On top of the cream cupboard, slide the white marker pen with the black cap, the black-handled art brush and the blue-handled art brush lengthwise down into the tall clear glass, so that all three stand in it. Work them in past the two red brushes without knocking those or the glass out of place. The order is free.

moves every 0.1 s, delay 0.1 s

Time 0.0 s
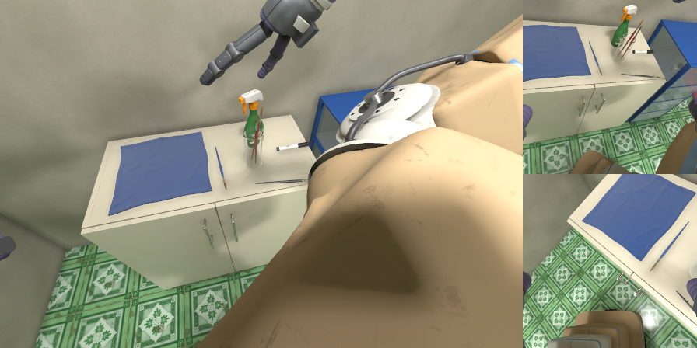C550 R494546343436576513553532578126t500426646i500574647e593494309 L445539263519556580595469499126t500575646i500426647e396517171

R501499499 L501499499
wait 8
R500498499t500501500i500499500
R500495503498503502500t500512500i500488500e501504507
R499493508495508504500e504511515
R500490516490512506500t500510499i500490499e505516522
R500488523486516509500t500507499i500490499e505521527
R501487530483521511500t500506500i500489500e504526531
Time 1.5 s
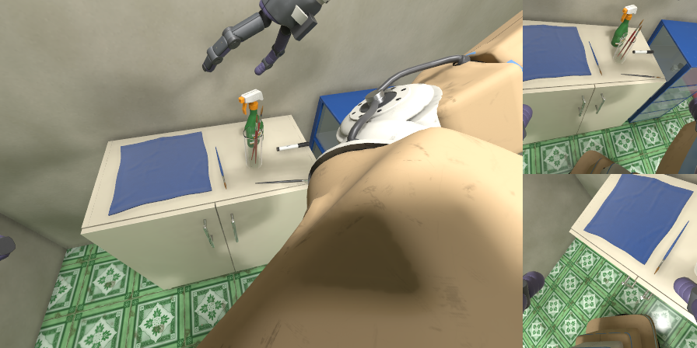C550 R493543348433573513559541569107t500438646i500561647e594499315 L445539263519556580595469499126t500575646i500426647e396517171

R503488535480525511500t500506500i500488500e502524528
R505491537477525512500t500506500i500488498
R506493538476526512500t500507500i500488494
R508497538476526511500t500508500i500487488
R509501538475526510500t500508499i500487486
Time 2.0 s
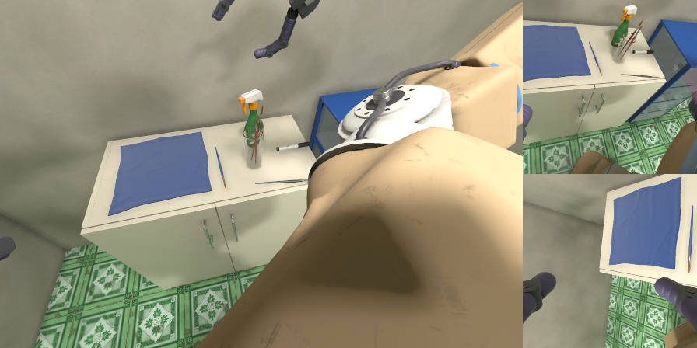C551 R495538367425564517566573516079t500448646i500543644e595510328 L445539263519556580595469499126t500575646i500426647e396517171

R510506538474525510500t500508496i500489490
R512510538474525510500t500508493i500490495
R513514537473526509500t500509490i500497499
R513518535473526508500t500512488i500496500
R513521533474524508500t500510491
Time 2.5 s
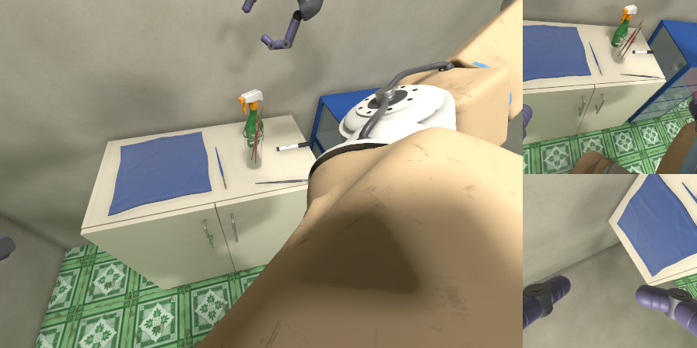C551 R500543389423560522543574449049t500462639i500527631e593516334 L445539263519556580595469499126t500575646i500426647e396517171

R513524532473525508500t500508495
R513527529473525507500t500505499
R514531527472525506500t500495504i500497499
R514534525473524505500t500502500i500489496
R513535522473524504500i500500499
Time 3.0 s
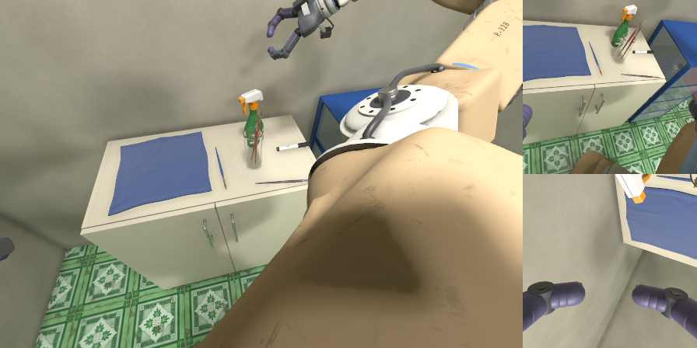C551 R507558407426562525499537407035t500472631i500524631e590523342 L445539263519556580595469499126t500575646i500426647e396517171

R513537519473525503500i500503501
R513539517474526503500t500502499
R513541514474526502500
R514541511474525501500
R514542509474526501500
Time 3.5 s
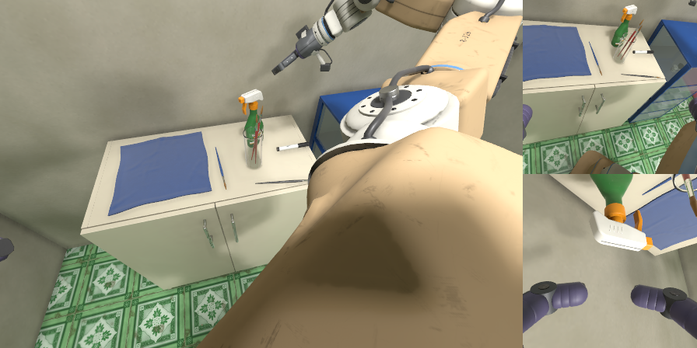C551 R515581418433570524454487412032t500475630i500524631e584530349 L445539263519556580595469499126t500575646i500426647e396517170

R513541506475526500500 L500499498
R513540503477526498500
R514540501477527497500
R515539499478527497500
R515538498478528496500
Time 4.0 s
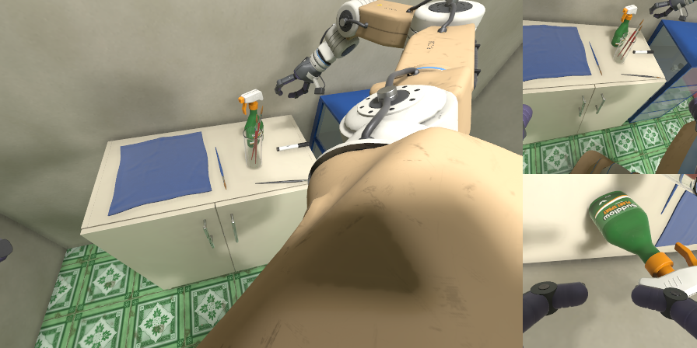C551 R522605422445581518420455459032t500475630i500524631e576536355 L445539263519556580595469499126t500575646i500426647e396517170

R515536496479528495500
R515534494481528494500
R516532493482529493500
R517528493483529492500
R517525492485529491500
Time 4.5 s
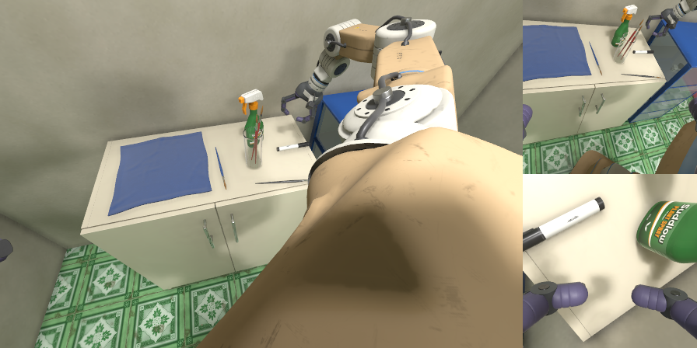C551 R531625420460591510412459524032t500475630i500524631e566544360 L445539263519556580595469499126t500575646i500426647e396517170

R516523492486530490500
R517518492488530489500
R516514492490530489500
R516510493492530489500e477506503
R514506494494528489500e481503502
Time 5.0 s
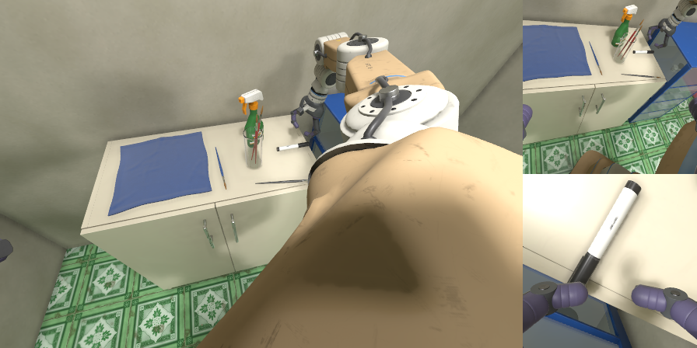C551 R541638417481598503437486577032t500475630i500524631e551552364 L445539263519556580595469499126t500575646i500426647e396517170

R512502495496525490500e486502502
R508500497498519492500e488502500
R506499497500513494500e490503501
R504498498500508496500e493501500
R502498497500504498500e496501500
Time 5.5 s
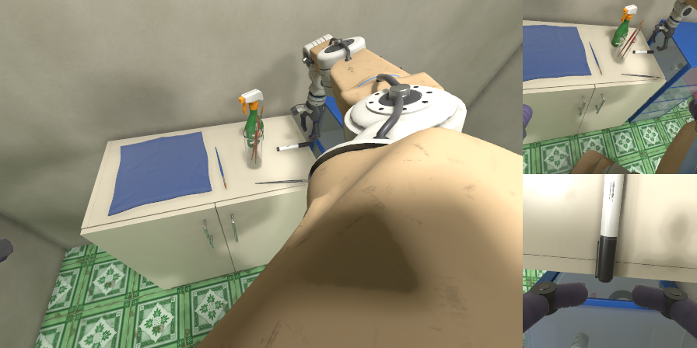C551 R547641416498600500473499596032t500475630i500524631e545553365 L445539263519556580595469499126t500575646i500426647e396517170

hold
hold
hold
hold
R499507497
R499517497
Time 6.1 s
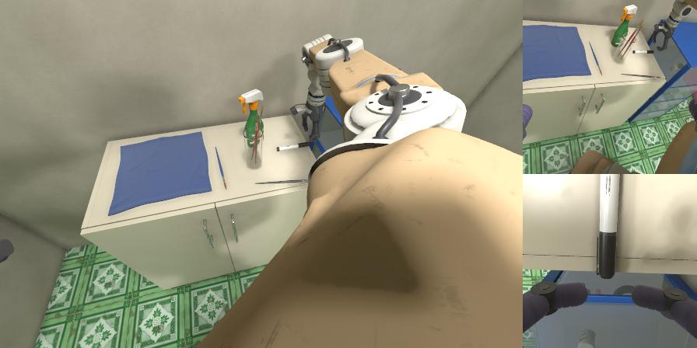C551 R548641416500600500476500597032t500475630i500524631e544553365 L445539263519556580595469499126t500575646i500426647e396517170

R499522497500499500500
R500521498
R500519498
R500516498
R500512498
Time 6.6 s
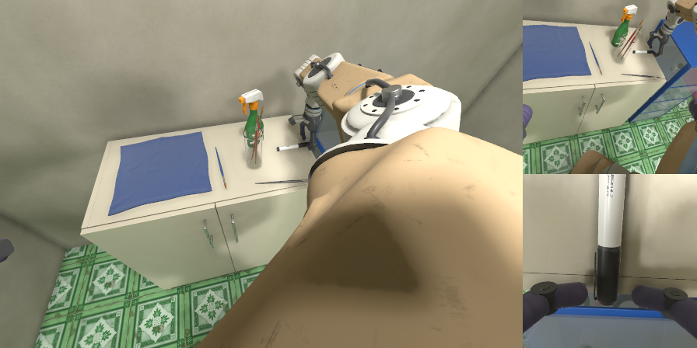C551 R547653416500600500476500597032t500475630i500524631e540563363 L445539263519556580595469499126t500575646i500426647e396517170

R500509498
R500507498t500505501i500496501
Ri500497502
hold
Ri500497502
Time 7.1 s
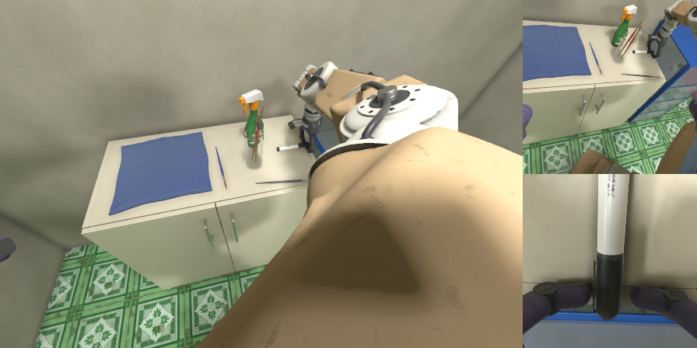C550 R548655417500600500476500597027t500479628i500522629e539565363 L445539263519556580595469499126t500575646i500426647e396517172

hold
Ri500497502
Rt500496502i500497502
hold
Ri500497502
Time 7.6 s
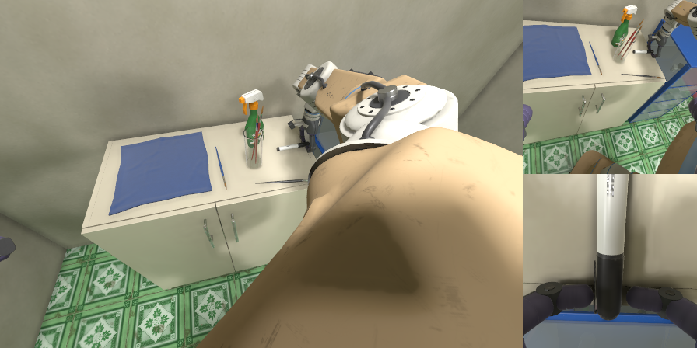C550 R547655417500600500476500597024t500479627i500519628e539565363 L445539263519556580595469499126t500575646i500426647e396517171

Rt500500502i500500501
Rt500504501i500495500
Rt500508499i500490497
Ri500489496
Rt500506500i500491498
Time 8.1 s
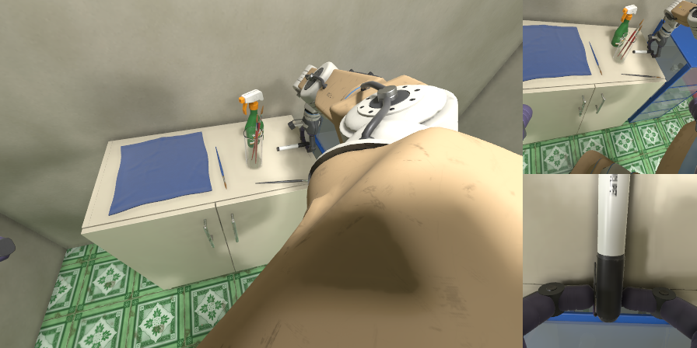C550 R547656417500600500476500597014t500483626i500513626e539565363 L445539263519556580595469499126t500575646i500426647e396517171

Rt500505501i500493499
hold
Rt500506500i500492498
R500503499t500506500i500491498
R500497498
R500490498
R500479497t500508498i500489495
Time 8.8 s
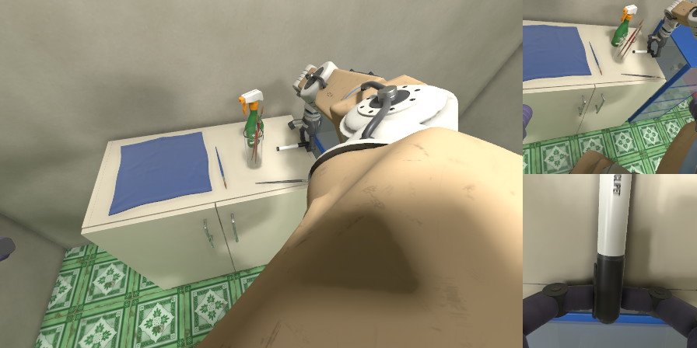C551 R547655416500600500476500597012t500484628i500513628e540563363 L445539263519556580595469499126t500575646i500426647e396517171

R500473494e517477506
R499473491501497500500e539472502
R498474493504494500500e549475497
R498474496506493500500e542480492
R497476496506493501500
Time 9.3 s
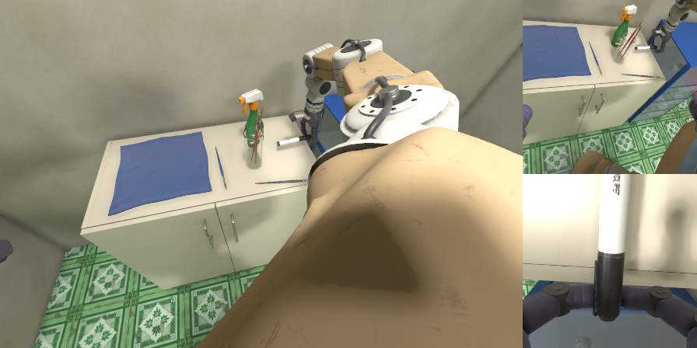C551 R547644415500600503472497596012t500485629i500513628e555552363 L445539262519556580595469499126t500575646i500426647e396517170

R495475495508490501500
R493470493513485501500
R492467491516481501500
R490466489517480502500
R488468488517480502500
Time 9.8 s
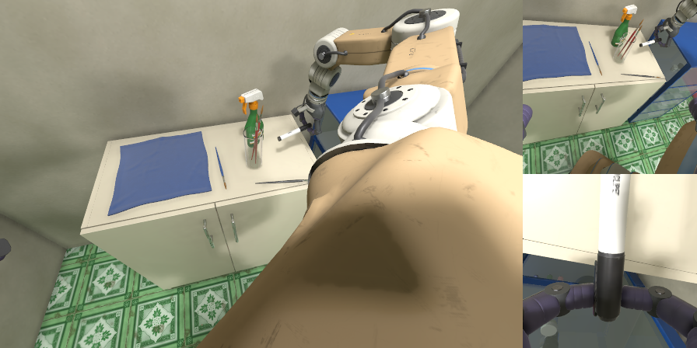C551 R543627413495596528447474581012t500485629i500513628e579535354 L445539263520556580595469499126t500575646i500426647e396517170

R487469488518479502500
R486469488518479502500
R485470487518479502500
R484471487518479501500
R484472487518479501500
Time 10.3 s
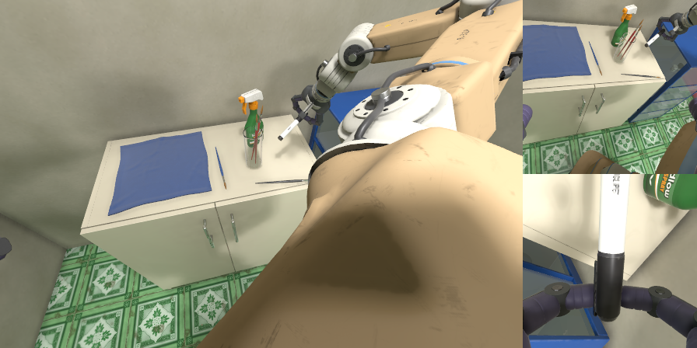C551 R536612408480583551425453547012t500485629i500513628e589525343 L445539263520556580595469499126t500575646i500426647e396517171

R484473488518479502500
R483475488518480502500t500509496i500488495
R482477488518479502500
R482478489518479501500
R481478489519479501500
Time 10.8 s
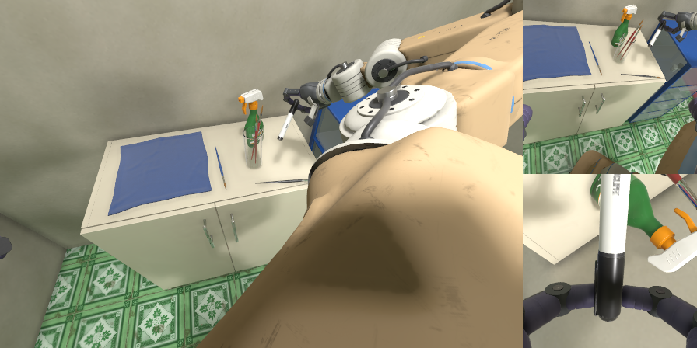C551 R525597402453561564417444492012t500485629i500513629e598523330 L445539263519556580595469499126t500575646i500426647e396517171

R481480489518480502500
R481482490518479502500
R481483491519479501500
R480485491518480501500
R480487492518480501500
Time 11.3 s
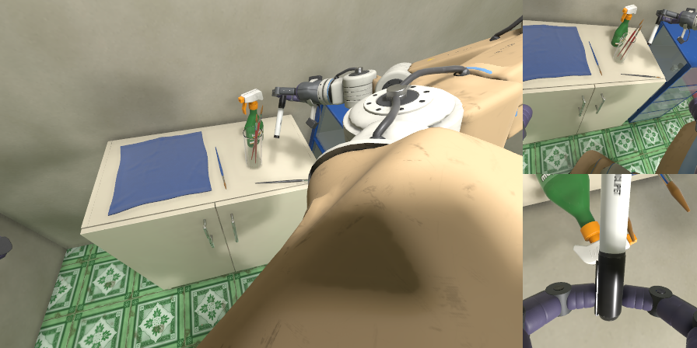C551 R514587397430540559429452448012t500486629i500513630e601527328 L445539263519556580595469499126t500575646i500426647e396517171

R480488492519479501500
R481490493518480501500
R481492495518480501500
R480494496518479501500
R479496497516481501500
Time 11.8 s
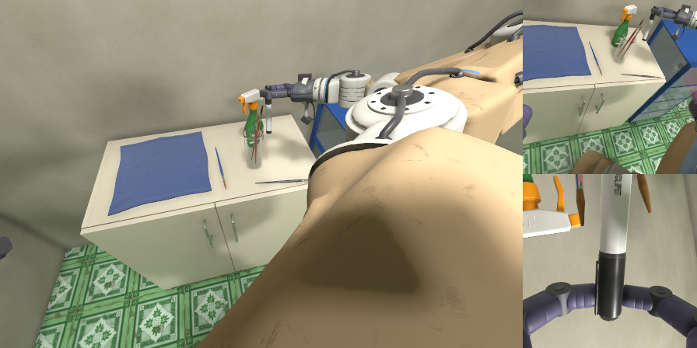C551 R503581394410521538457476413012t500486629i500514630e598532334 L445539263519556580595469499126t500575646i500426647e396517171

R478498497513485501500
R478500498509490501500i500487493
R483502499505496501500
R489502499
hold
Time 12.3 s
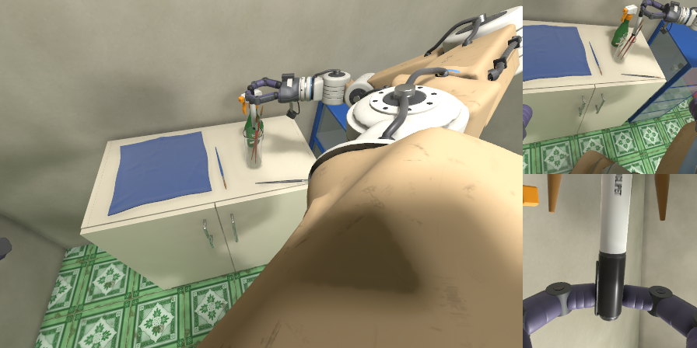C551 R491582392403514519481496402012t500486629i500514630e590537344 L445539263519556580595469499126t500575646i500426647e396517170

R500499499
hold
hold
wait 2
R501497497
hold
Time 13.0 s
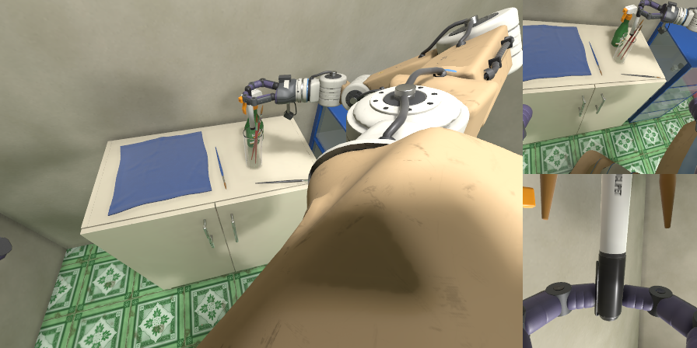C551 R490582393403513519480496402012t500486629i500514630e589538345 L445539263519556580595469499126t500575646i500426647e396517171

hold
R500498499
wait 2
R500501500501500502500
R500504501502499504500
R500506501503499505500
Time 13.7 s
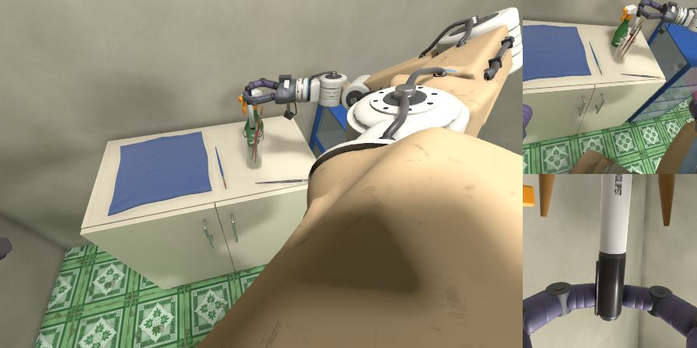C551 R490582393403512519480496402012t500486629i500514630e589538346 L445539263519556580595469499126t500575646i500426647e396517171

R501507499503500505500
R501506498502500504500
R501507497
R500509497
R500510498
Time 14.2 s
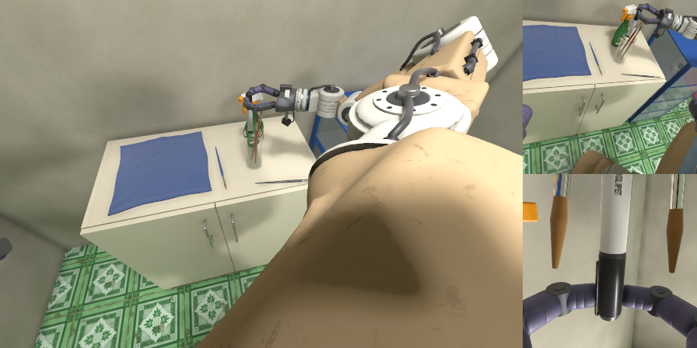C551 R490587393402505518481498402012t500486629i500514630e584542350 L445539263519556580595469499126t500575646i500426647e396517170

R500513498e483504513
R500517498
R499522498
R499525498
R499524498e474522510
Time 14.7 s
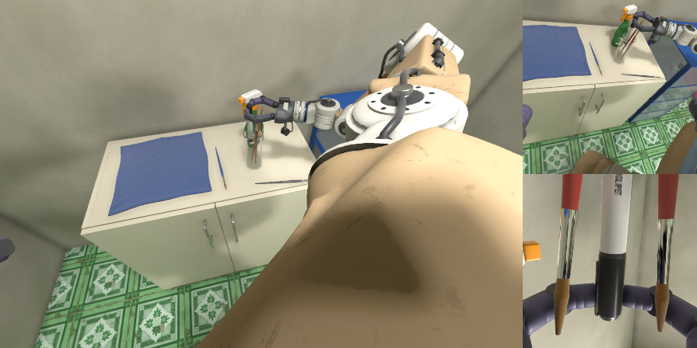C551 R490597393402505518482498402012t500486629i500514630e574546357 L445539263519556580595469499126t500575646i500426647e396517171

R499523497e481524505
R500523497e485523501
R499520497e488523499
R499517498
R499513498
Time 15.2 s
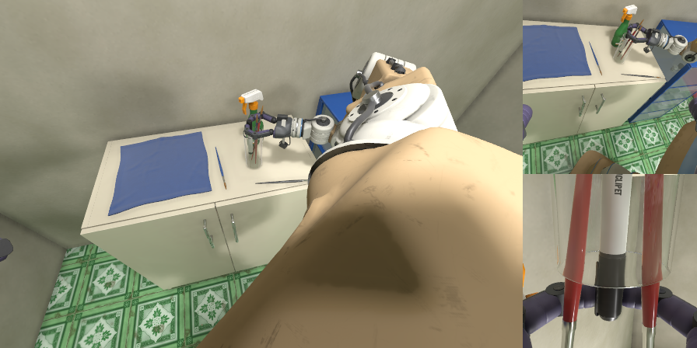C551 R489610392402505518482498402012t500486629i500514630e564559359 L445539263519556580595469499126t500575646i500426647e396517170

R500507499
hold
hold
hold
hold
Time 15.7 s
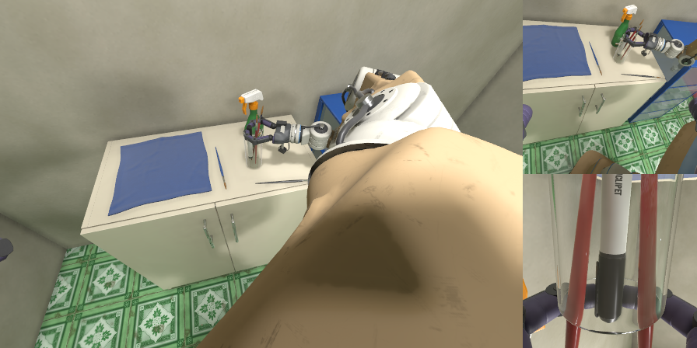C551 R489614392402505519481498402012t500486629i500514630e562563359 L445539263519556580595469499126t500575646i500426647e396517170

Rt500505497i500491495
R500498498t500501499i500497499
Rt500498500i500501500
Rt500497500i500503500
Rt500494500i500507500
Rt500484502i500516500
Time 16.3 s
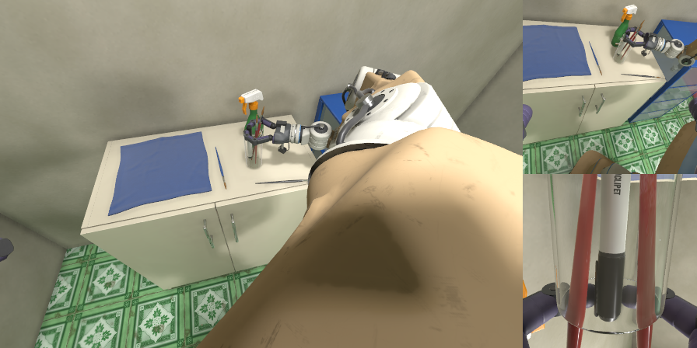C551 R489614392402505519481498402017t500483629i500516630e562563359 L445539263519556580595469499126t500575646i500426647e396517170

Rt500487502i500514500
Ri500509500
Rt500499500
hold
Rt500501499
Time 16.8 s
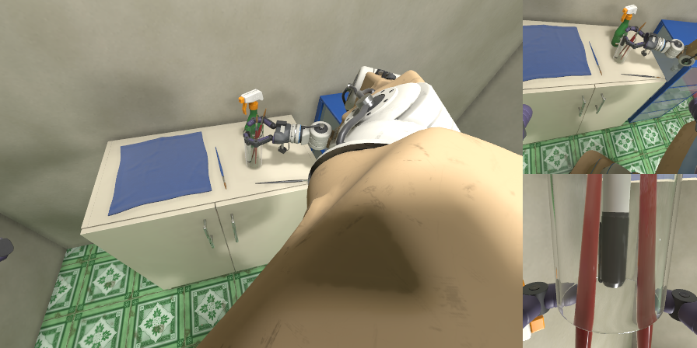C551 R489614392402505519481498402044t500469631i500530630e562563359 L445539263519556580595469499126t500575646i500426647e396517170

hold
hold
hold
hold
hold
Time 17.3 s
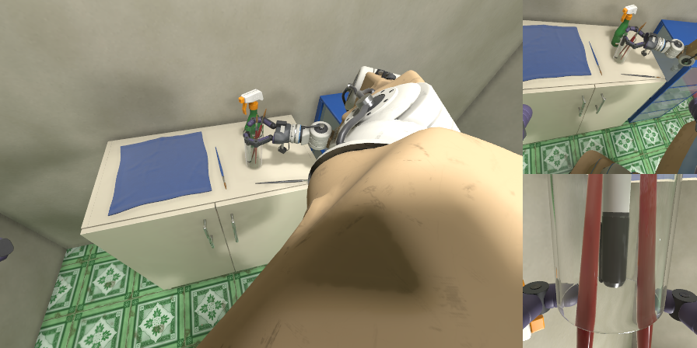C551 R489614392402505519481498402044t500470630i500530630e562563359 L445539263519556580595469499126t500575646i500426647e396517170

hold
hold
R501489499
R502480499e514480500
R503473500e521473498
R503466500i500499501
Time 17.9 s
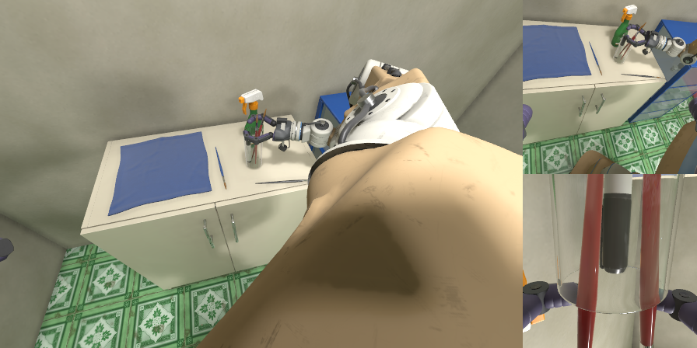C551 R490611392402505519481498402044t500470630i500530630e565559359 L445539263519556580595469499126t500575646i500426647e396517170

R504459500
R508455499t500502500
R517457496497499500500t500504499i500496498
R526460493493499500500t500501500i500499500
R528472492482500499500t500502500i500496499
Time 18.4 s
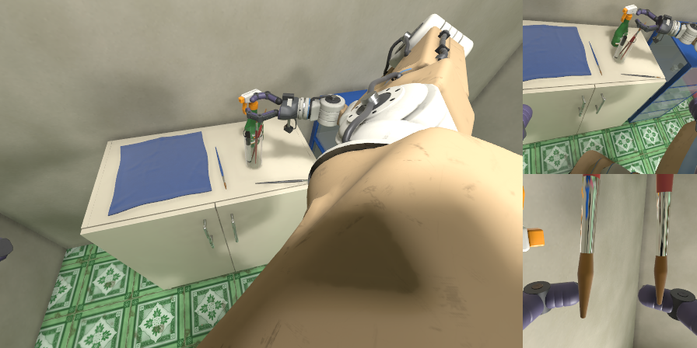C551 R495588392402505519481495402039t500472630i500528630e582536352 L445539263519556580595469499126t500575646i500426647e396517170

R525486492470500499500t500499500i500500501
R523494492465500499500t500502499i500497499
R522499492466501499500t500499500i500500501
R522502491466502498500t500502500i500497499
R523504490465503498500t500500501i500500501
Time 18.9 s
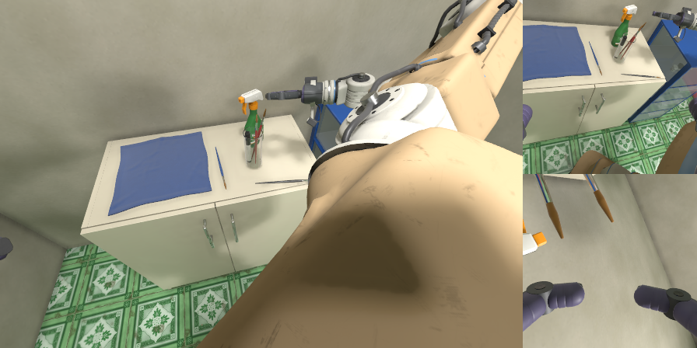C551 R507583389402516515479448417036t500473629i500526630e587527346 L445539263519556580595469499126t500575646i500426647e396517171

R523507490466505497500t500502500i500496499
R524510490466506497500t500499500i500500501
R524512489465506497500t500502499i500496499
R524514489466507496500t500502500i500500501
R523517489467508495500t500502500i500497499
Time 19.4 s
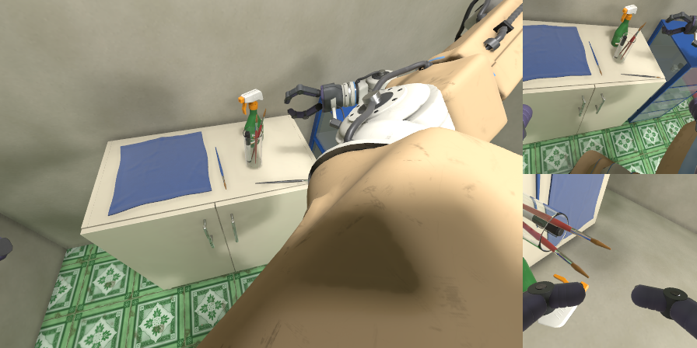C551 R520589384405529509469410469034t500474630i500524630e591523340 L445539263519556580595469499126t500575646i500426647e396517171

R522518489467509495500t500502501i500500501
R521520489467510495500t500501500i500497499
R520522489467511494500t500502500i500500501
R518523489468512493500i500497499
R518525490469513493500t500499500i500499500
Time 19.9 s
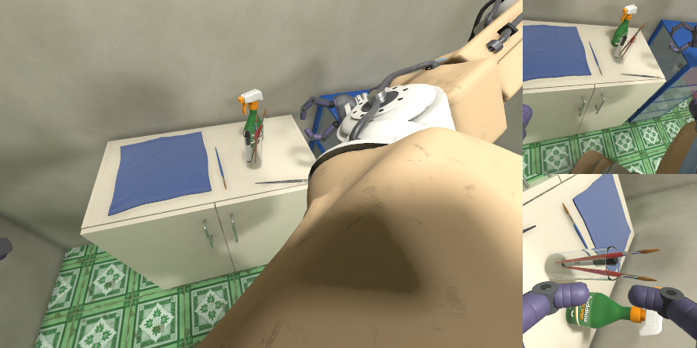C551 R533602377410544503461417541028t500477630i500521631e594525338 L445539263519556580595469499126t500575646i500426647e396517171

R516526490469514493500t500502499i500496498
R513526490470515493500t500500501i500500501
R511528491470516492500t500503499i500497499
R509529492471517491500t500500501i500501501
R506530493471518491500t500502499i500497499
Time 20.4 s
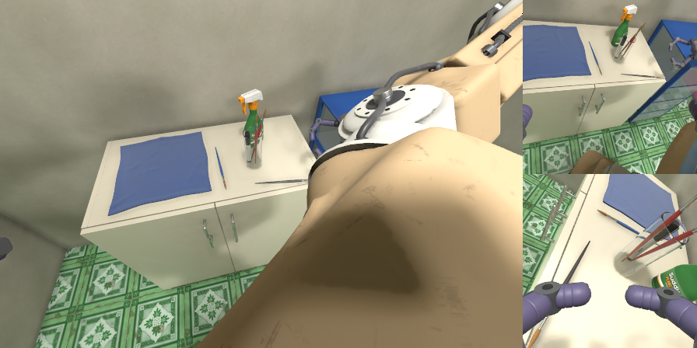C551 R541618373417556498472461588024t500479630i500518630e594530339 L445539263519556580595469499126t500575646i500426647e396517171

R503531494473518491500t500500501i500500501
R500531494480513493500t500502499i500497499
R497531495488509495500t500500501i500501501
R496523498t500502500
R497514499499501499500e508516492
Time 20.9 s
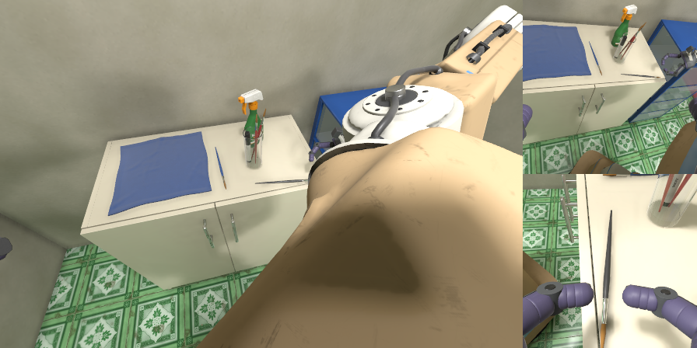C551 R542634370423564495493499600021t500480630i500517630e592537343 L445539263519556580595469499126t500575646i500426647e396517171

R498507498t500501500e514514483
Re508507490
R500498498
hold
R500499499
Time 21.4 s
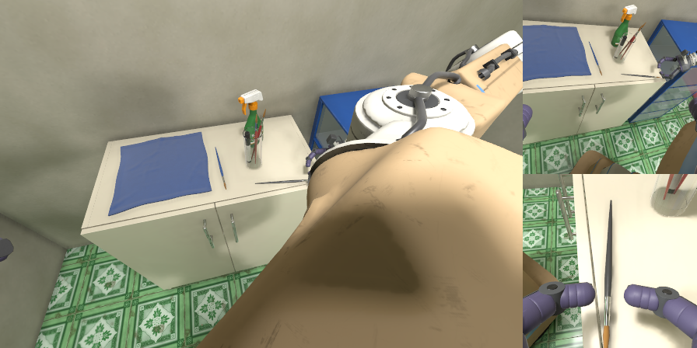C551 R540639370423564495494500600021t500481630i500518631e595543339 L445539263519556580595469499126t500575646i500426647e395517171

R499506500e506517490
R495514500500501499500e511536479
R491519499e505549478
R491521497e496552483
R490520496e489546490
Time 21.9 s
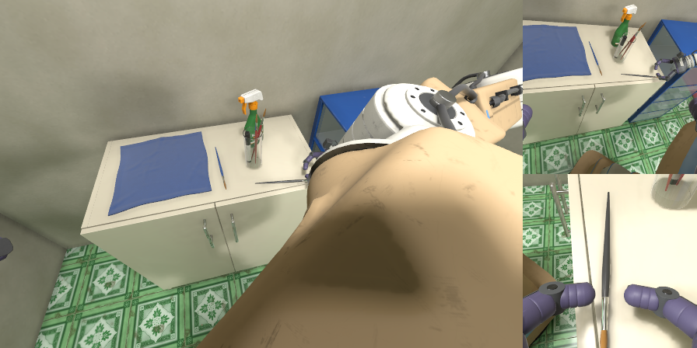C551 R538645371424564497495499600021t500481630i500518631e598556332 L445539263519556580595469499126t500575646i500426647e396517171

R492517497e487535496
R495513498e487525499
R496510498e489519501
R497506498e492512502
R499505498t500503501i500496501
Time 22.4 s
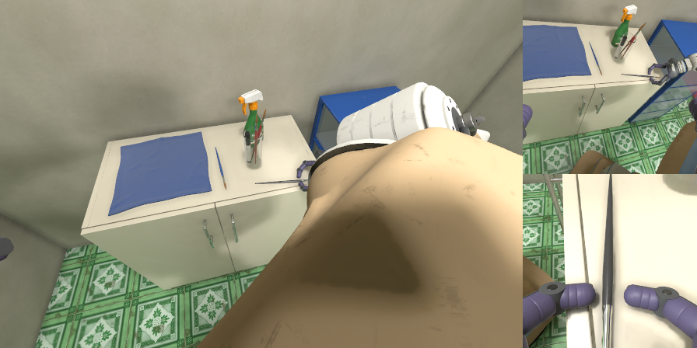C550 R534654370423564496494499600020t500482628i500518629e591576328 L445539263519556580595469499126t500575646i500426647e396517171

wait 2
Rt500502502i500496502
Rt500502502
Rt500502502i500496501
Rt500497501i500496501
Ri500496501
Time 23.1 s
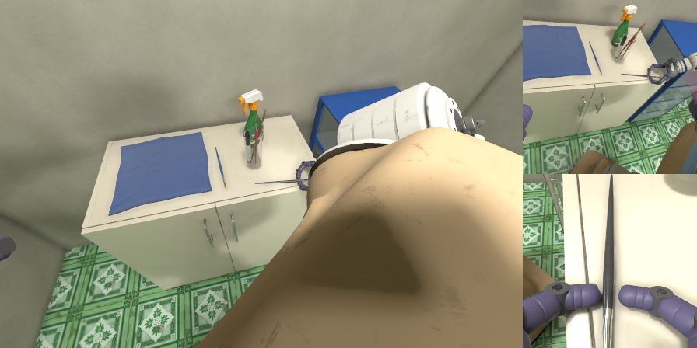C550 R534654371424565496494500600013t500485629i500514630e591576329 L445539263519556580595469499126t500575646i500426647e396517172

Ri500496501
R501505497499500500500t500498502i500496501
hold
Rt500500502i500501501
Rt500502501i500498500
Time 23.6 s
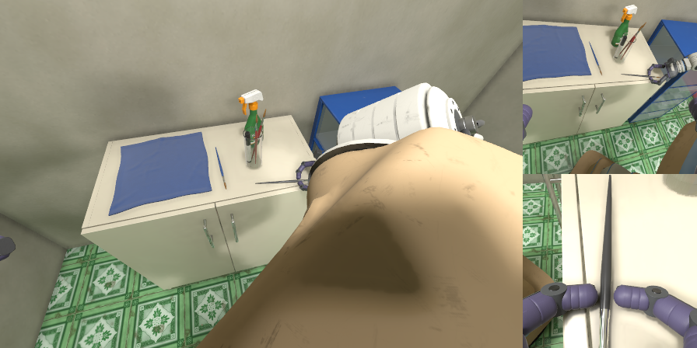C550 R534654371423564496494500600011t500483628i500510629e591576329 L445539263519556580595469499126t500575646i500426647e396517171

Rt500504500i500495498
Rt500504499i500493497
hold
Rt500503501i500495499
Ri500496500
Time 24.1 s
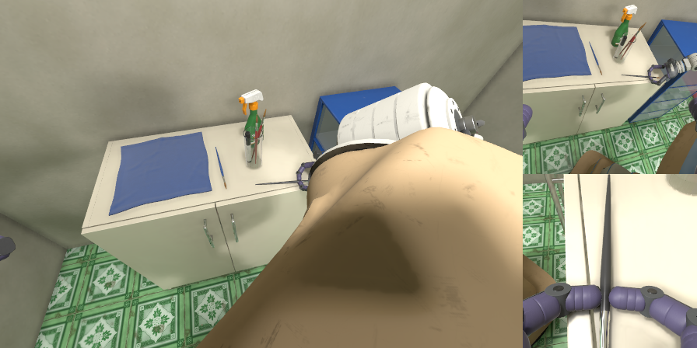C550 R534654370424564495494500600005t500486627i500507627e591576329 L445539263519556580595469499126t500575646i500426647e396517172

hold
R502502499
R501496499t500504500i500495498
R501489499
R504482499t500504499i500494497
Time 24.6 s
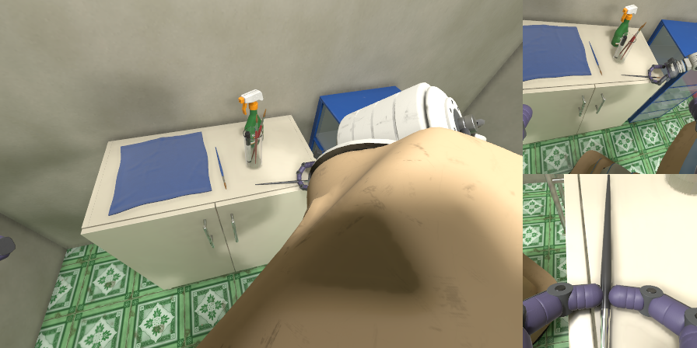C551 R534653370424565495494501600004t500487629i500507629e592576328 L445539263519556580595469499126t500575646i500426647e396517171

R510477499t500503500i500496499
R515471499t500501500i500497499
R518464500501499500500t500502499i500496498
R519457502504495500500
R517453503509489501500t500503498i500495497
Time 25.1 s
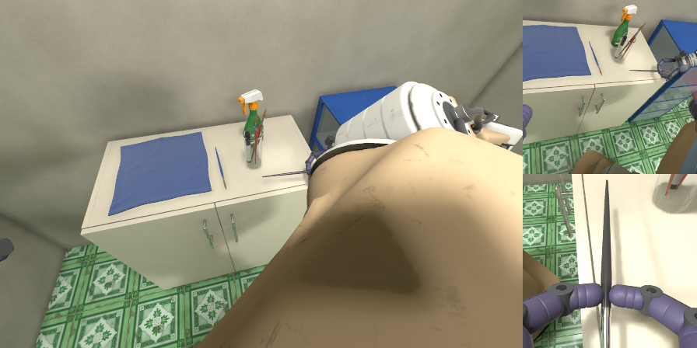C551 R541638370424565495493499600004t500487629i500507630e597568325 L445539263519556580595469499126t500575646i500426647e396517171

R512453503516481501500i500494497
R507456503520475501500t500504498i500493496e503460511
R503458503522472502500
R499460503523471503500
R497462503523472503500t500505498i500492496e496465513
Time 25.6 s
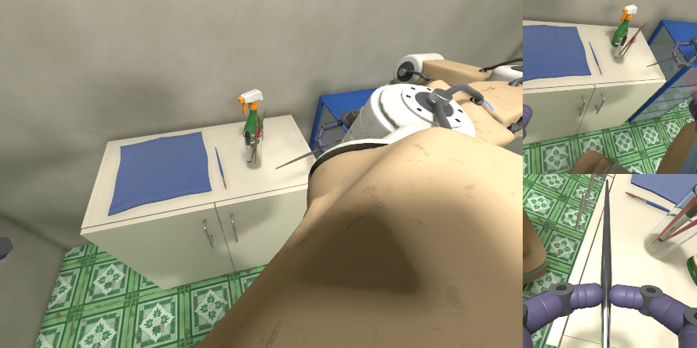C551 R546614372427567487455467583003t500487629i500507630e601549328 L445539263519556580595469499126t500575646i500426647e396517171

R495463503522472503500e492464513
R492462503522470504500
R490464503521471505500
R489465504521472506500e486470513
R488465504521471506500e483468513
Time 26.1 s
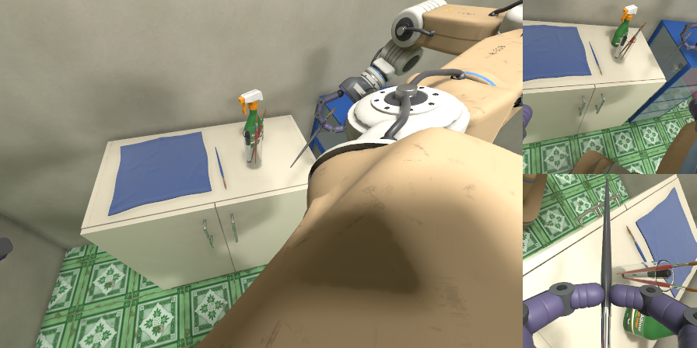C551 R542593375432570477426436523003t500488630i500507630e596528336 L445539263519556580595469499126t500575646i500426647e396517171

R485465503521470506500e480470514
R484467504520471507500e479472513
R484469504519471508500
R483471504519471508500
R482471504520471508500
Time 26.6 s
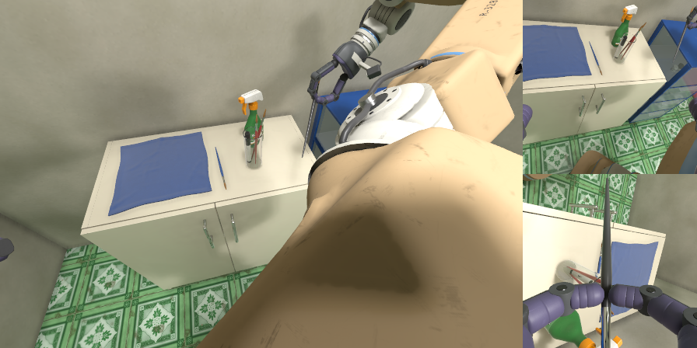C551 R534576378439573468441432457003t500487630i500507630e584511342 L445539263519556580595469499126t500575646i500426647e396517170

R481472504519471509500i500494496
R481474504518470510500i500493495
R480476504518470510500t500505497i500492495
R480478504518471510500
R481480504518471511500
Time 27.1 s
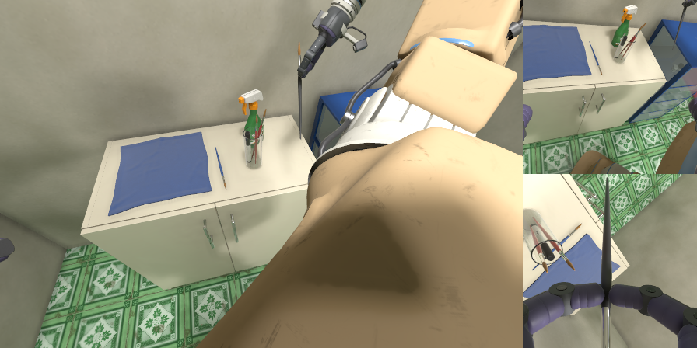C551 R524564380446575461484446417003t500488630i500507630e572500344 L445539263519556580595469499126t500575646i500426647e396517170

R481482504517470511500
R481484505516471511500
R481486505516471512500
R481488504515470512500
R482491504515470512500
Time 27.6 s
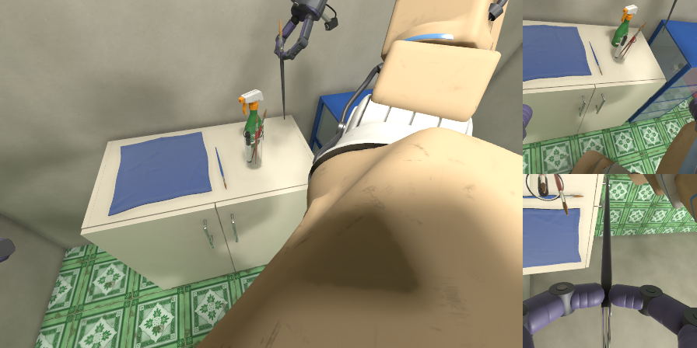C551 R513556383454577456545477414003t500488630i500507630e559494346 L445539263519556580595469499126t500575646i500426647e396517171

R482494505514472512500
R481497505511476511500
R482500505508483508500
R486503505505491505500
R491505503
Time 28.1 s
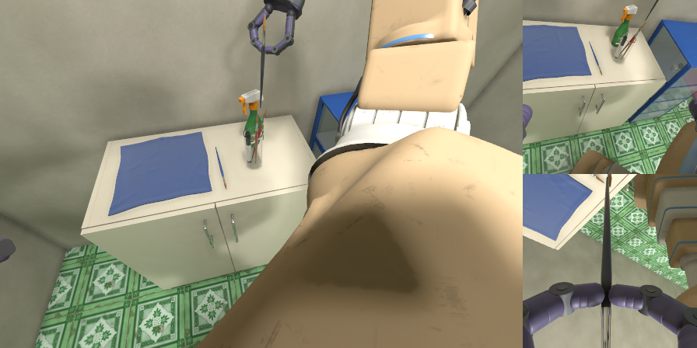C551 R503555387461579453580504440003t500488630i500507630e549496351 L445539263519556580595469499126t500575646i500426647e396517170

R496503501500500501500t500504497i500494496
Rt500503499i500496498
hold
Rt500502499
R500500498i500497498
R501508497
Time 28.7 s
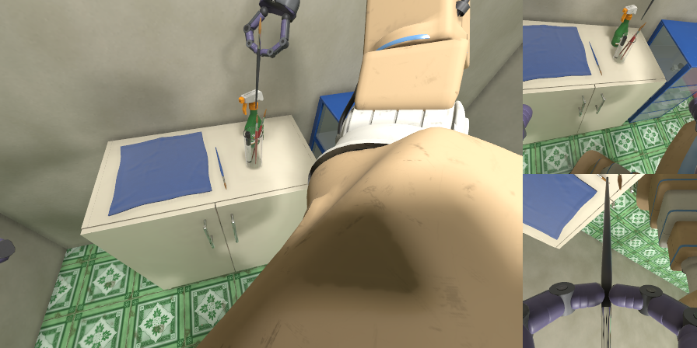C551 R501557388461579453581505441003t500488630i500507631e548498353 L445539263519556580595469499126t500575646i500426647e396517170

R501517497500498500500
R501522498
R500525499500498500500
R499526499501498500500
R499525498
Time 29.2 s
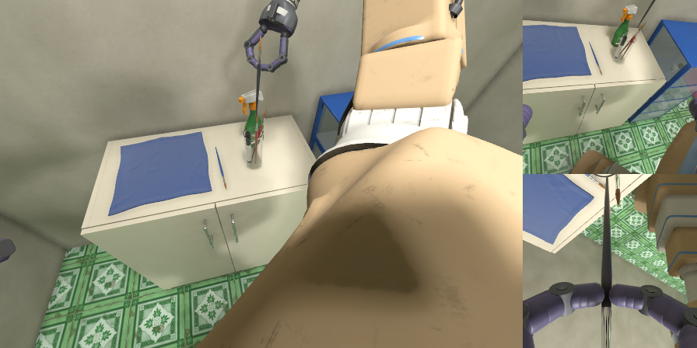C551 R501567388462579451582504443003t500488630i500507630e548502355 L445539263519556580595469499126t500575646i500426647e396517170

R500522498
R500517499500500500500
R500513499
R500510499
R500509498
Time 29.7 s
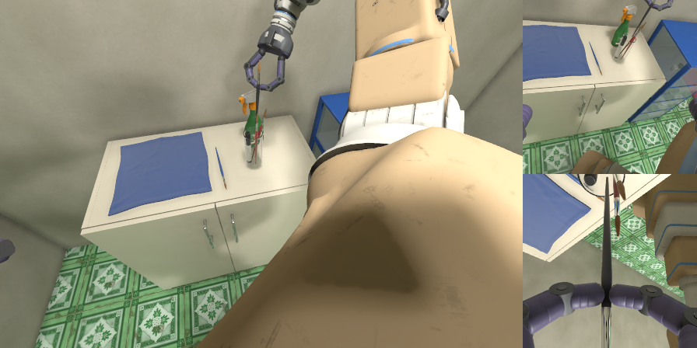C551 R501579388463579451583504444003t500488630i500507630e547507358 L445539263519556580595469499126t500575646i500426647e396517170

R500508498
R500504498
hold
hold
R501508499
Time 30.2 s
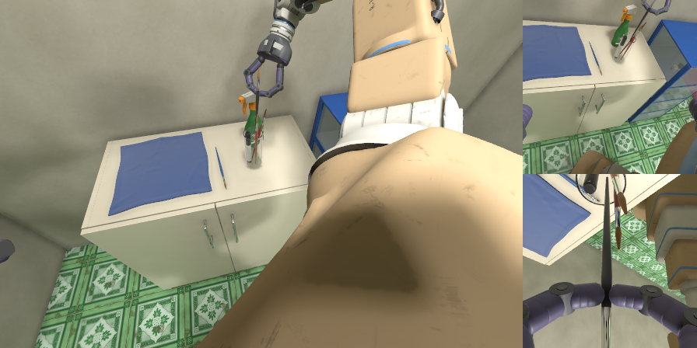C551 R500583388463579451583504444003t500488630i500507630e546508359 L445539263519556580595469499126t500575646i500426647e396517170

R501518499
R500524500
R500526499
R500527499501500500500
R500525498
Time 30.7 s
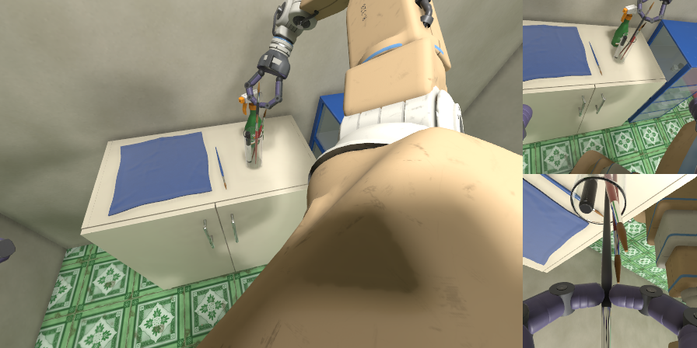C551 R500593388463579451583504444003t500488630i500507630e545514361 L445539263519556580595469499126t500575646i500426647e396517170

R501524498
R501523499i500496498
R500521499i500497498
R500519499
R500516499
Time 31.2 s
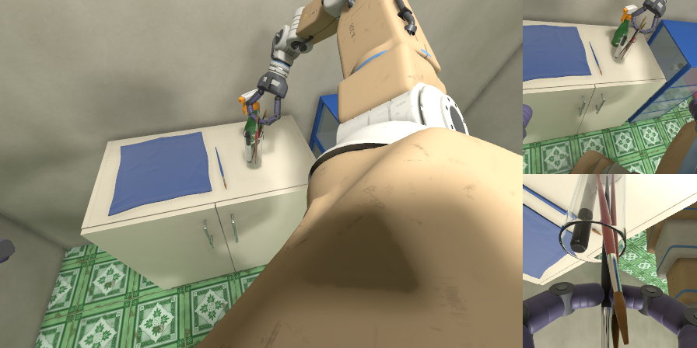C551 R500607389463579451583504445003t500488630i500507630e543523364 L445539263519556580595469499126t500575646i500426647e396517170

R501512498i500498499
R501506498t500501500i500499500
Rt500499500i500501500
Rt500496500i500503500
Rt500494500i500505499
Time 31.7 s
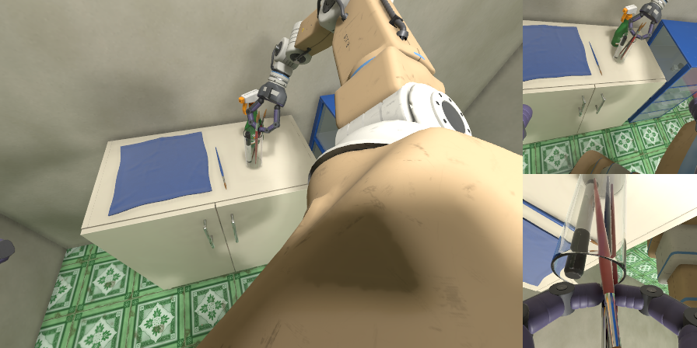C551 R500614389463579451583505445004t500487630i500508631e542527365 L445539263519556580595469499126t500575646i500426647e396517170

Rt500486501i500517500
Rt500490501i500515500
hold
Rt500499500
hold
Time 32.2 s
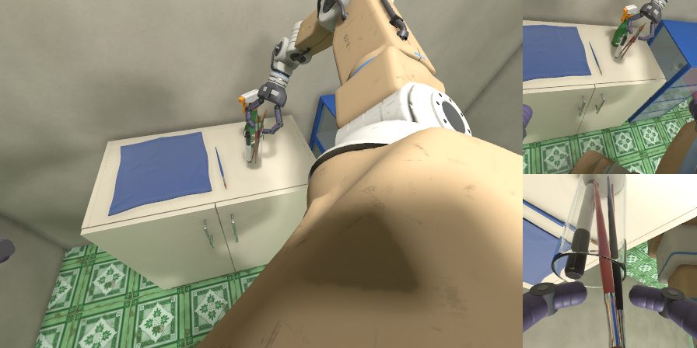C551 R500614389463579451583505444033t500474631i500523630e542527365 L445539263519556580595469499126t500575646i500426647e396517170

Rt500501499
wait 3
R504491503
R508484509
R512479513
R514476515
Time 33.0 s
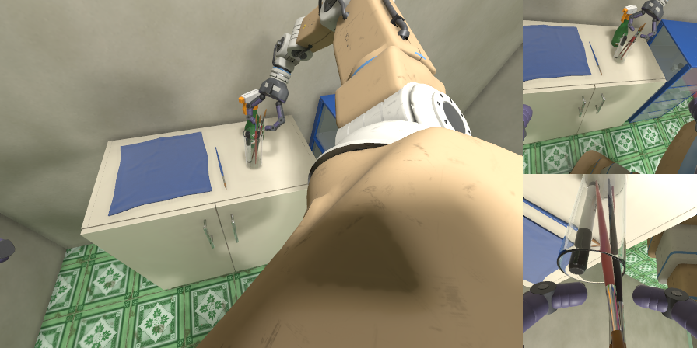C551 R502610391463579451583505444033t500475630i500525630e543527365 L445539263519556580595469499126t500575646i500426647e396517170

R513476515
R511477513
R503478503
R494480492
R486474485
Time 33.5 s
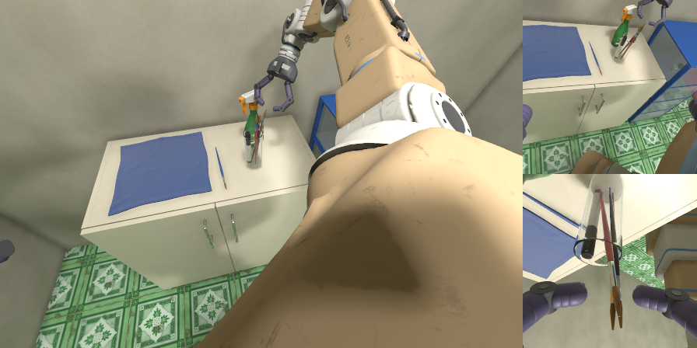C551 R506598398463579451583505444033t500475630i500525630e543524364 L445539263519556580595469499126t500575646i500426647e396517170

R482468483500502500500i500499500
R479463486501510500500
R478464491502518500500
R480474498501523501500
R482484504500526502500i500499500
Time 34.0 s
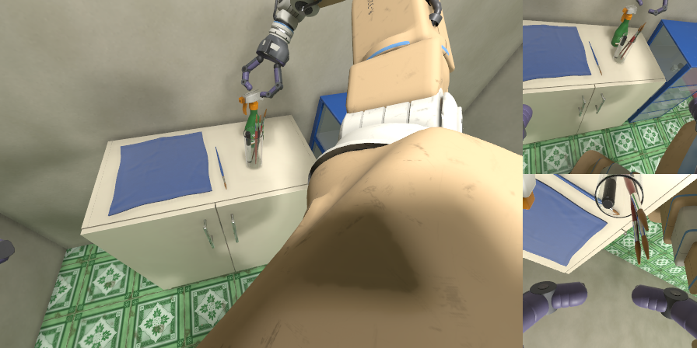C551 R497583393456580459573506432033t500475630i500524630e548509359 L445539263520556580595469499126t500575646i500426647e396517170

R482489507499527504500t500503499i500496499
R481491507498527506500t500501500i500499500
R479491506497527507500e526514498
R477491506496527509500i500500501e524519500
R477492507494526510500i500501500
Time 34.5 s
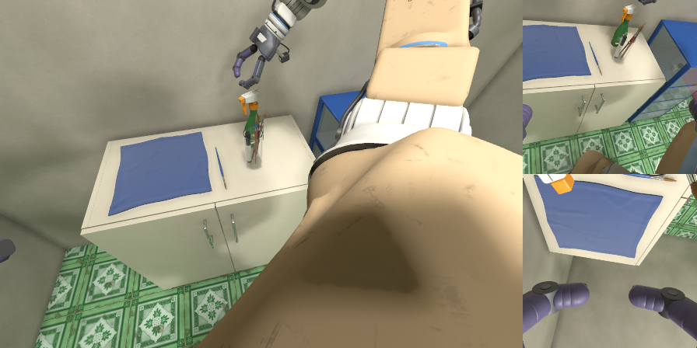C551 R485577398435574485530507405029t500476630i500522630e561510356 L445539263520556580595469499126t500575646i500426647e396517170

R477493507493525511500t500501500
R477493507492524512500
R476493507491524513500i500499500
R477494506490524514500i500499500
R477495506489524515500
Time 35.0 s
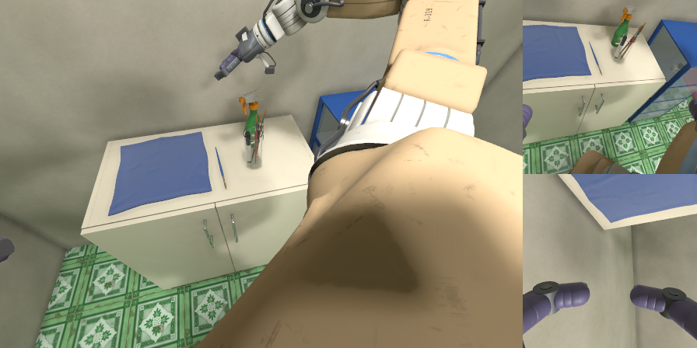C551 R471573403420559510483494402029t500477630i500523630e569522357 L445539263519556580595469499126t500575646i500426647e396517170

R478495505488523516500
R479496505487522517500
R480497505487522518500t500501500
R482498505486522519500
R484498504485521519500
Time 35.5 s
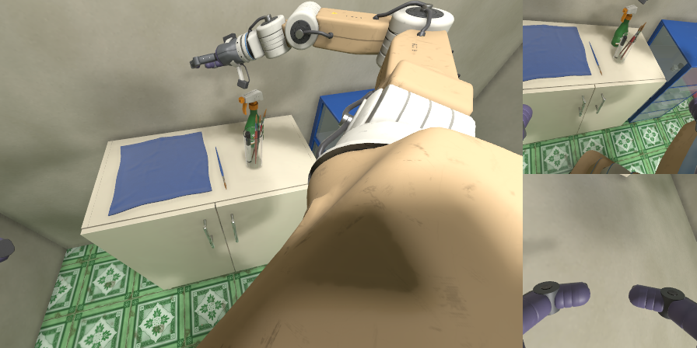C551 R459571408415539534451461422028t500477630i500522630e569541359 L445539263519556580595469499126t500575646i500426647e396517170

R485499503485519519500
R486501502485519520500
R487503501484519521500
R489505500483518521500
R491506500482518522500
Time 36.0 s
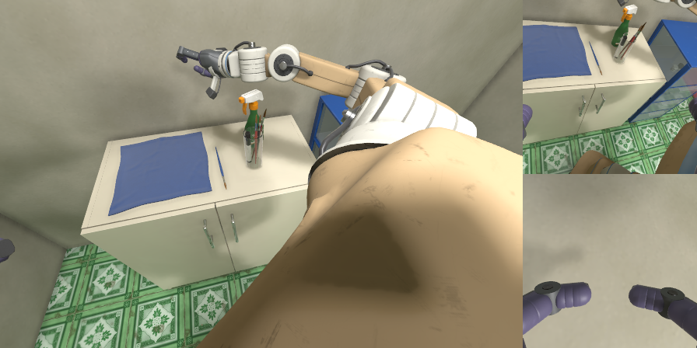C551 R449572411422521558452420464028t500478630i500522630e559569357 L445539263519556580595469499126t500575646i500426647e396517171

R493507498482518522500t500502499i500497499
R494510496482517522500t500499500i500500501
R495513495481517523500t500501499i500497499
R497515494481517523500t500499500i500500501
R498517491480517523500t500502500i500497499e470528477
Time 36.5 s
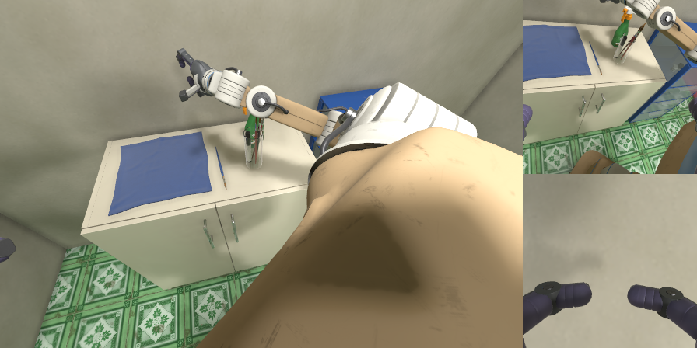C551 R446577411434516574482402505026t500478630i500521630e548586349 L445539263519556580595469499126t500575646i500426647e396517171

R499518489480516523500t500501501i500500501
R500520487480516523500
R501524485480516523500i500499500
R503526482479516523500i500501500
R504527479478515522500i500501500
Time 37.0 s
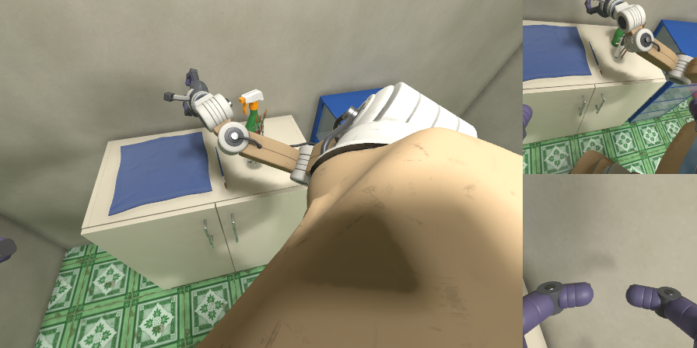C551 R446590405450523583531415542024t500479630i500520631e532600335 L446539263519556580595469499126t500575646i500426647e396517171

R504528476478515522500i500501500
R505530474478515522500i500499500e479511470
R506532470477515520500t500501500i500499500e484509470
R507532468477513519500e488508469
R511533468479512517500
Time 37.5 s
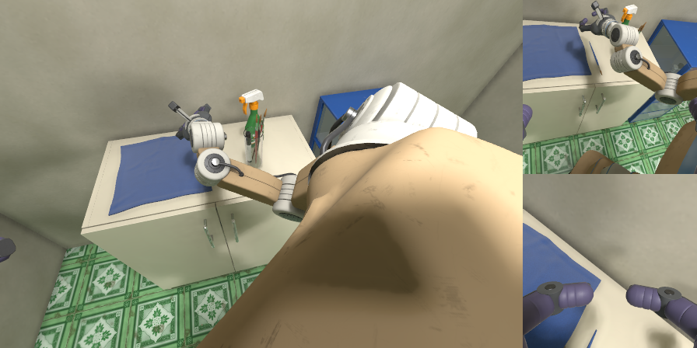C551 R448607392459541582572460556024t500480630i500520631e522607318 L446539263519556580595469499126t500575646i500426647e397517171

R517535468481511514500i500499500
R523535472485508511500
R528535478489505508500
R530532485493503504500
R529525491e538502492
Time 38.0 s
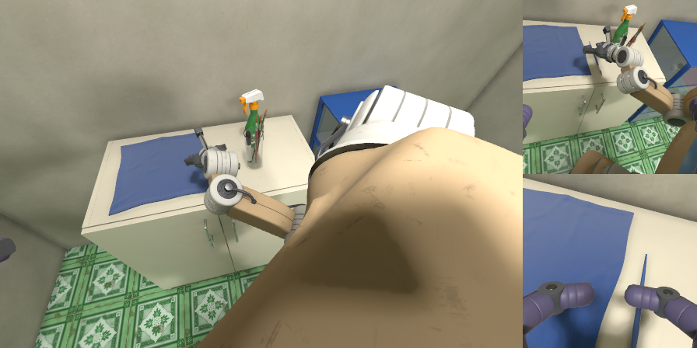C550 R458627376460556572587498550022t500480630i500519631e532613302 L446539263520556580595469499126t500575646i500426647e397517171

R523518494
R516512496
R512508497
R509506497
R505503498
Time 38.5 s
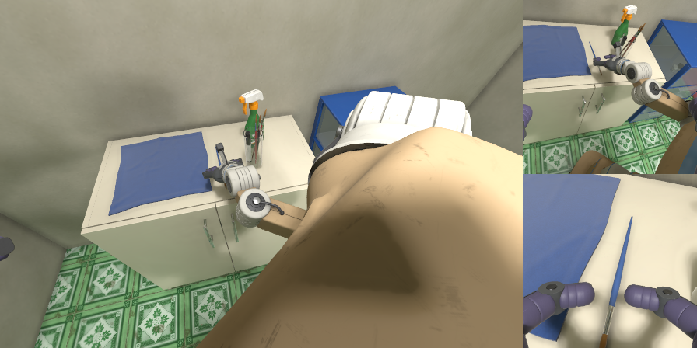C550 R469637372461558572587499549022t500480630i500518630e546613299 L445539263520556580595469499126t500575646i500426647e396517171

hold
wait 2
R501498500
hold
R501498501
hold
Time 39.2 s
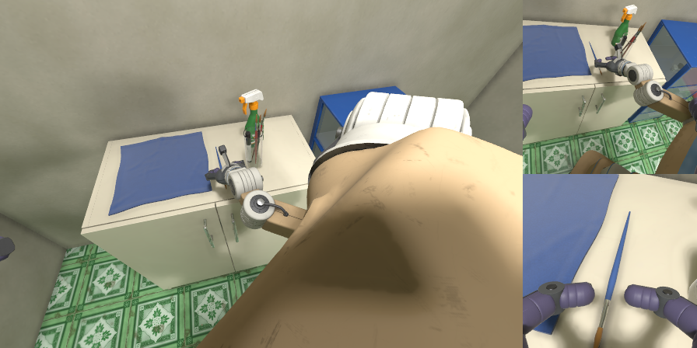C550 R470638372460558571587499549022t500480630i500518630e548613298 L445539263519556580595469499126t500575646i500426647e396517171

R501499501
hold
hold
R500508503500500501500
R498518506
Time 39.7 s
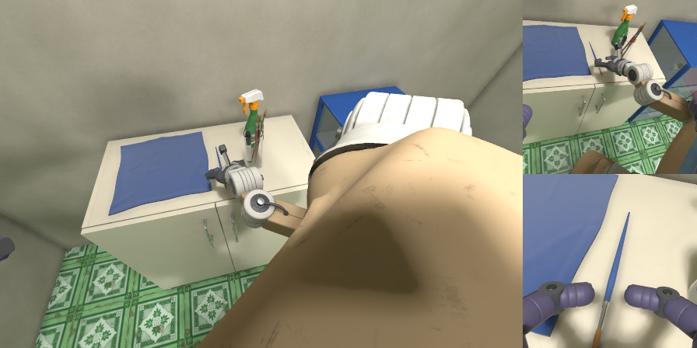C550 R470639373460557572587500549022t500480630i500518630e548613299 L445539263519556580595469499126t500575646i500426647e396517171

R497522508
R496522508
R497519506500500501500
R498516505
R498513504
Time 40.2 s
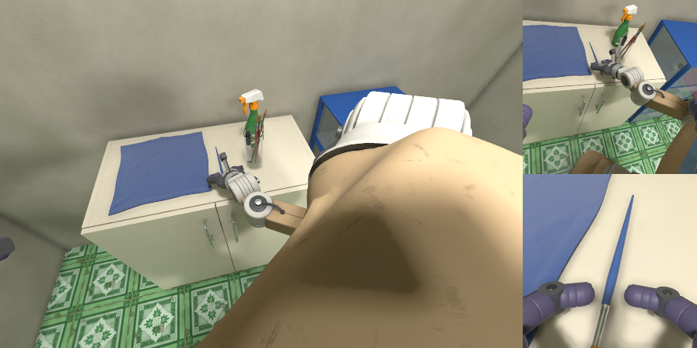C550 R468651377460557572588500548022t500480630i500518630e548612300 L445539263519556580595469499126t500575646i500426647e396517171

R499510503
R500505501
Rt500500501
Rt500504501i500496501
hold
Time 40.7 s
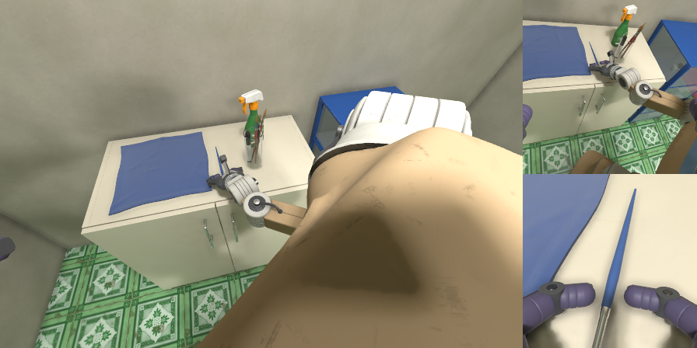C550 R467653379459556572587501549021t500481629i500518630e546613302 L445539263519556580595469499126t500575646i500426647e396517172

hold
Rt500503500i500495500
hold
Rt500503500i500495500
Rt500503501i500496501
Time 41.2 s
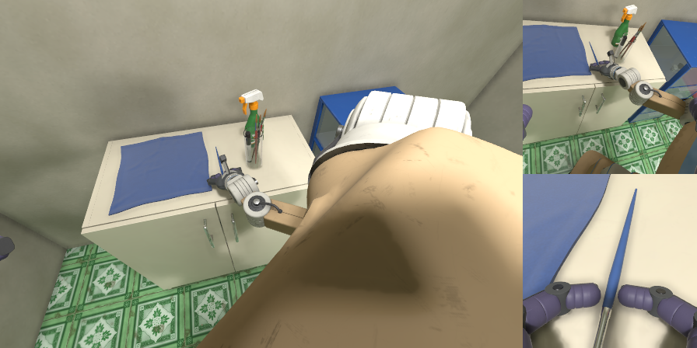C550 R467653379459556572587501549012t500485629i500513630e546613302 L445539263519556580595469499126t500575646i500426647e396517172

Rt500503501i500496501
Rt500503501i500496501
Rt500504500i500495500
Rt500501500i500498500
Rt500500499i500497498
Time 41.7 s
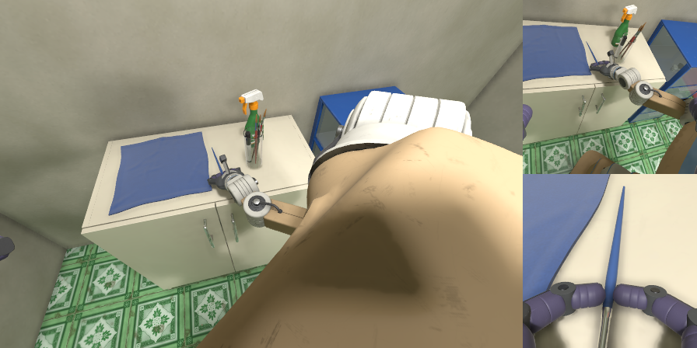C550 R467653379459556572587501549005t500489630i500510631e546613302 L445539263519556580595469499126t500575646i500426647e396517172

Rt500502498i500494496
Rt500504498i500492496
Ri500493497
hold
hold
R501496499e501499504
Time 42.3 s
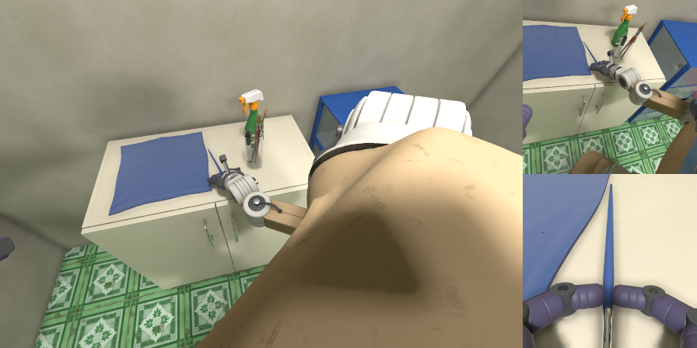C550 R467653379460556572587501549004t500489629i500509630e546613302 L445539263519556580595469499126t500575646i500426647e396517171

R501488499
R498476499
R494467498501498498500t500502499i500496498
R492458498503491494500t500501500i500497499
R492454498505483489500t500502499i500496498
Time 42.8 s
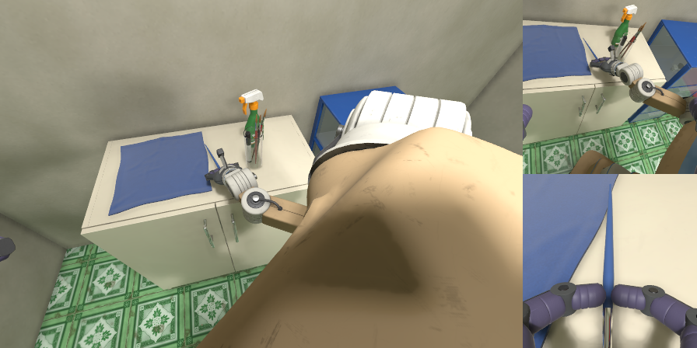C551 R466645378459557571587499550003t500489629i500509630e546612303 L445539263519556580595469499126t500575646i500426647e396517171

R494458499507477485500e514492531
R496464499509473484500t500503498i500495497
R499473500509477486500t500504498i500494496
R500479499508481489500i500493496
R500481499507482491500
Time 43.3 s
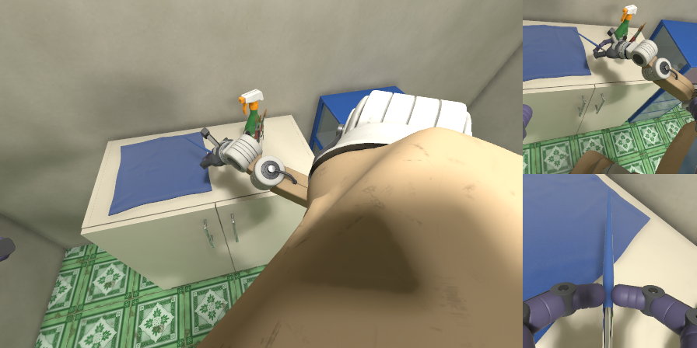C551 R462625378448560561558472577003t500489629i500508630e552609314 L445539263519556580595469499126t500575646i500426647e396517171

R501484498506484491500t500505498i500492496
R501485498506484491500e471499514
R501486499506483492500e481490535
R502486501506483491500e495481548
R504482502508479489500e513467561
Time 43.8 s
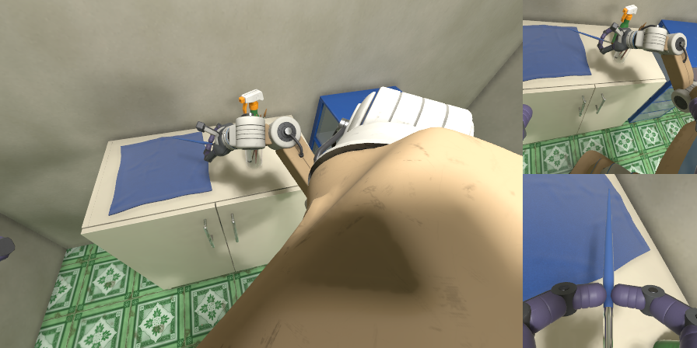C550 R462615377440561552526453584003t500489630i500508631e543609319 L445539263519556580595469499126t500575646i500426647e396517171

R505478502511474487500e527453567
R507476501512471486500e532447560
R508476501513470487500e530446545
R508474501515469488500e530445535
R508475501515469489500e528446526
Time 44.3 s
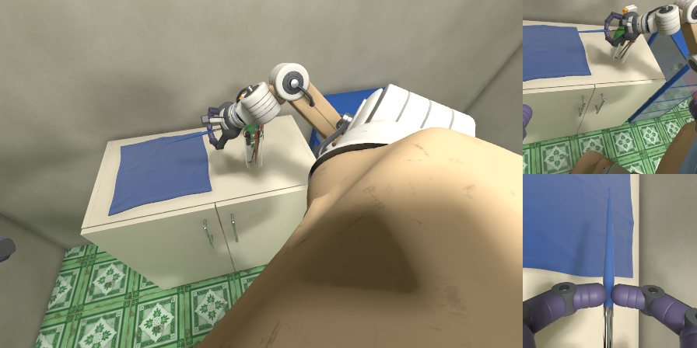C551 R464604378434565537475434571003t500489630i500508631e555586348 L445539263519556580595469499126t500575646i500426647e396517171

R509476502515468490500e527447519
R509477502516468492500e523452512
R510477502516468493500
R511478502516469493500
R511480502517469494500
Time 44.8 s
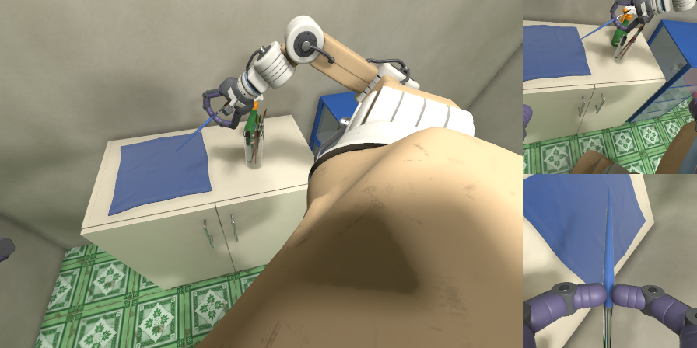C551 R469592379430569518435427521003t500489630i500508631e567560357 L445539263519556580595469499126t500575646i500426647e396517171

R511481502517468496500
R512482502517468497500
R513483503518469497500
R514484502517469498500
R514485502517469499500
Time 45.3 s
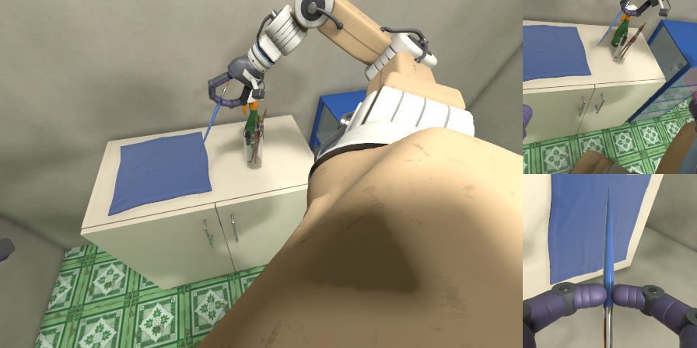C551 R475582381431572497438439451003t500489630i500508631e570544359 L445539263519556580595469499126t500575646i500426647e396517170

R514487502517469499500
R514488503517469500500
R515489503517469502500
R515490502517468502500
R515490502517468503500
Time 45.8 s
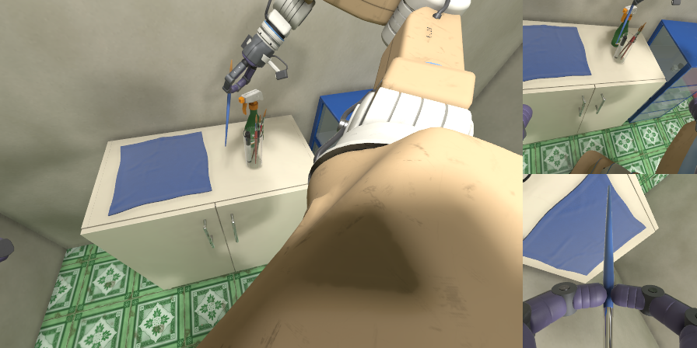C551 R483576383437575481482461410003t500489630i500508631e568525358 L445539263519556580595469499126t500575646i500426647e396517170

R514491503516468504500
R515493503516467504500
R515495502516467505500
R515495503515467506500
R516496503514468506500
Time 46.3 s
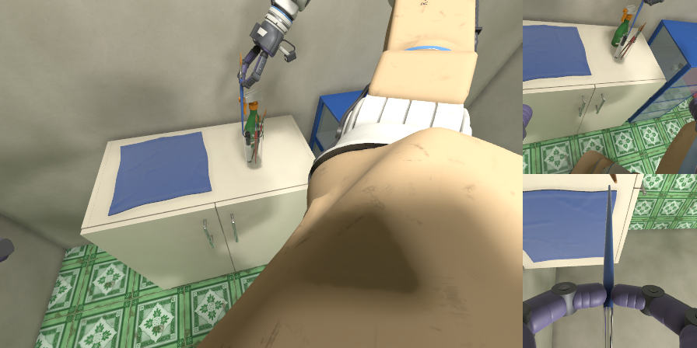C551 R490573385446578469537488408003t500489630i500508631e561512357 L445539263519556580595469499126t500575646i500426647e396517170

R519499503512473506500
R522501504509477505500
R520502503505487503500
R516503502502495501500
R510502500501499500500t500503498i500494497
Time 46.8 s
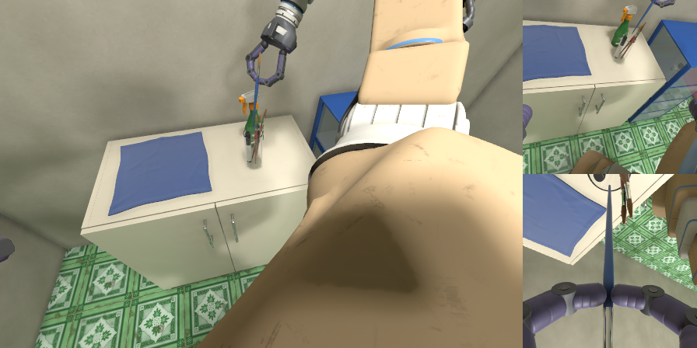C551 R501573388454580460574509433003t500489630i500508631e554505355 L445539263519556580595469499126t500575646i500426647e396517170

Rt500502499i500496498
R500498498
hold
hold
hold
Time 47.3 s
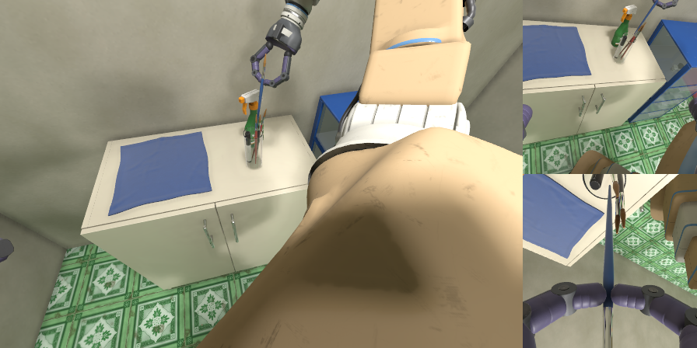C551 R503574388455580461574509434003t500489630i500508631e554505355 L445539263519556580595469499126t500575646i500426647e396517170

hold
R500498496
hold
hold
hold
R501502500499498501500
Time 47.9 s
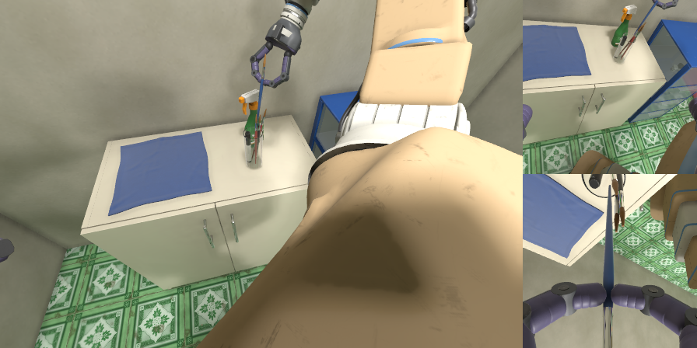C551 R503574388455580461574509434003t500489630i500508631e554505355 L445539263519556580595469499126t500575646i500426647e396517170

R502506501498497502500
R502508500498497502500i500497498
R501507499498497502500t500501499
R500507499
R499508498
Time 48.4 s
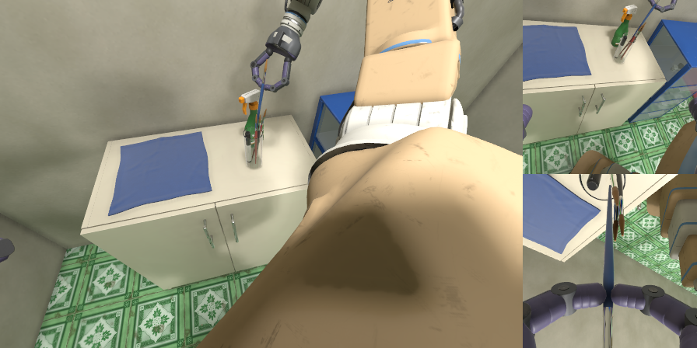C551 R503579388455577455577509437003t500489630i500508631e552509358 L445539263519556580595469499126t500575646i500426647e396517170

R499509497
R499509498
R500505499
hold
hold
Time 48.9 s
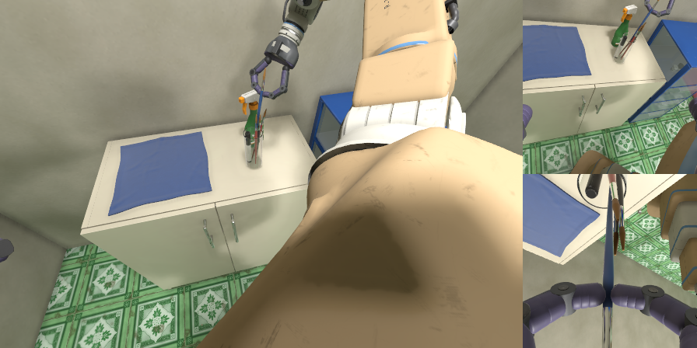C551 R503583388455577455577509437003t500489630i500508631e552511359 L445539263519556580595469499126t500575646i500426647e396517170

hold
R499507497501500500500
R498517497
R498524499
R498526500
R498527499
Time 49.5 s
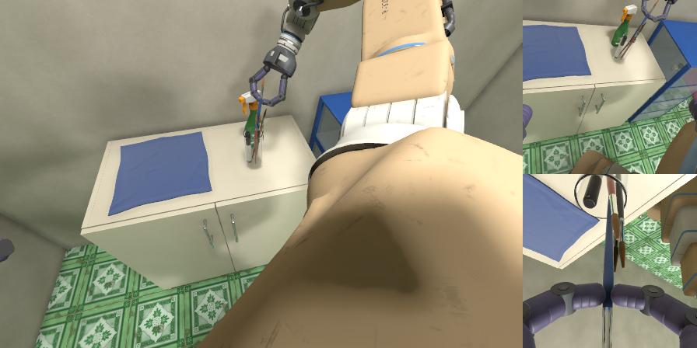C551 R502590388455577456578510438003t500489630i500508631e552515360 L445539263519556580595469499126t500575646i500426647e396517170

R498526499t500502499
R498523499t500503499i500496498
R498522499t500503498i500495497
R499521499
R499520500t500504498i500494497
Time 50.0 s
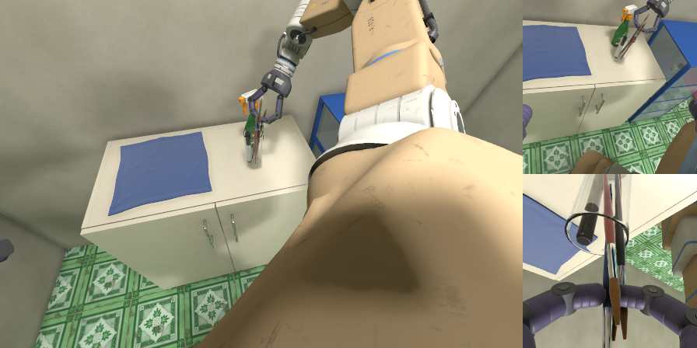C551 R500605389455577456578510438003t500489630i500508631e550523363 L445539263519556580595469499126t500575646i500426647e396517170

R499516499
R499512498t500502499i500496498
R500505499t500501499i500499499
Rt500499500i500501500
Rt500496500i500503500
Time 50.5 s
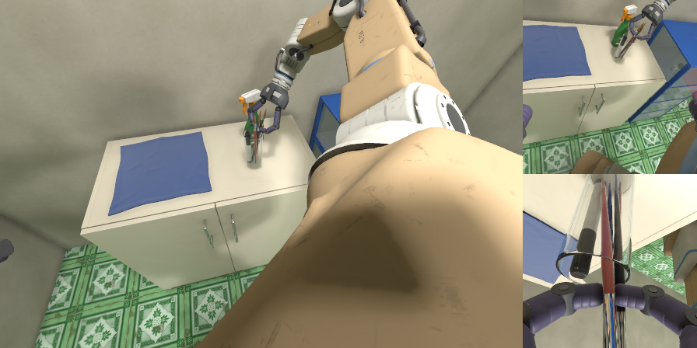C551 R500614389455577456578510438003t500489630i500508631e549529365 L445539263519556580595469499126t500575646i500426647e396517170

Rt500494501i500505500
Rt500484500i500518500
Rt500487500i500516500
hold
hold
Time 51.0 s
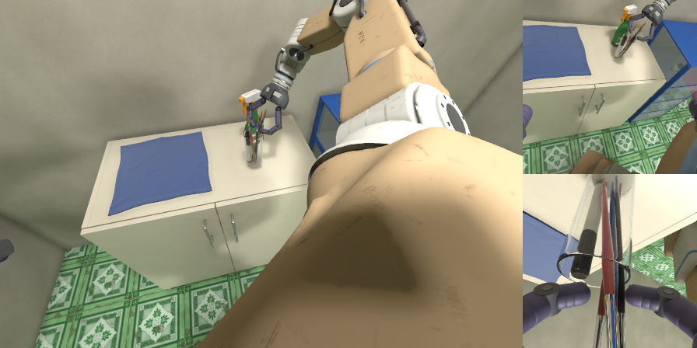C551 R500614389455577456577510437034t500473630i500524631e549529365 L445539263519556580595469499126t500575646i500426647e396517170

hold
hold
hold
hold
hold
R505494503
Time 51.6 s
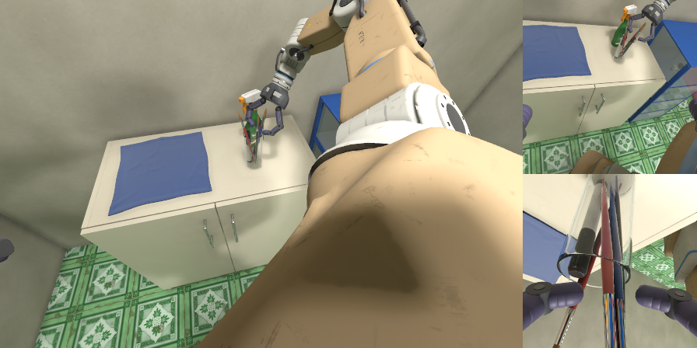C551 R500614389454577456577510437038t500472630i500527631e549529365 L445539263519556580595469499126t500575646i500426647e396517170

R510488509
R515484514
R519481517500500499500t500499500i500502500
R523478520
R528479521500502500500t500496500i500504500
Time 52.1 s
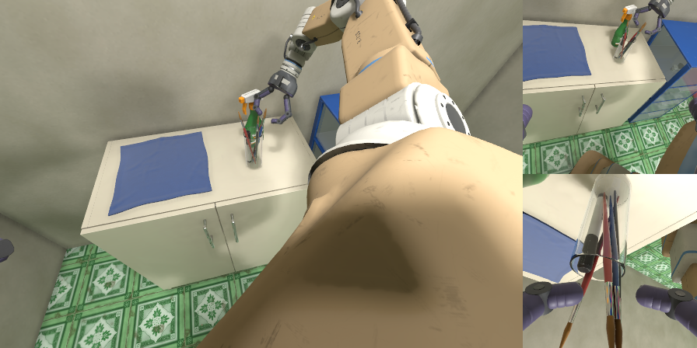C551 R507606397455578456577510437040t500472630i500528631e548528365 L445539263519556580595469499126t500575646i500426647e396517170

R537489513501509502500t500494503i500506503
R546500503503514503500t500496501i500505502
R545507494502514503500t500495506i500507507
R539510490501512502500t500496505i500506507
R528509491501508501500t500495507i500505506e520508494
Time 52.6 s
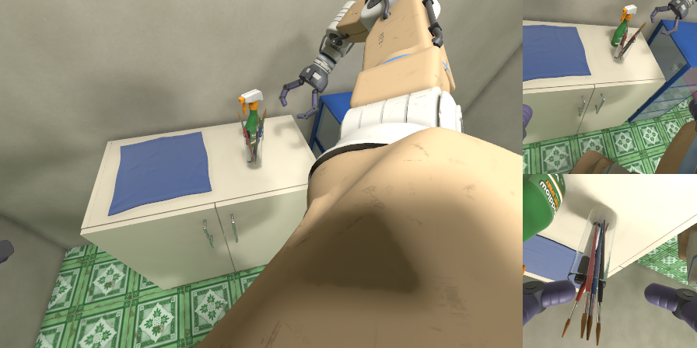C551 R528605402444577469563515424055t500465634i500536636e560529362 L445539262519556580595469499126t500575646i500426647e396517170

R519507492501504500500e510508497
R510503495
R504500496500500499500
hold
Rt500499500
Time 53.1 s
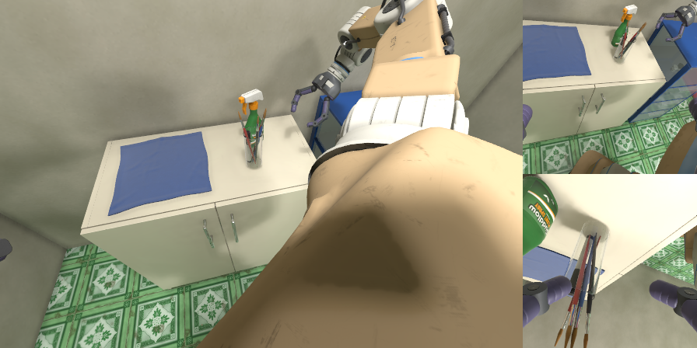C551 R535608400442577473558516420062t500461640i500540640e566532360 L445539263520556580595469499126t500575646i500426647e396517170

hold
hold
hold
hold
hold
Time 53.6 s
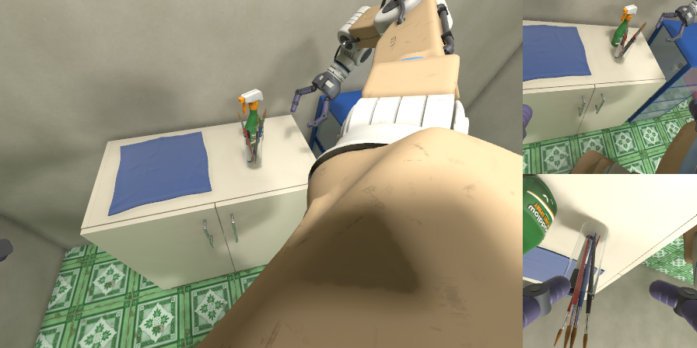C551 R535608400442577473558516420063t500460640i500540640e566531360 L445539263519556580595469499126t500575646i500426647e396517170

hold
hold
hold
hold
hold
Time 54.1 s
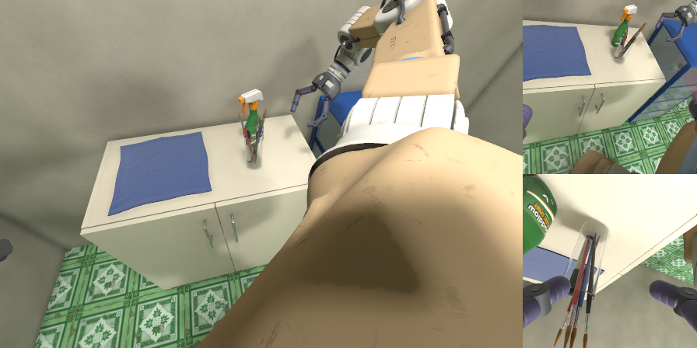C551 R535608400442577473558516420063t500460640i500540640e566531360 L445539263519556580595469499126t500575646i500426647e396517170

done
